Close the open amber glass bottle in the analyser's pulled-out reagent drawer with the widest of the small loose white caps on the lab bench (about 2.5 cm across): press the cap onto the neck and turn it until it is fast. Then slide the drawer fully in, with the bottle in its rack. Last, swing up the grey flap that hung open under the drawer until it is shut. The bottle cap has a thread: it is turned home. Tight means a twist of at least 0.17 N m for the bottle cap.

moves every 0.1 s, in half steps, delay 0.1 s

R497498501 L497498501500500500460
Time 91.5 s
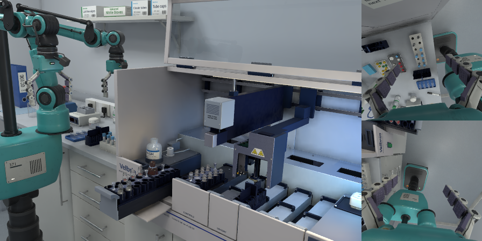C514 R389555528500600500433500425116e292481572 L427565626500600500433500425116e323484645

L500504509499496497460
L504514522498492495460
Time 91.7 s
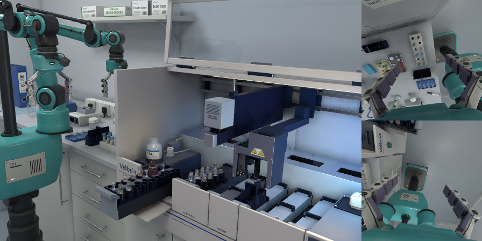C514 R389555528500600500433500425116e292481572 L427565626500600500433500425116e323484645

R497496501 L511534549497482492460
L519556576496470486460
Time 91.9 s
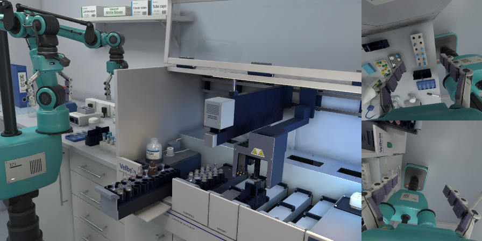C514 R389555528500600500433500425116e292481572 L427567629502600499436501424083e322484645

L526574597496462482463
L530584611495456479500
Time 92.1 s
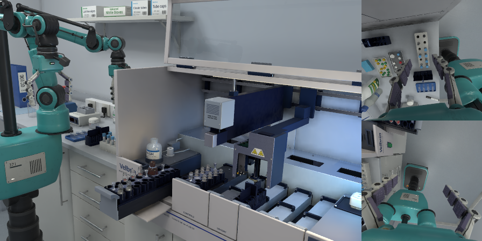C514 R389555528500600500433500425116e292481572 L429572635505600498443501418047e322484643

L531588616495454479500
L530588618494454477500
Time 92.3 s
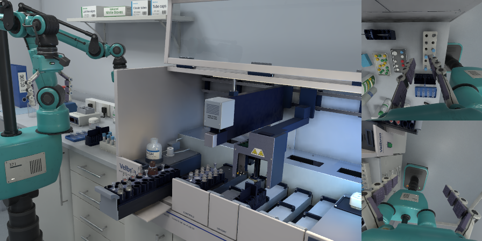C514 R389555528500600500433500425116e292481572 L432580645512599497454503411037e324484640

L530588618496454478500
L530588618496454478500
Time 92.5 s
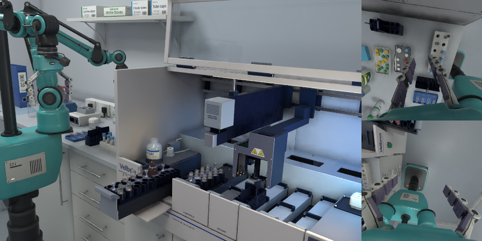C514 R389555528500600500433500425116e292481572 L436588655519598497467503406037e329483638

L532588614495454479500
L536588607495456479500
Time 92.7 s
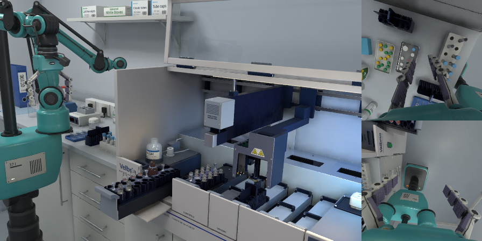C514 R389555528500600500433500425116e292481572 L439596665525597498481503402037e337482639

L545588587498460483500
L554586560499468486500
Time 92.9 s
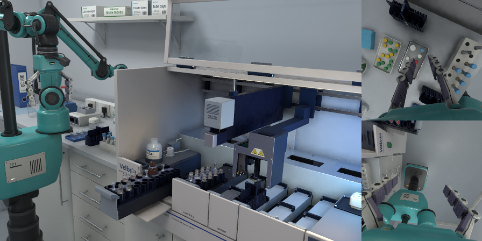C514 R389555528500600500433500425116e292481572 L442604674531595499494501400037e347481642

L555574533499476488500
L547556518499484493500
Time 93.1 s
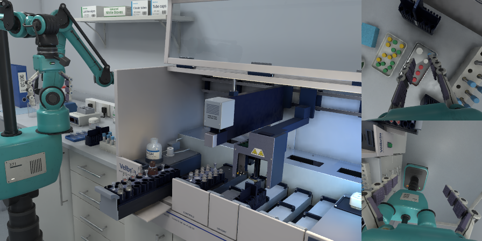C514 R389555528500600500433500425116e292481572 L448612679535594502503500400037e359482648

L530534507500490496500
hold
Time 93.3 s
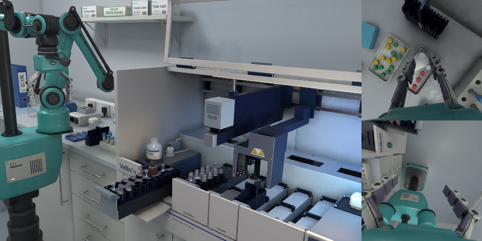C514 R389555528500600500433500425116e292481572 L452617680537593503508500400037e368485652

hold
hold
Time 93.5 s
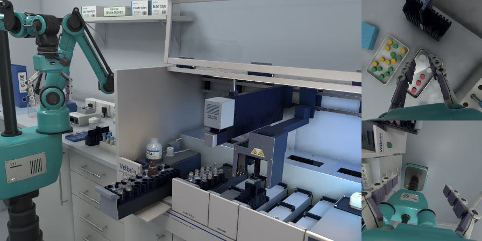C514 R389555528500600500433500425116e292481572 L453618680538593504509500400037e371486653

hold
hold
hold
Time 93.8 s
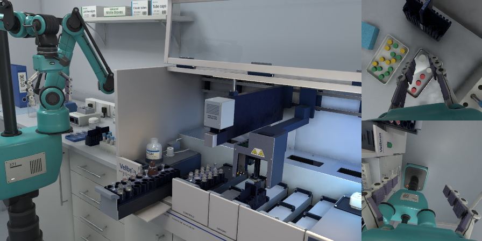C514 R389555528500600500433500425116e292481572 L453618680538593504509500400037e371486653

hold
L496494500
L496492500
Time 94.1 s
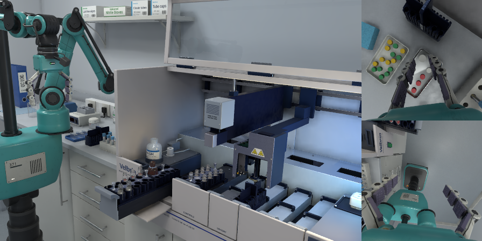C514 R389555528500600500433500425116e292481572 L453618680538593504509500400037e372486653

hold
hold
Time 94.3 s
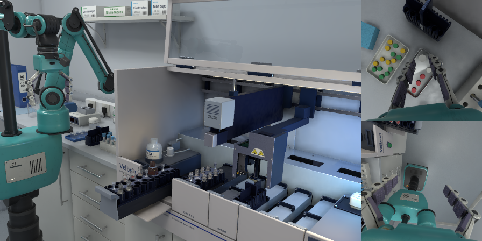C514 R389555528500600500433500425116e292481572 L453618680538593504509500400037e371486653

hold
L503514499
L506530501
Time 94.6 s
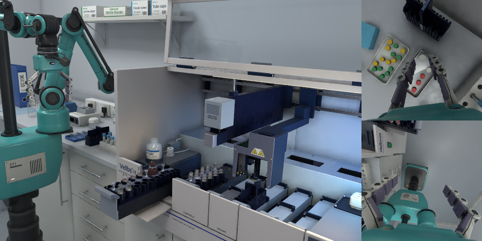C514 R389555528500600500433500425116e292481572 L453618680538593504509500400037e371486653

L511546501
L510552503
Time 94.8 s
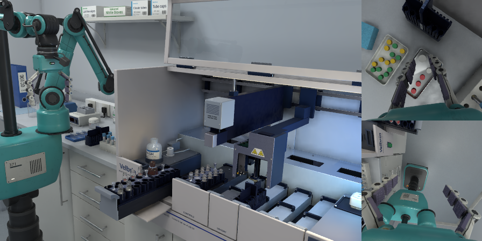C514 R389555528500600500433500425116e292481572 L454620680538593504509500400037e374487654

L504550500
L500540500
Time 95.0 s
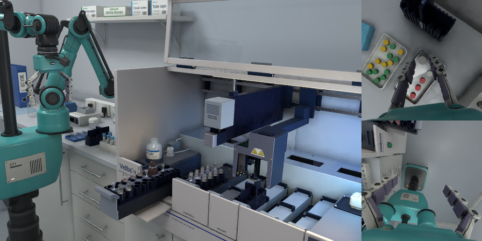C514 R389555528500600500433500425116e292481572 L455625680538593504509500400037e379490656

L496524498
hold
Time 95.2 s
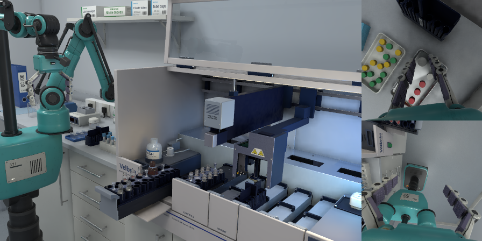C514 R389555528500600500433500425116e292481572 L455629681538592504509500400037e384492658

L496502500499500502490
L499502502499500502490
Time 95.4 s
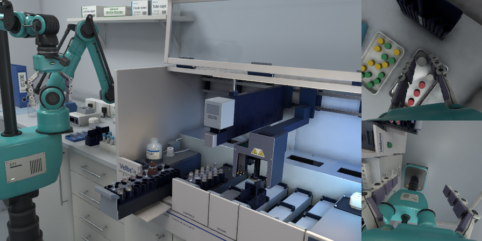C514 R389555528500600500433500425116e292481572 L455630680538592504509500400037e385493659

L499500502499500502490
L500500500500500500490
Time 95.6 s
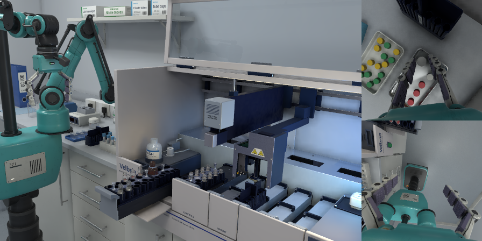C514 R389555528500600500433500425116e292481572 L455630680538593504509500400032e385493659

L498498499500500500473
hold
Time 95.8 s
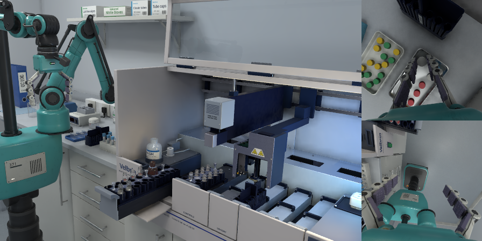C514 R389555528500600500433500425116e292481572 L455631681537593503509500400026e386493659

hold
hold
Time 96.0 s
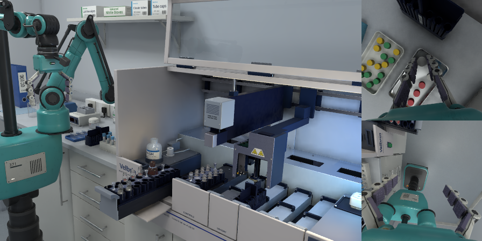C514 R389555528500600500433500425116e292481572 L455631681538593504509500400025e386493659

L498478499
L496456498
L493428492
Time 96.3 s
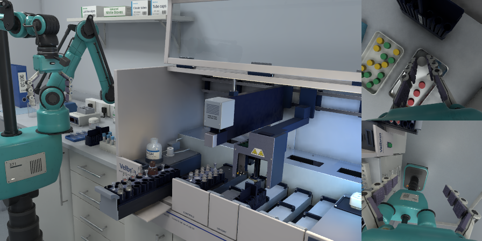C514 R389555528500600500433500425116e292481572 L455630681537593503509500400025e385493659

L487412477
L472416442501496498500
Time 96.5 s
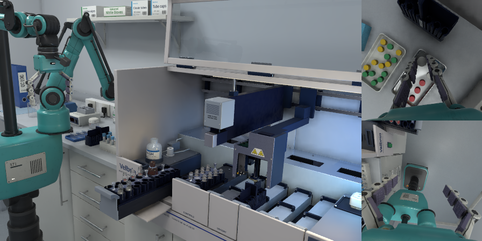C514 R389555528500600500433500425116e292481572 L455625680537593503509500400025e380490656

L456432407501494498500
L445448378501492498500
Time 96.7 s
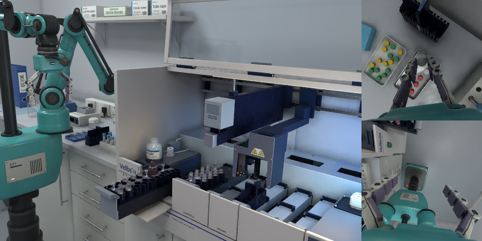C514 R389555528500600500433500425116e292481572 L453618677537593504510500400025e371486651

L438458365499492497500
L434464359498490499500
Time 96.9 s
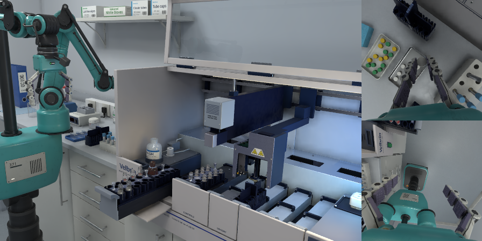C514 R389555528500600500433500425116e292481572 L449613667537593505512501401025e361483646

L434466359498490499500
L434466359498492499500
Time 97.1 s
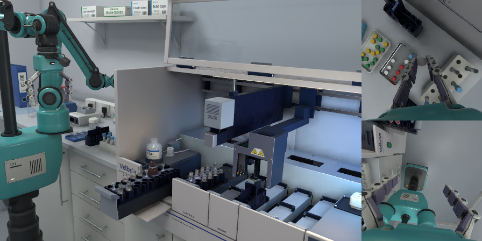C514 R389555528500600500433500425116e292481572 L443610655537593507515501401025e351481642

R498500499500498500460 L434466359497492501500
R511508492501488498460 L434466359497492501500
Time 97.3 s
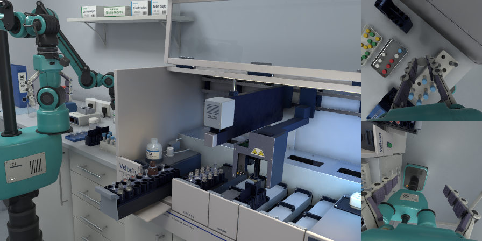C514 R389555528500600500433500425116e292481572 L438607643537593508518501402025e341481641

R529518484501474498460 L434466359496492500500
R550530474500458496460 L435468357496492500500
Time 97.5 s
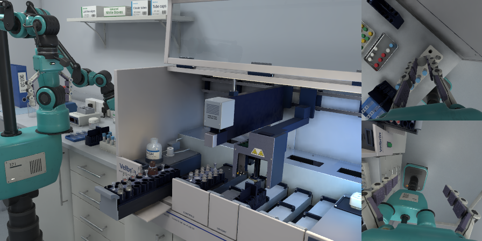C514 R389555528500600500435500424112e293482572 L432604631537593509521502402025e334482644

R562540469500446496460 L435468357497492501500
R568546466500440496467 L441468356497490501500
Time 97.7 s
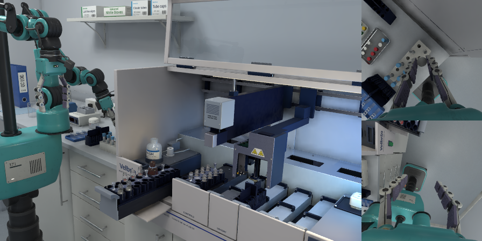C514 R393558526501600500444501417075e297482570 L426601619537592510524501403025e330483649

R571548465500436496500 L449468353497490501500
R572546463500436496500 L470470351497488501500
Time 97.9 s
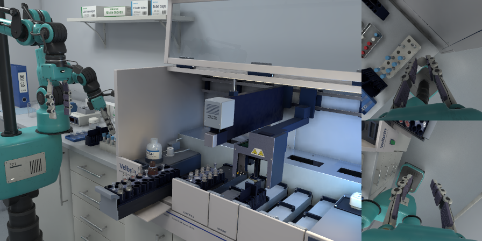C514 R399562523502600501459501409042e302483567 L421599606537592511526501404025e332483652

R572546463501436494500 L498476350497486501500
R572546463501438494500 L535484356499482502500
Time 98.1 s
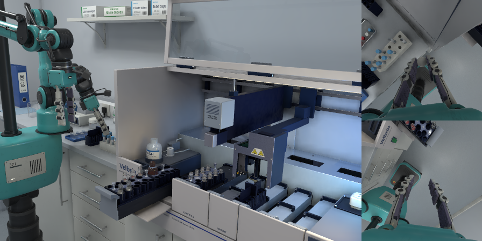C514 R406566519503600501478502403042e309485564 L417596594537592512530501404025e337482650

R572548463501438494500 L568492366499480502500
R571548465500438496500 L598498382497480501500
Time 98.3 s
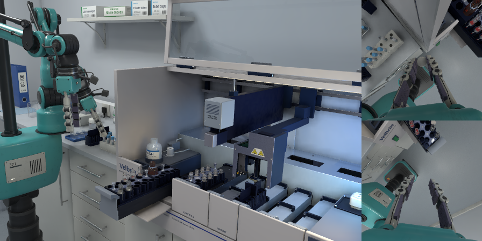C514 R412570516504600503497503400042e315488560 L419595581536592514534501406025e344481642

R571546465500438496500 L615502398498480499500
R570546467500436496500 L625504412498482499500
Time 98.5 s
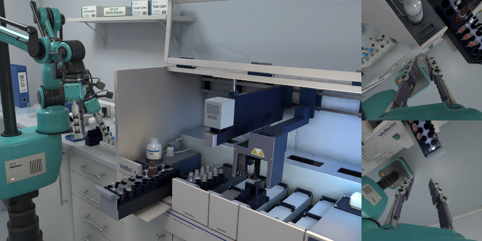C514 R419575512504600504515503401042e322491557 L427595570534593516540501408025e353482631

R570546467501436494500 L631506422498482499500
R571546465501438494500 L635506433498484499500
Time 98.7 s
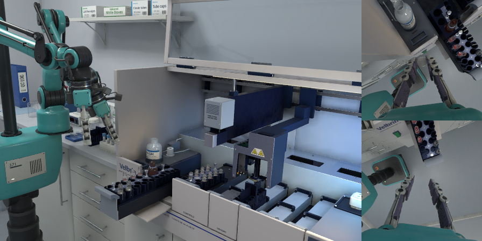C514 R425579509505600505534503406042e328495553 L437595562533593518546501411025e361485621

R571546465501438494500 L639504442499486497500
R571546465498438495500 L633504453499488497500
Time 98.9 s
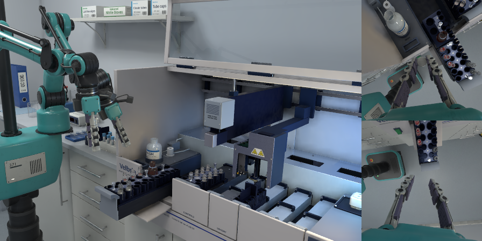C514 R431584506505600506551503414042e334500550 L449596555531593519550501414025e369489613

R568544466498438495500 L623506463499490497500
R559540470500446496500 L589516477
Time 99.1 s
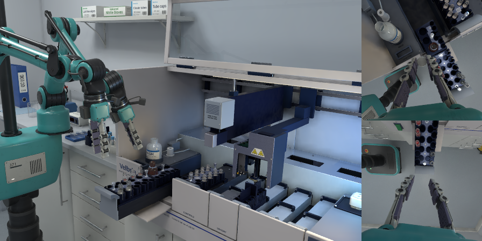C514 R437588502505600508566502425042e340506547 L461597550531593521554501416025e376494607

R547532475500456496500 L552524487
R528518485500472496500 L520520497
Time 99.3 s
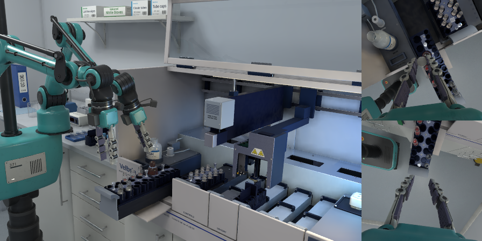C514 R443592499505600508579501438042e346513544 L470598547530593522556501417025e382499603

hold
R500498500 L497500501
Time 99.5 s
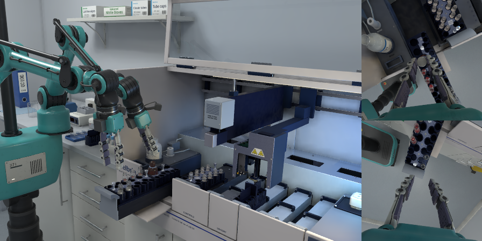C514 R447595497505599509585501447042e349517542 L473601546531593521556500417025e384501602

hold
R497498501500500500500
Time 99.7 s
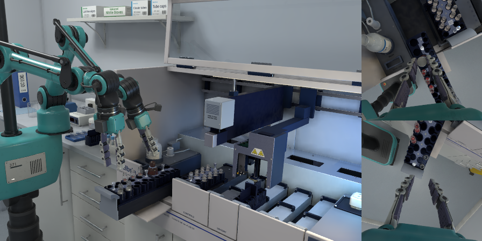C514 R447595497505599509586500449042e349518542 L473601547531593521556500417025e384501602

hold
hold
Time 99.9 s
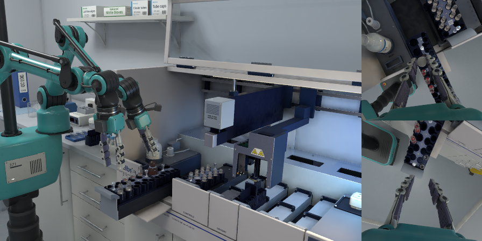C514 R447595497506599509586500449042e349518541 L473601546531593521556500417025e384501602

L497506501
L497518501
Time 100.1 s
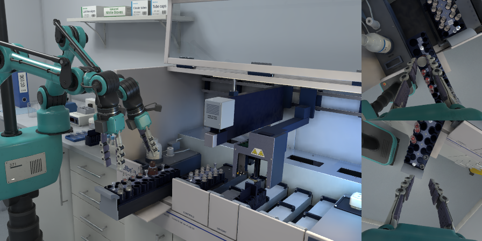C514 R447595497505599509586500449042e349518541 L473601546531593521556500417025e384501602

L498528499
L498528499
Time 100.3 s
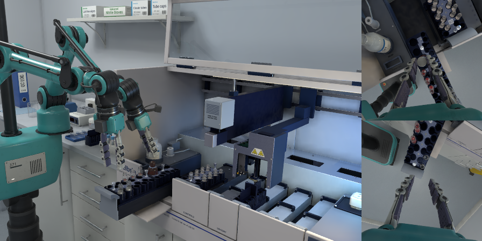C514 R447595497505599509586500449042e349518541 L473603546531593521556500417025e385501601

L498526499
L498524499
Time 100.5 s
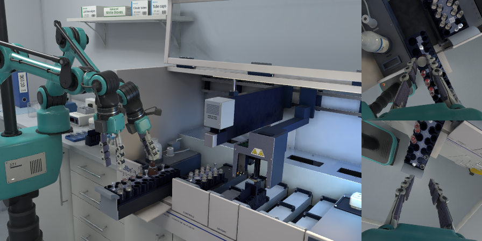C514 R447595497505599509586500449042e349518541 L473606546531593521556500417025e386502600

L499522502
L499520502
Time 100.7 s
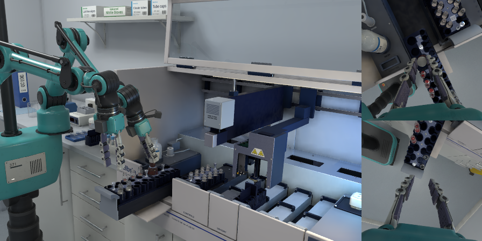C514 R447595497505599509586500449042e349518541 L473608546531593521556500417025e386503600

R500498500
L500520500
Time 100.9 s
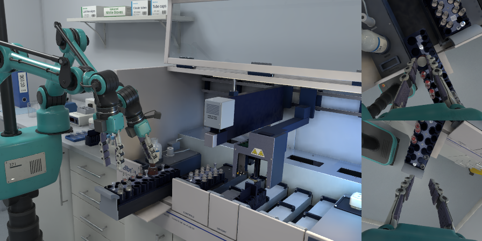C514 R447594497506599509586500449042e349518541 L473608546532592522556500417025e387504599

hold
hold
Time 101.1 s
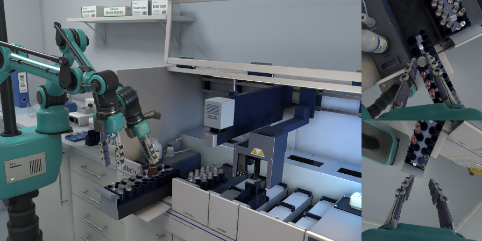C514 R447595497505599509586500449042e349518541 L473608546532592522556500417026e387504599

hold
hold
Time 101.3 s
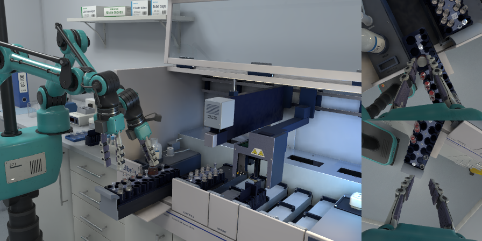C514 R447595497505599509586500449042e349518541 L473610546531593521556500417025e387504599

L498498499
L498494499500500500517
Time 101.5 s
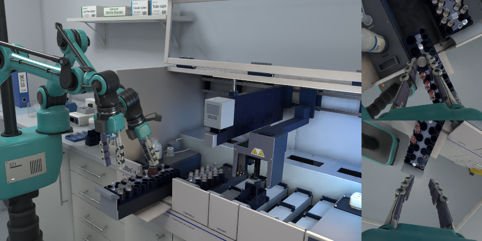C514 R447595497505599509586500449042e349518541 L473610546531593521556500417025e387504599

hold
hold
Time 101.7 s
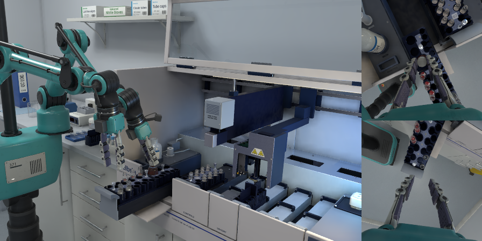C514 R447595497505599509586500449042e349518541 L473610546531593521556500417025e387504599

L497494501
hold
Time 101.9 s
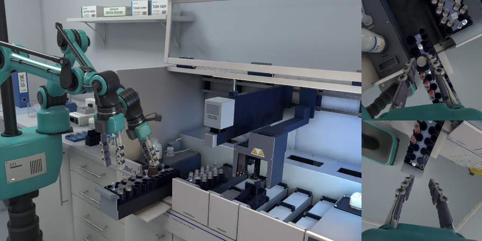C514 R447595497505599509586500449042e349518541 L473610546531593521556500417041e387504599

hold
L497492501
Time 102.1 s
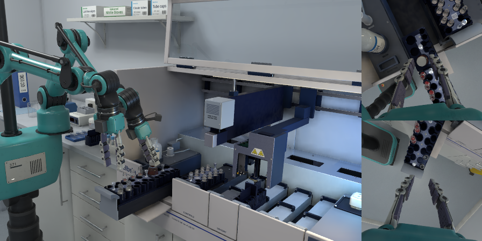C514 R447595497505599509586500449042e349518541 L473610546531593521556500417042e387504599

L491480500
L479462500
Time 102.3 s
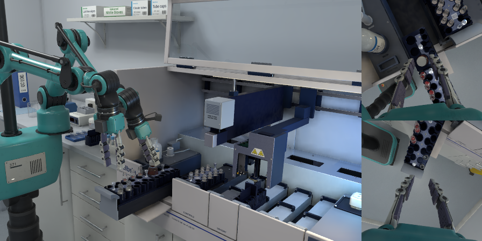C514 R447595497505599509586500449042e349518541 L473610546531593521556500417042e387504599

L453448503
L424444507500504500500
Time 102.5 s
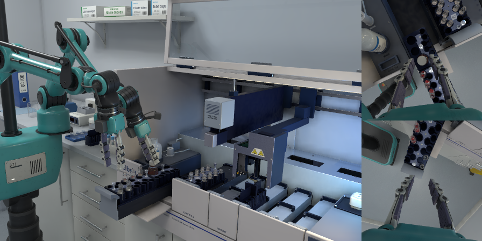C514 R447595497505599509586500449042e349518541 L472608546531593521556500417042e386503600

L391452517500506500500
L367464525500510500500
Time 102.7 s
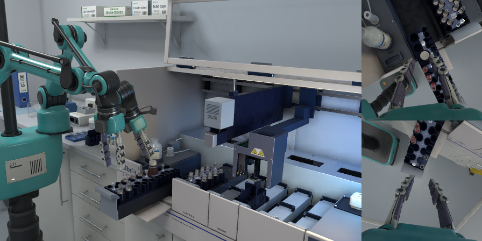C514 R447595497505599509586500449042e349518541 L467603546531593521555500417042e381499602

L358472538500512500500
R499496502500498500500 L356476550499516502500
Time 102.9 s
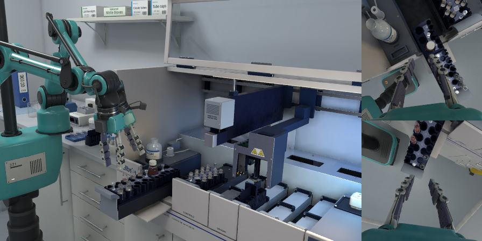C514 R447595497505599509586500449042e349518541 L456600548532593520553500415042e374494607

R506498514498486499500 L362478565501518503500
R516500533498470499500 L367478577500520504500
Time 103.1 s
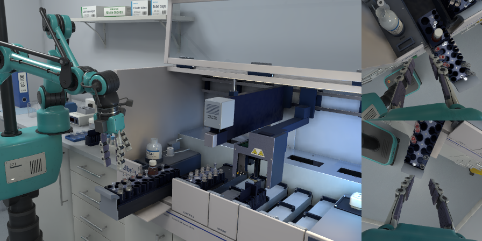C514 R447595497505599509586500449042e349518541 L444598552533593518549499413042e367489613

R531502562496444498500 L374478585500522504500
R543504581494424499500 L377478591500524504500
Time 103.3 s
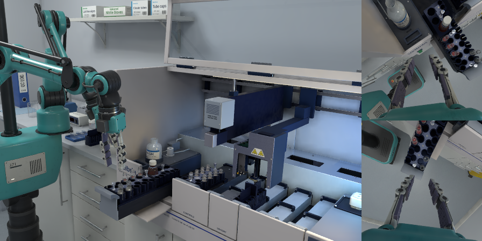C514 R448595499505599509589500455042e350519542 L432596559534593516544500410042e359485622

R551504597492410498500 L384476599499524506500
R555506601493404496500 L397472609499526506518
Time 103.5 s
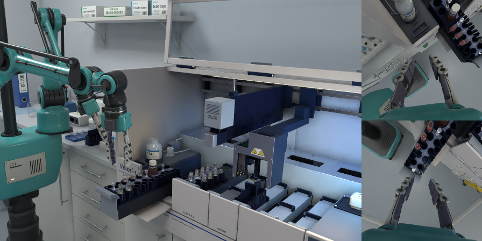C514 R452595506503600509597499475042e353520545 L422594567534593513537500407042e351482632

R555506601493402496500 L424466623500528509500
R555506601493402496500 L452462633499530511500
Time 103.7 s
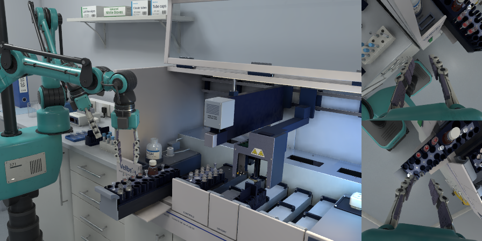C514 R457596514501600507600499503042e356523548 L413592576533594510530500405042e343481645

R553506601493402496500 L487458640498530512500
R551508600495404497500 L514454641500530513500
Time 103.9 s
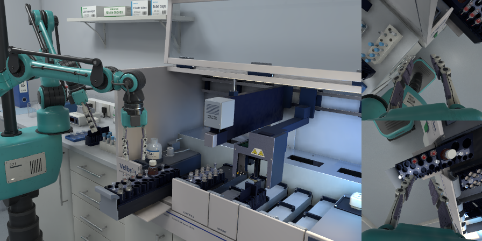C514 R462597523500600505595498532042e360527552 L408589587531595507521500402060e332484659

R547514595495412497500 L530454636500530513500
R540524582495426497500 L536454628501526512500
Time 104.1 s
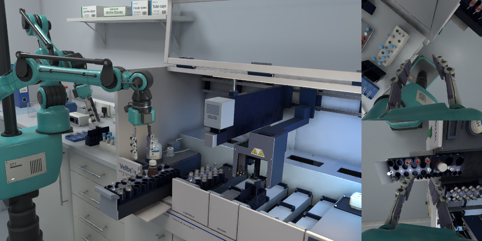C514 R467598532500600503581499558042e363531556 L409585599528596503512500401060e319489666

R527540564496448498500 L532462603500520509500
R514552546498470499500 L523470576502514505500
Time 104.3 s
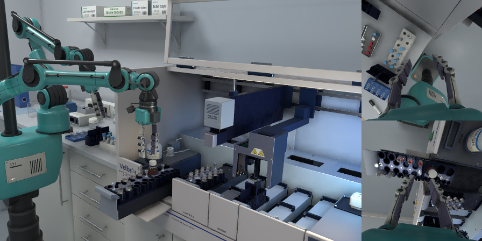C514 R471600539500600501565500576042e366537559 L412582611523597500504500400060e309492663

R503554529 L513482543
R499548520 L506490519502504501500
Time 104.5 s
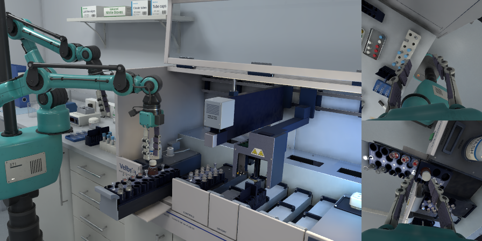C514 R473604544500600500555500583042e368539561 L415579618521598499499499400060e305493657

R496530512
R497512505500500500460
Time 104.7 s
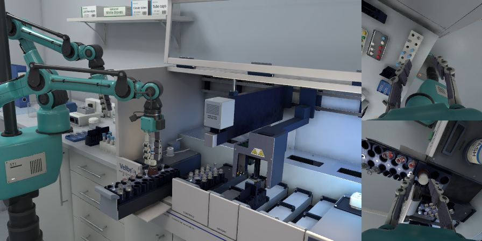C514 R474609546500600500554500584042e368539562 L416579620521598499497500400060e304492656

R497500501500500500460 L497496501
R496496500500500500460
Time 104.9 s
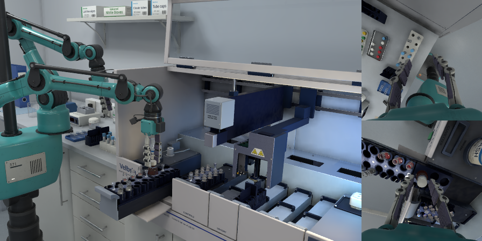C514 R474611547500600500554500584042e368540563 L416579620520598499497500400060e305492655

R496496500501500498462
hold
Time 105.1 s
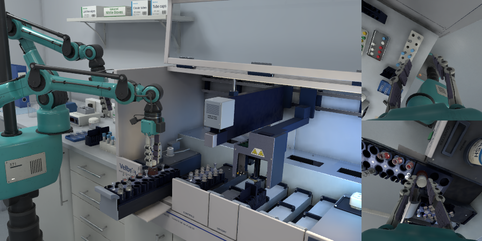C514 R474611547500600500554500584027e368540563 L416578620521598499497500400060e305492655

hold
hold
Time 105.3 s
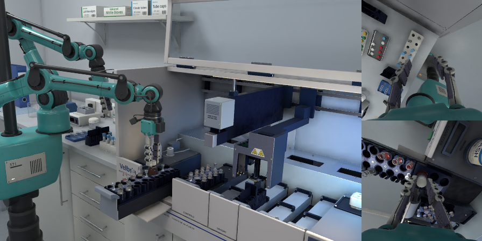C514 R474611547500600500554500584026e368539563 L416578620521598499497500400060e305492655

hold
hold
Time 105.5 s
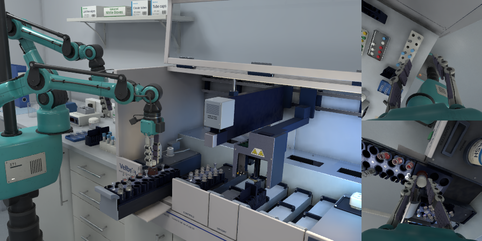C514 R474611547500600500554500584026e368539563 L416578620521598499497500400060e305492655

hold
R496494500
R494492499
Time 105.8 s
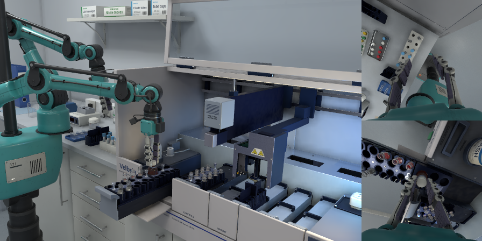C514 R474611547500600500554500584026e368539563 L416578620521598499497500400060e305492655

hold
hold
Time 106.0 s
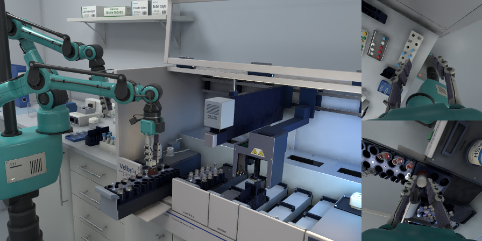C514 R474611547500600500554500584026e367538563 L416578620521598499497500400060e305492655

hold
R496500500500524500500
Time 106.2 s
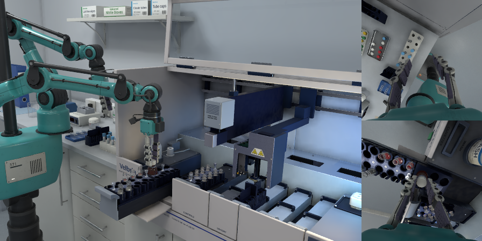C514 R473611547500600500554500584026e367538563 L416578620521598499497500400060e305492655

R497506501500550500500
R497506501500580500500
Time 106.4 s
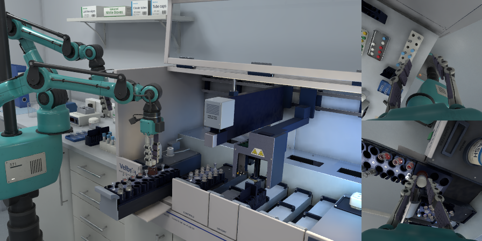C514 R473611547500600500556500583026e367538563 L416578620521598499497500400060e305492655

R497504501500600500500
R497504501500614500500
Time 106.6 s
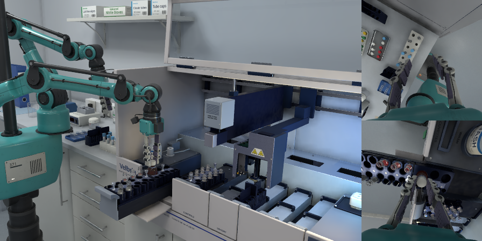C514 R473611547500600500572500569026e367538563 L416578620521598499497500400060e305492655

R498504499500618500500
R498504499500618500500
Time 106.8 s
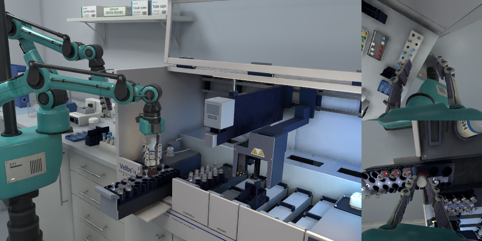C514 R473611547500600500591500542026e367538563 L416578620521598499497500400060e305492655

R498504499500618500500
R498504499500618500500
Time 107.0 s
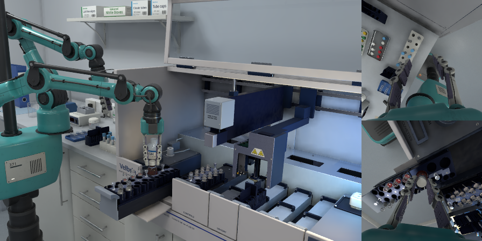C514 R473611547500600500600500508026e368539563 L416578620521598499497500400060e305492655

R498504499500620500500
R498504499500620500500
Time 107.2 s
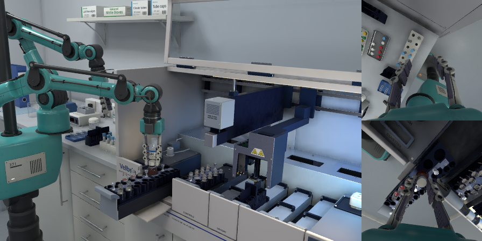C514 R474611547500600500596500473026e368539563 L416578620521598499497500400060e305492655

R498504499500618500500
R498504499500618500500
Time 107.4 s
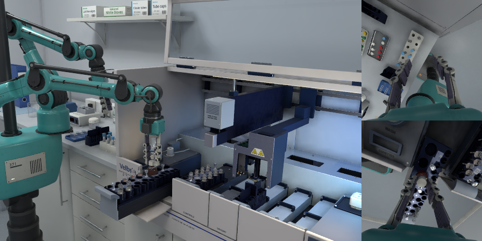C514 R474612547500600500581500441026e368539562 L416578620521598499497500400060e305492655

R498504499500618500500
R498504499500620500500
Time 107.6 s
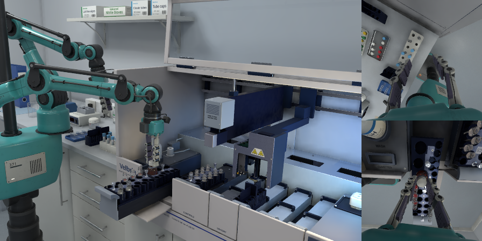C514 R474612547500600500556500417026e368540562 L416578620521598499497500400060e305492655

R498504499498620499500
R498504499498618499500
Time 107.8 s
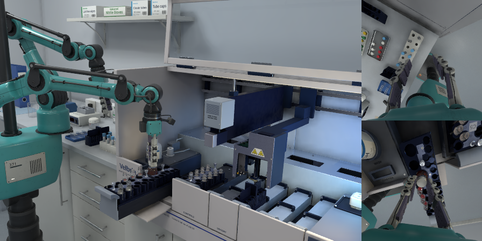C514 R474612547500600500523500403026e368540562 L416578620521598499497500400060e305492655

R496504498500618500500
R496504498500618500500
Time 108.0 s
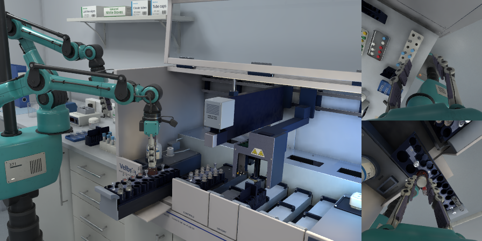C514 R474612547500600500488500401026e368539562 L416578620521598499497500400060e305492655

R496504498500618500500
R496504498499618502500
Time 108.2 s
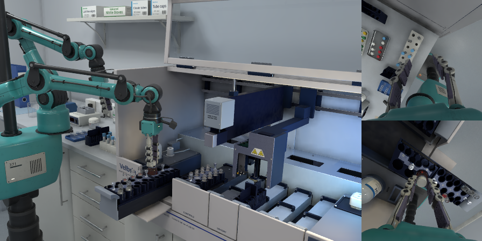C514 R474612547500600500455501411026e368539562 L416578620521598499497500400060e305492655

R496504500499620502500
R491506504500620500500
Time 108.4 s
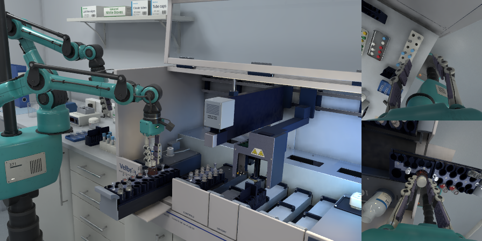C514 R474612547500600500427500432026e368539562 L416578620521598499497500400060e305492655

R485508508500616500500
R481512510500602500500
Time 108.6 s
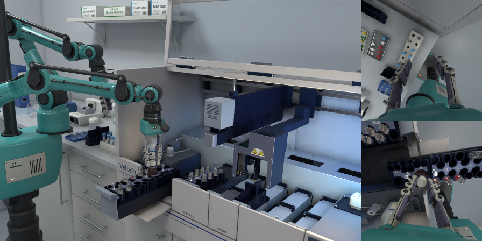C514 R474612547501600500408500462026e368538563 L416578620521598499497500400060e305492655

R480516512501588503500
R484518514503580504500
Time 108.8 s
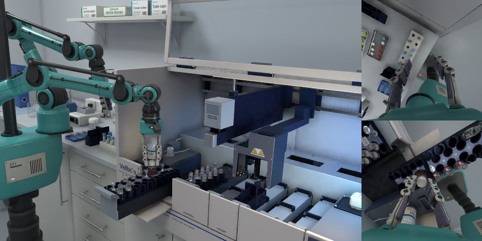C514 R473612547502600499400502494026e366535563 L416578620521598499497500400060e305492655

R486520513504578505500
R489522512504580505500
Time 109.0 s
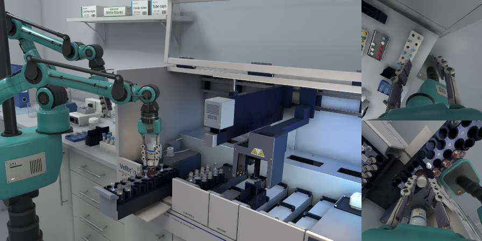C514 R472612547503600498402503518026e365533563 L416578620521598499497500400060e305492655

R490522511503580506500
R490522511503580506500
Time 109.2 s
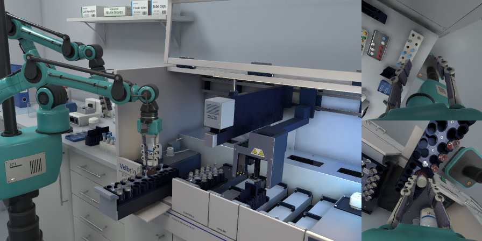C514 R472612547503600498408503540027e365533563 L416578620521598499497500400060e305492655

R490522511503580506500 L498496499
R488520510506582506500
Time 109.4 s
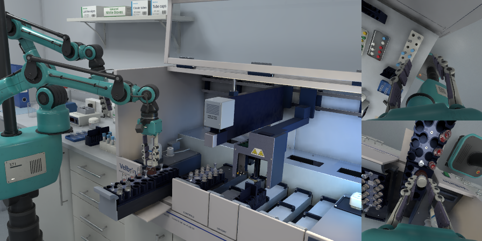C514 R472612547502600498420503561026e365533564 L416578620521598499497500400060e305492655

R488518510506578506500
R488518510504556505500
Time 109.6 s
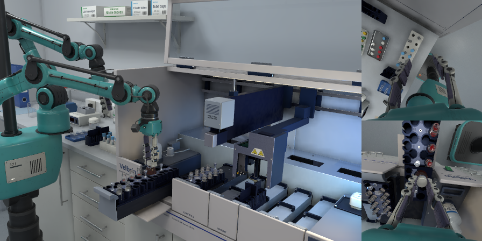C514 R472612547502600498437503577025e366533564 L416578620521598499497500400060e305492655

hold
hold
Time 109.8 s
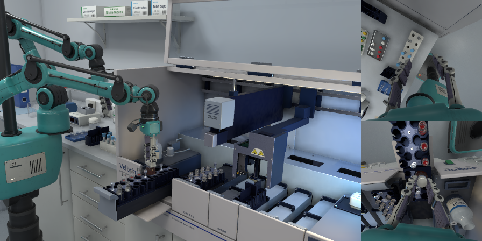C514 R472613547502600498454503589024e365533564 L416578620521598499497500400060e305492655

hold
R490518511506502506500
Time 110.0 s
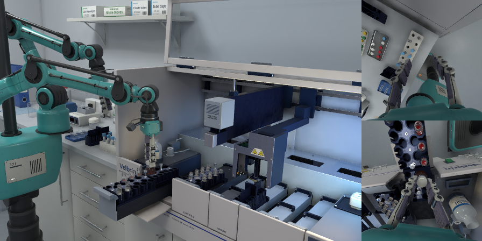C514 R472612547502600498457503590024e365533564 L416578620521598499497500400060e305492655

hold
hold
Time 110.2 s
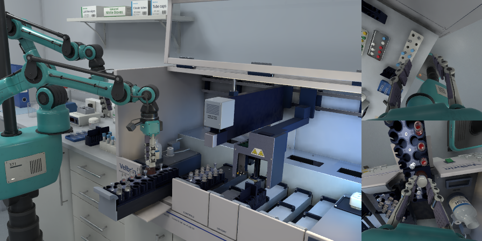C514 R472612547502600498457503590024e365533564 L416578620521598499497500400060e305492655

R490518511504512505500
R490518511504520505500
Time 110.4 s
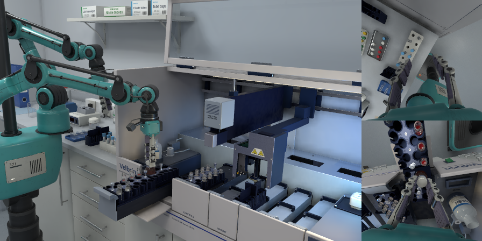C514 R472612547502600498457503590024e365533564 L416578620521598499497500400060e305492655

R490518511506528506500
R490518511506530506500
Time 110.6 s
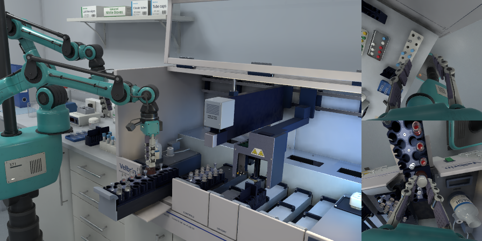C514 R472612547502600498461503592024e365533564 L416578620521598499497500400060e305492655

R490518511506532506500
R492518511504530505500
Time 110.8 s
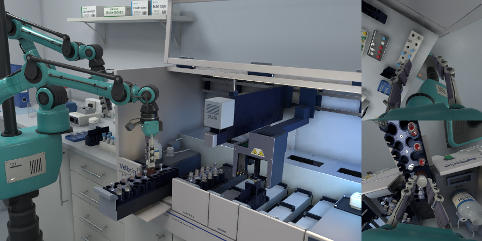C514 R472612547502600498469502595025e365533564 L416578620521598499497500400060e305492655

R492518511504522505500
hold
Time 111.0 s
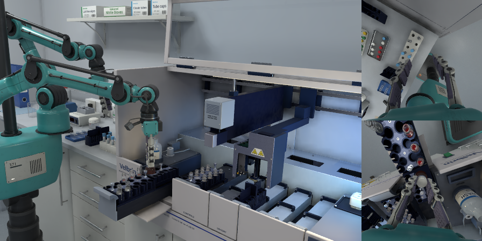C514 R472612547502600498478502597024e365533564 L416578620521598499497500400060e305492655

hold
hold
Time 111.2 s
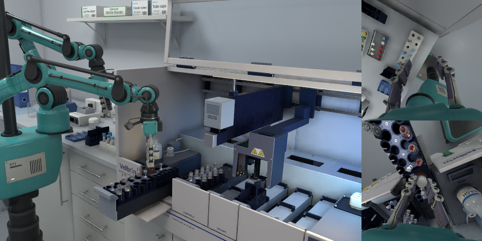C514 R472612547502600498481502598024e365533564 L416578620521598499497500400060e305492655

R498506504
R504496497504502505517
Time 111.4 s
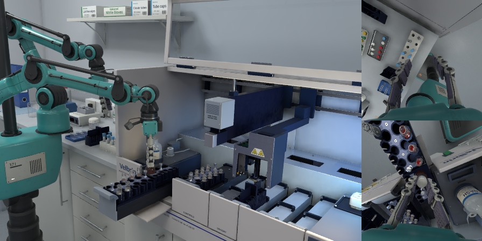C514 R472612547502600498482502598024e365533564 L416578620521598499497500400060e305492655

R504494497
hold
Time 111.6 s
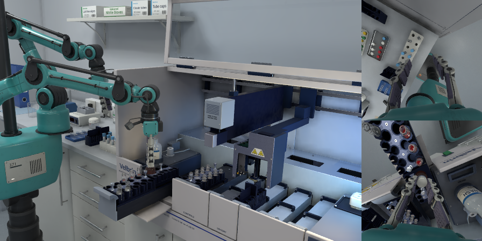C514 R472612547501600499482502598024e366535563 L416578620521598499497500400060e305492655

hold
R496492498502498501500 L496496500
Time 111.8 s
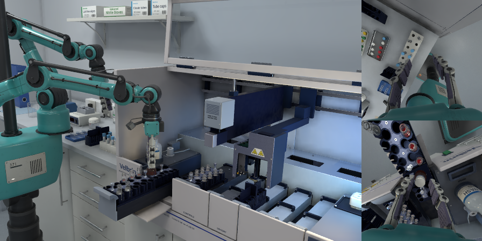C514 R473612547500600499482501598042e367537563 L416578620521598499497500400060e305492655

R496482498502486501500
R497468496500468500500
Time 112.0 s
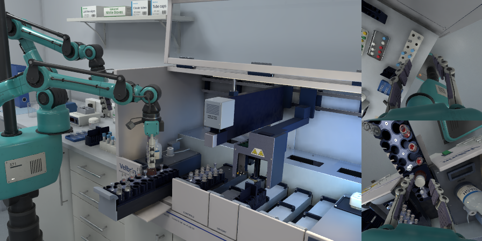C514 R472612547500600500482500598042e367537563 L416578620521598499497500400060e305492656

R493448492498436499500
R483436482495408502500
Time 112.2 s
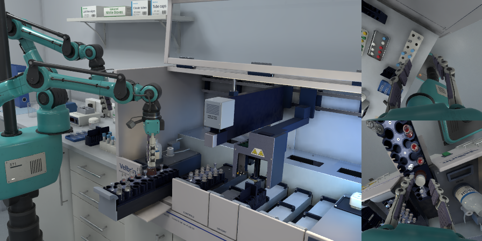C514 R472610547499600500475500597042e367537563 L416578620521598499497500400060e305492655

R463448458489386503500
R447470433484374505500 L496498500
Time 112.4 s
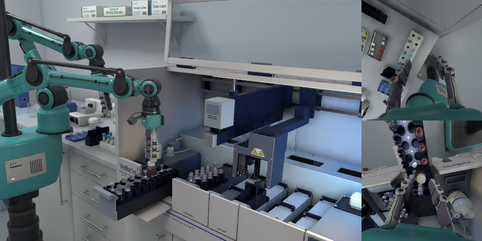C514 R472605546500600499452501588042e366534563 L416578620521598499497500400060e305492655

R436490416479368505500
R431496412477366506500
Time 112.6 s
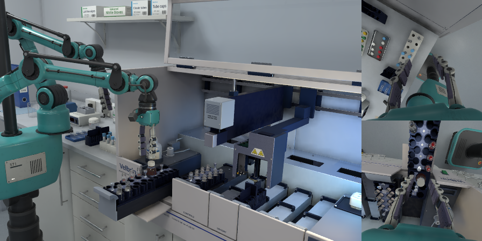C514 R468602541500600494424503565042e362528562 L416578620521598499497500400060e305492655

R430498413477364506500
R430498413475364505460
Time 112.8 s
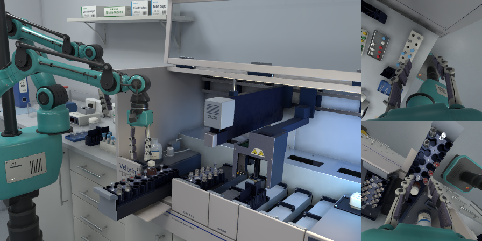C514 R462602533502599488405506529042e357520561 L416578620520598499497500400060e305492655

R430500413476366499460
R430500411477368492460
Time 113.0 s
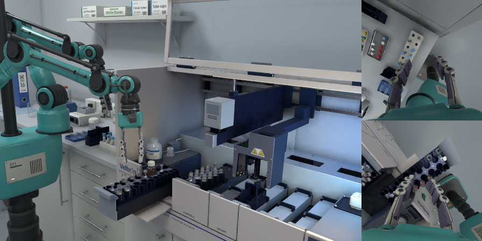C514 R456602526507598483401505489041e351512560 L416578620520598499497500400060e305492655

R431500412480372483471
R432502414483376473500
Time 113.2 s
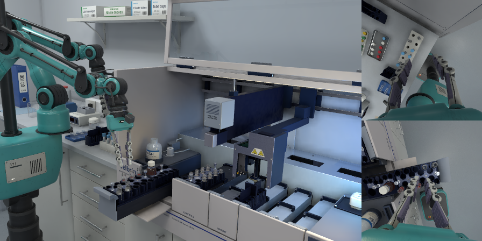C514 R450602518516597481413505451003e344505558 L416578620520598499497500400060e305492655

R435502418486380467500
R436502421489384465500
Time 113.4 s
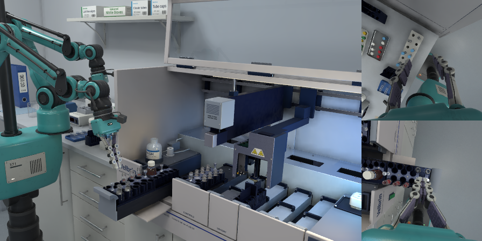C514 R445603511530594485438507422000e337500555 L416578620520598499497500400060e305492655

R437504422489386465500
R439508423490384463500
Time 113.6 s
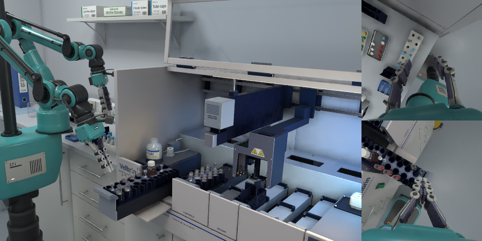C514 R439603504543590494469509405000e331497551 L416578620520598499497500400060e305492655

R444522430493388462500
R456552447498396465500
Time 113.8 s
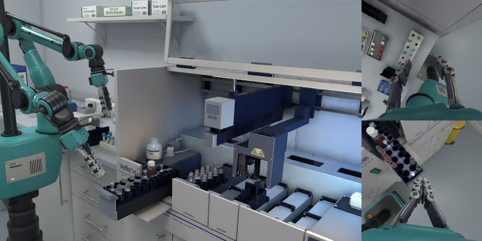C514 R433604497552585508503507400000e328498544 L416578620521598499497500400060e305492655

R469586468503410468500
R486612488510426473500
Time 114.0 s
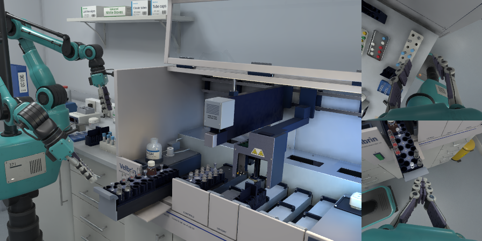C514 R429608492556579524535504406000e329503535 L416578620521598499497500400060e305492655

R499620506511442479500
R514608525510454485500
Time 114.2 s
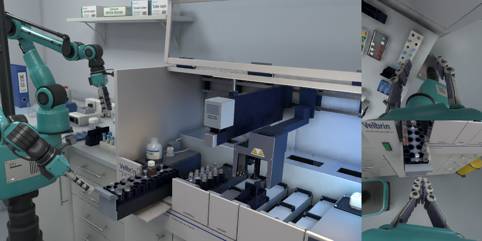C514 R427617490555574539557501418000e333513526 L416578620521598499497500400060e305492655

R528584542507466490500
R543548559
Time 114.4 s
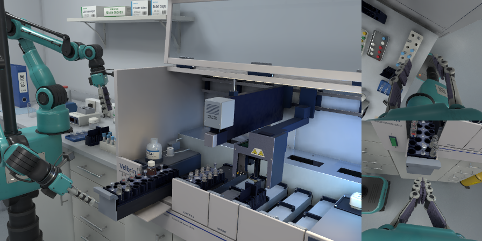C514 R428628491553569550568500427000e338524520 L416578620521598499497500400060e305492655

R558518574501492498500
R573502588
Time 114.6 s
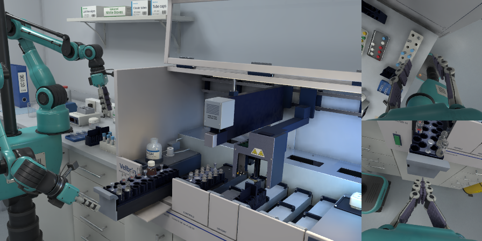C514 R432633495550567555574500432000e342531519 L416578620521598499497500400060e304492655

R581496599
R593496610
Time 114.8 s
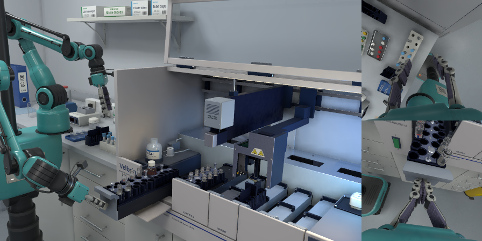C514 R437634502550567555574500433000e345531521 L416578620521598499497500400060e304492655

R598496618
R602496620
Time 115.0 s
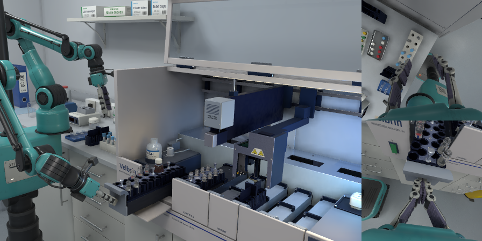C514 R444634510550567555574500433000e348531526 L415578620521598499497500400060e305492655

R600496619 L501498503
R598496618
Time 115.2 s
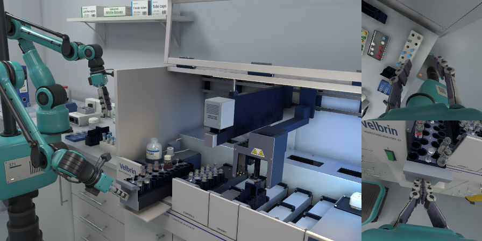C514 R453634519549568555574500433000e352532530 L416578620521598499497500400060e305492655

R593496610
R578496596
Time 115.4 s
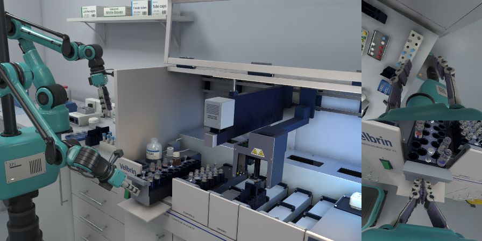C514 R461634528549568555574500433000e356534535 L416578620521598499497500400060e305492655

R564496577
R548496559
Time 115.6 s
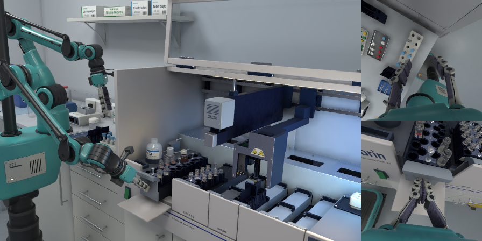C514 R469634537549568555574500433000e359536539 L416578620521598499497500400060e305492655

R535496546
R527496535
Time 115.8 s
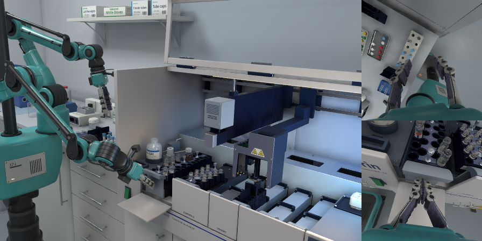C514 R473634542549567555574500433000e361538542 L416578620521598499497500400060e305492655

R518496525 L498498504
R511496517
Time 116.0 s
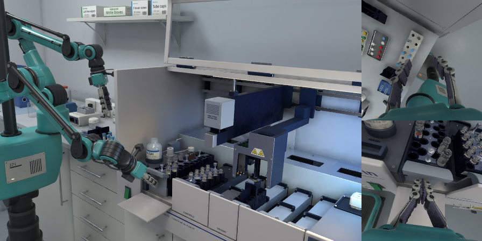C514 R476634544550567555574500433000e362538543 L416578620521598499497500400060e305492655

hold
hold
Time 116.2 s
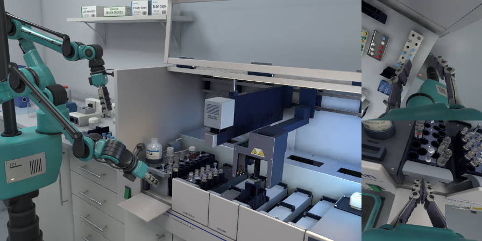C514 R476634545549568555574500433000e362539544 L416578620521598499497500400060e305492655

hold
R493498496
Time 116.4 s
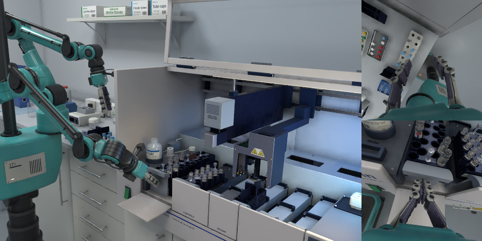C514 R476634545549567555574500433000e363539544 L416578620521598499497500400060e305492655

R476498476
R446502440
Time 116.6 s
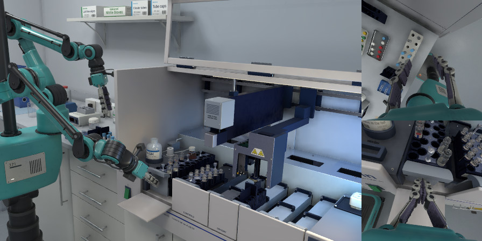C514 R476634545550567555574500433000e362539544 L416578620521598499497500400060e305492655

R418502402
R401502380
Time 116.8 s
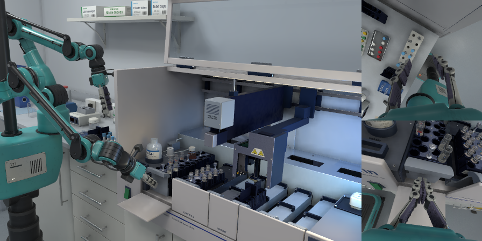C514 R473635542550567555574500433000e361538542 L416579621520598499497500400060e305492655

R395506377
R401518384
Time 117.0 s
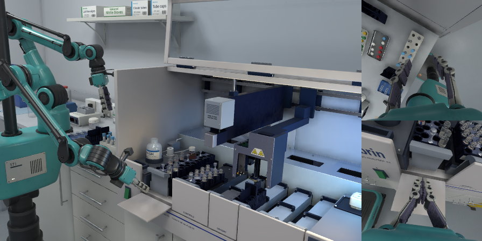C514 R465635532550567555574500433000e358535537 L416578620521598499497500400060e305492655

R410534396
R436560423
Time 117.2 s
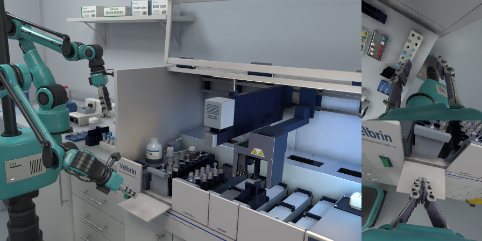C514 R456636522550567555574499433000e354535531 L416578620521598499497500400060e305492655

R465582454
R497590492
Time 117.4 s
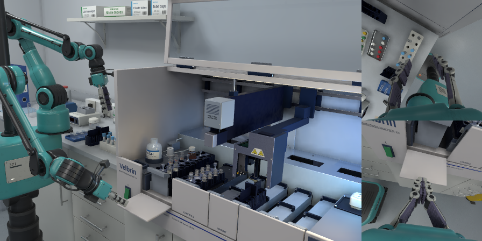C514 R449641514550567555574500433000e352537526 L416578620521598499497500400060e305492655

R521576520
R536532539
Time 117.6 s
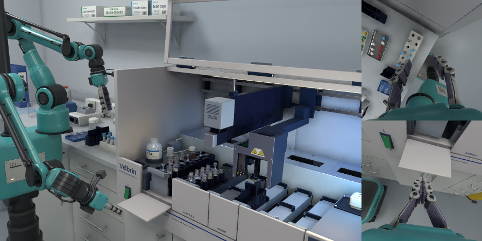C514 R448649512550566555574500433000e353544524 L416578620521598499497500400060e305492655

R540482548
R533434540
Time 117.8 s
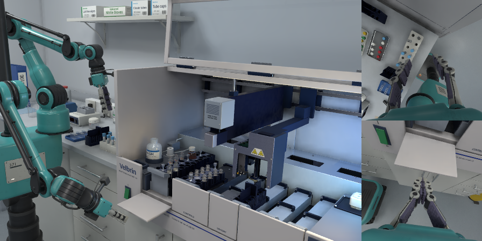C514 R451654515550567555574500433000e356548525 L416578620521598499497500400060e305492655

R523402533
R525390534
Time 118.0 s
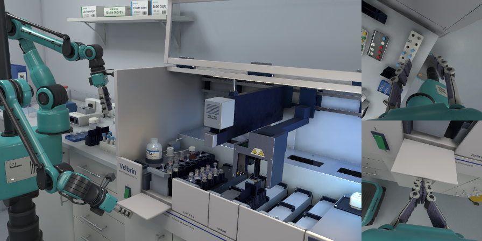C514 R454650518550567555574500433000e356545528 L416578620521598499497500400060e305492655

R532390542
R545404556
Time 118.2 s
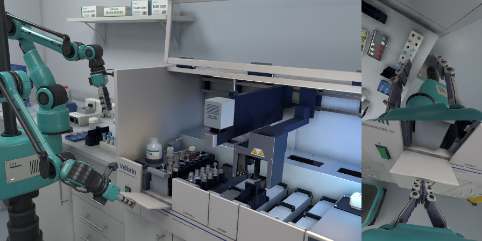C514 R456641521550567555574500433000e355539530 L416578620521598499497500400060e305492655

R552418564
R555440567
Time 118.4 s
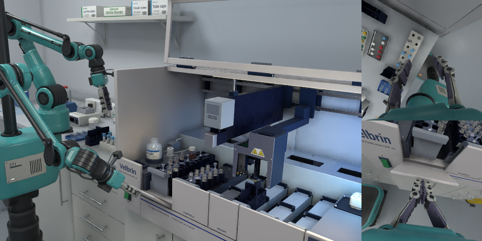C514 R460632525549567555574500433000e355533534 L416578620521598499497500400060e305492655

R552456564
R544476553
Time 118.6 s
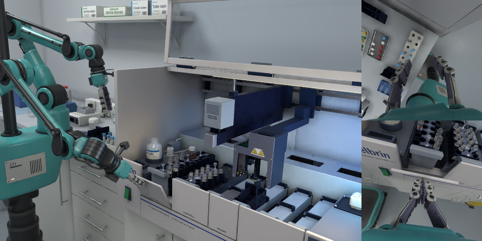C514 R465627531549568555574500433000e356531538 L416578620521598499497500400060e305492655

R534488543
R524496531
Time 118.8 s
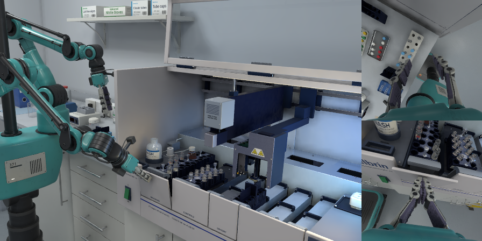C514 R470624536549567555574500433000e357531540 L416578620521598499497500400060e305492655

R516496522
R510496515
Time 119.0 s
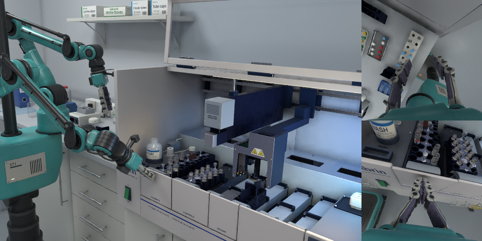C514 R472624539549567555574500433000e358531542 L416578620521598499497500400060e305492655

hold
L501498503
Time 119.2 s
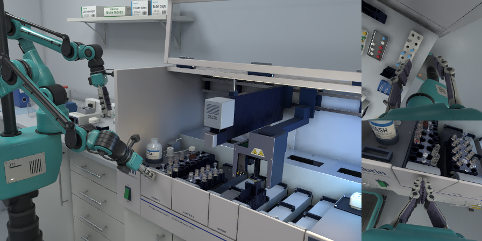C514 R472624539549568555574500433000e358532542 L415578620521598499497500400060e305492655

R509496514
hold
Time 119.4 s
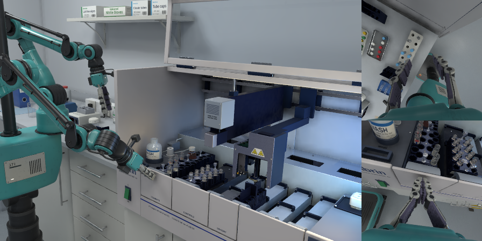C514 R472624539549568555574500433000e358532542 L415578620521598499497500400060e305492655

R508496511
R497494501 L500498504
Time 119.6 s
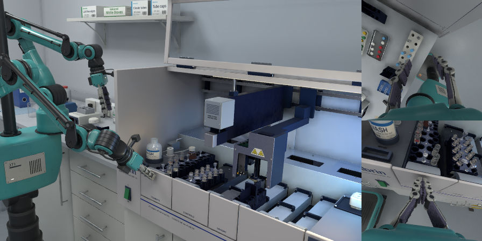C514 R472624539549568555574500433000e358531542 L416578620521598499497500400060e305492655

R483492484504500497540
R461484459503500499540
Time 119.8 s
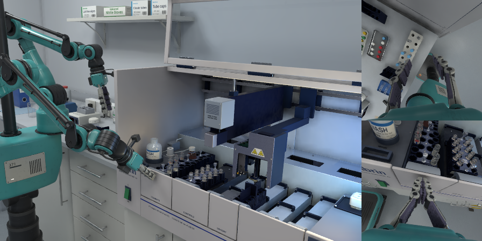C514 R472624539549568555574500433000e358531542 L416578620521598499497500400060e305492655

R438478429501500498540
R422470411501500498540
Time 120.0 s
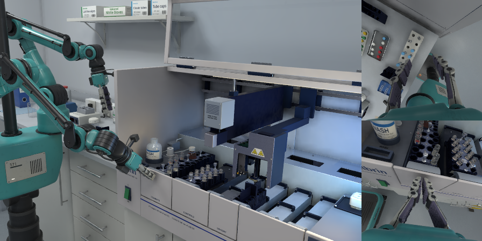C514 R471623537549567555575500433014e357530541 L416578621520598499497500400060e305492655

R418466407501500498521 L496496500
R428470421500500500500 L496496500
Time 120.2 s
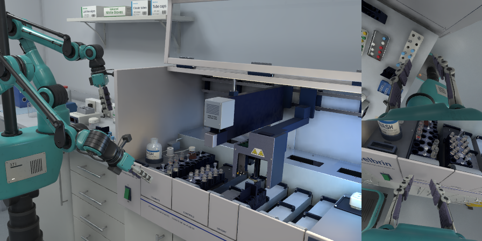C514 R464621529550567555574500433045e354527537 L416578620520598499497500400060e305492655

R449476443 L499498502
R470486471 L499498502
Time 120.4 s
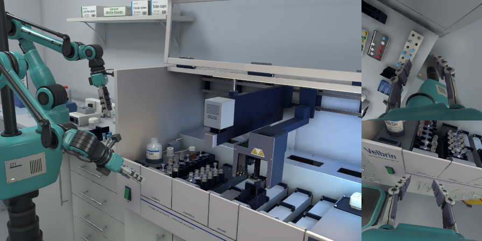C514 R457618522550566555574500433060e350524534 L416578620521598499497500400060e305492655

hold
hold
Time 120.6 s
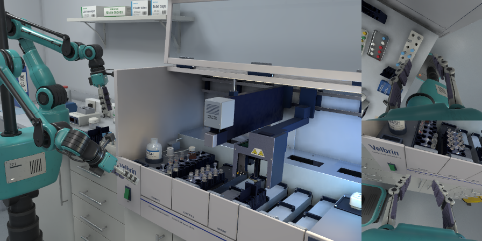C514 R454617518550567555574500433060e348523533 L416578620521598499497500400060e305492655

L497496501
hold
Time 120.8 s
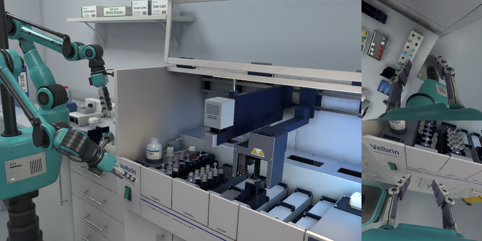C514 R454617518550567555574500433060e348523533 L416578620521598499497500400060e305492655

hold
hold
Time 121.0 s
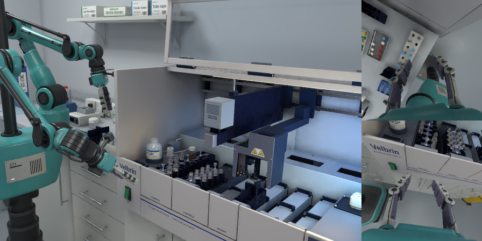C514 R454617518550567555574500433060e348523533 L416578620521598499497500400060e305492655

hold
hold
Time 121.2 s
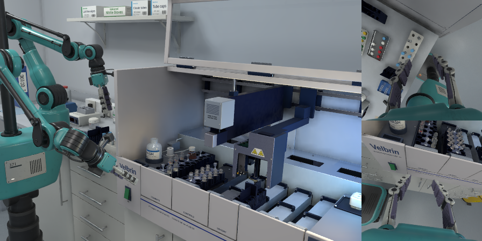C514 R454617518550567555574500433060e348523533 L416578620521598499497500400060e305492655

R498496499
hold
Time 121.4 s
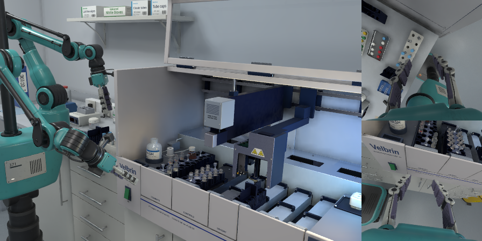C514 R454617518550567555574500433060e348523533 L416578620521598499497500400060e305492655

hold
R497496501
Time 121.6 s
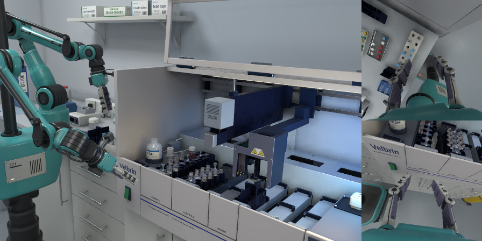C514 R454617518550567555574500433060e348523533 L416578620521598499497500400060e305492655

hold
hold
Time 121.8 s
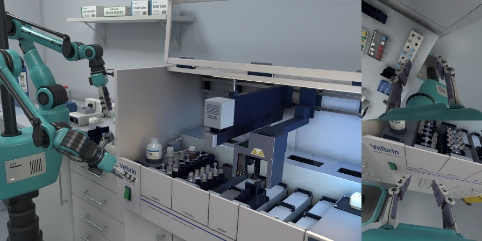C514 R454617518550567555574500433060e348523533 L416578620521598499497500400060e305492655

hold
hold
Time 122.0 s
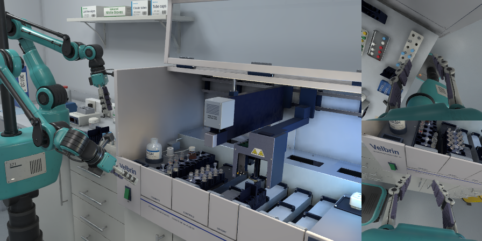C514 R454617518550567555574500433060e348523533 L416578620521598499497500400060e305492655

hold
hold
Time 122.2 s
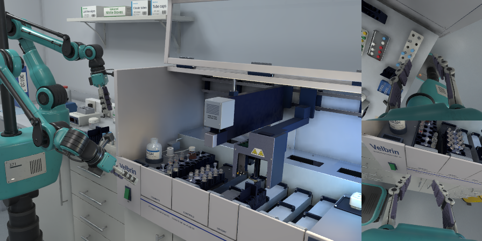C514 R454617518550567555574500433060e348523533 L416578620521598499497500400060e305492655

done
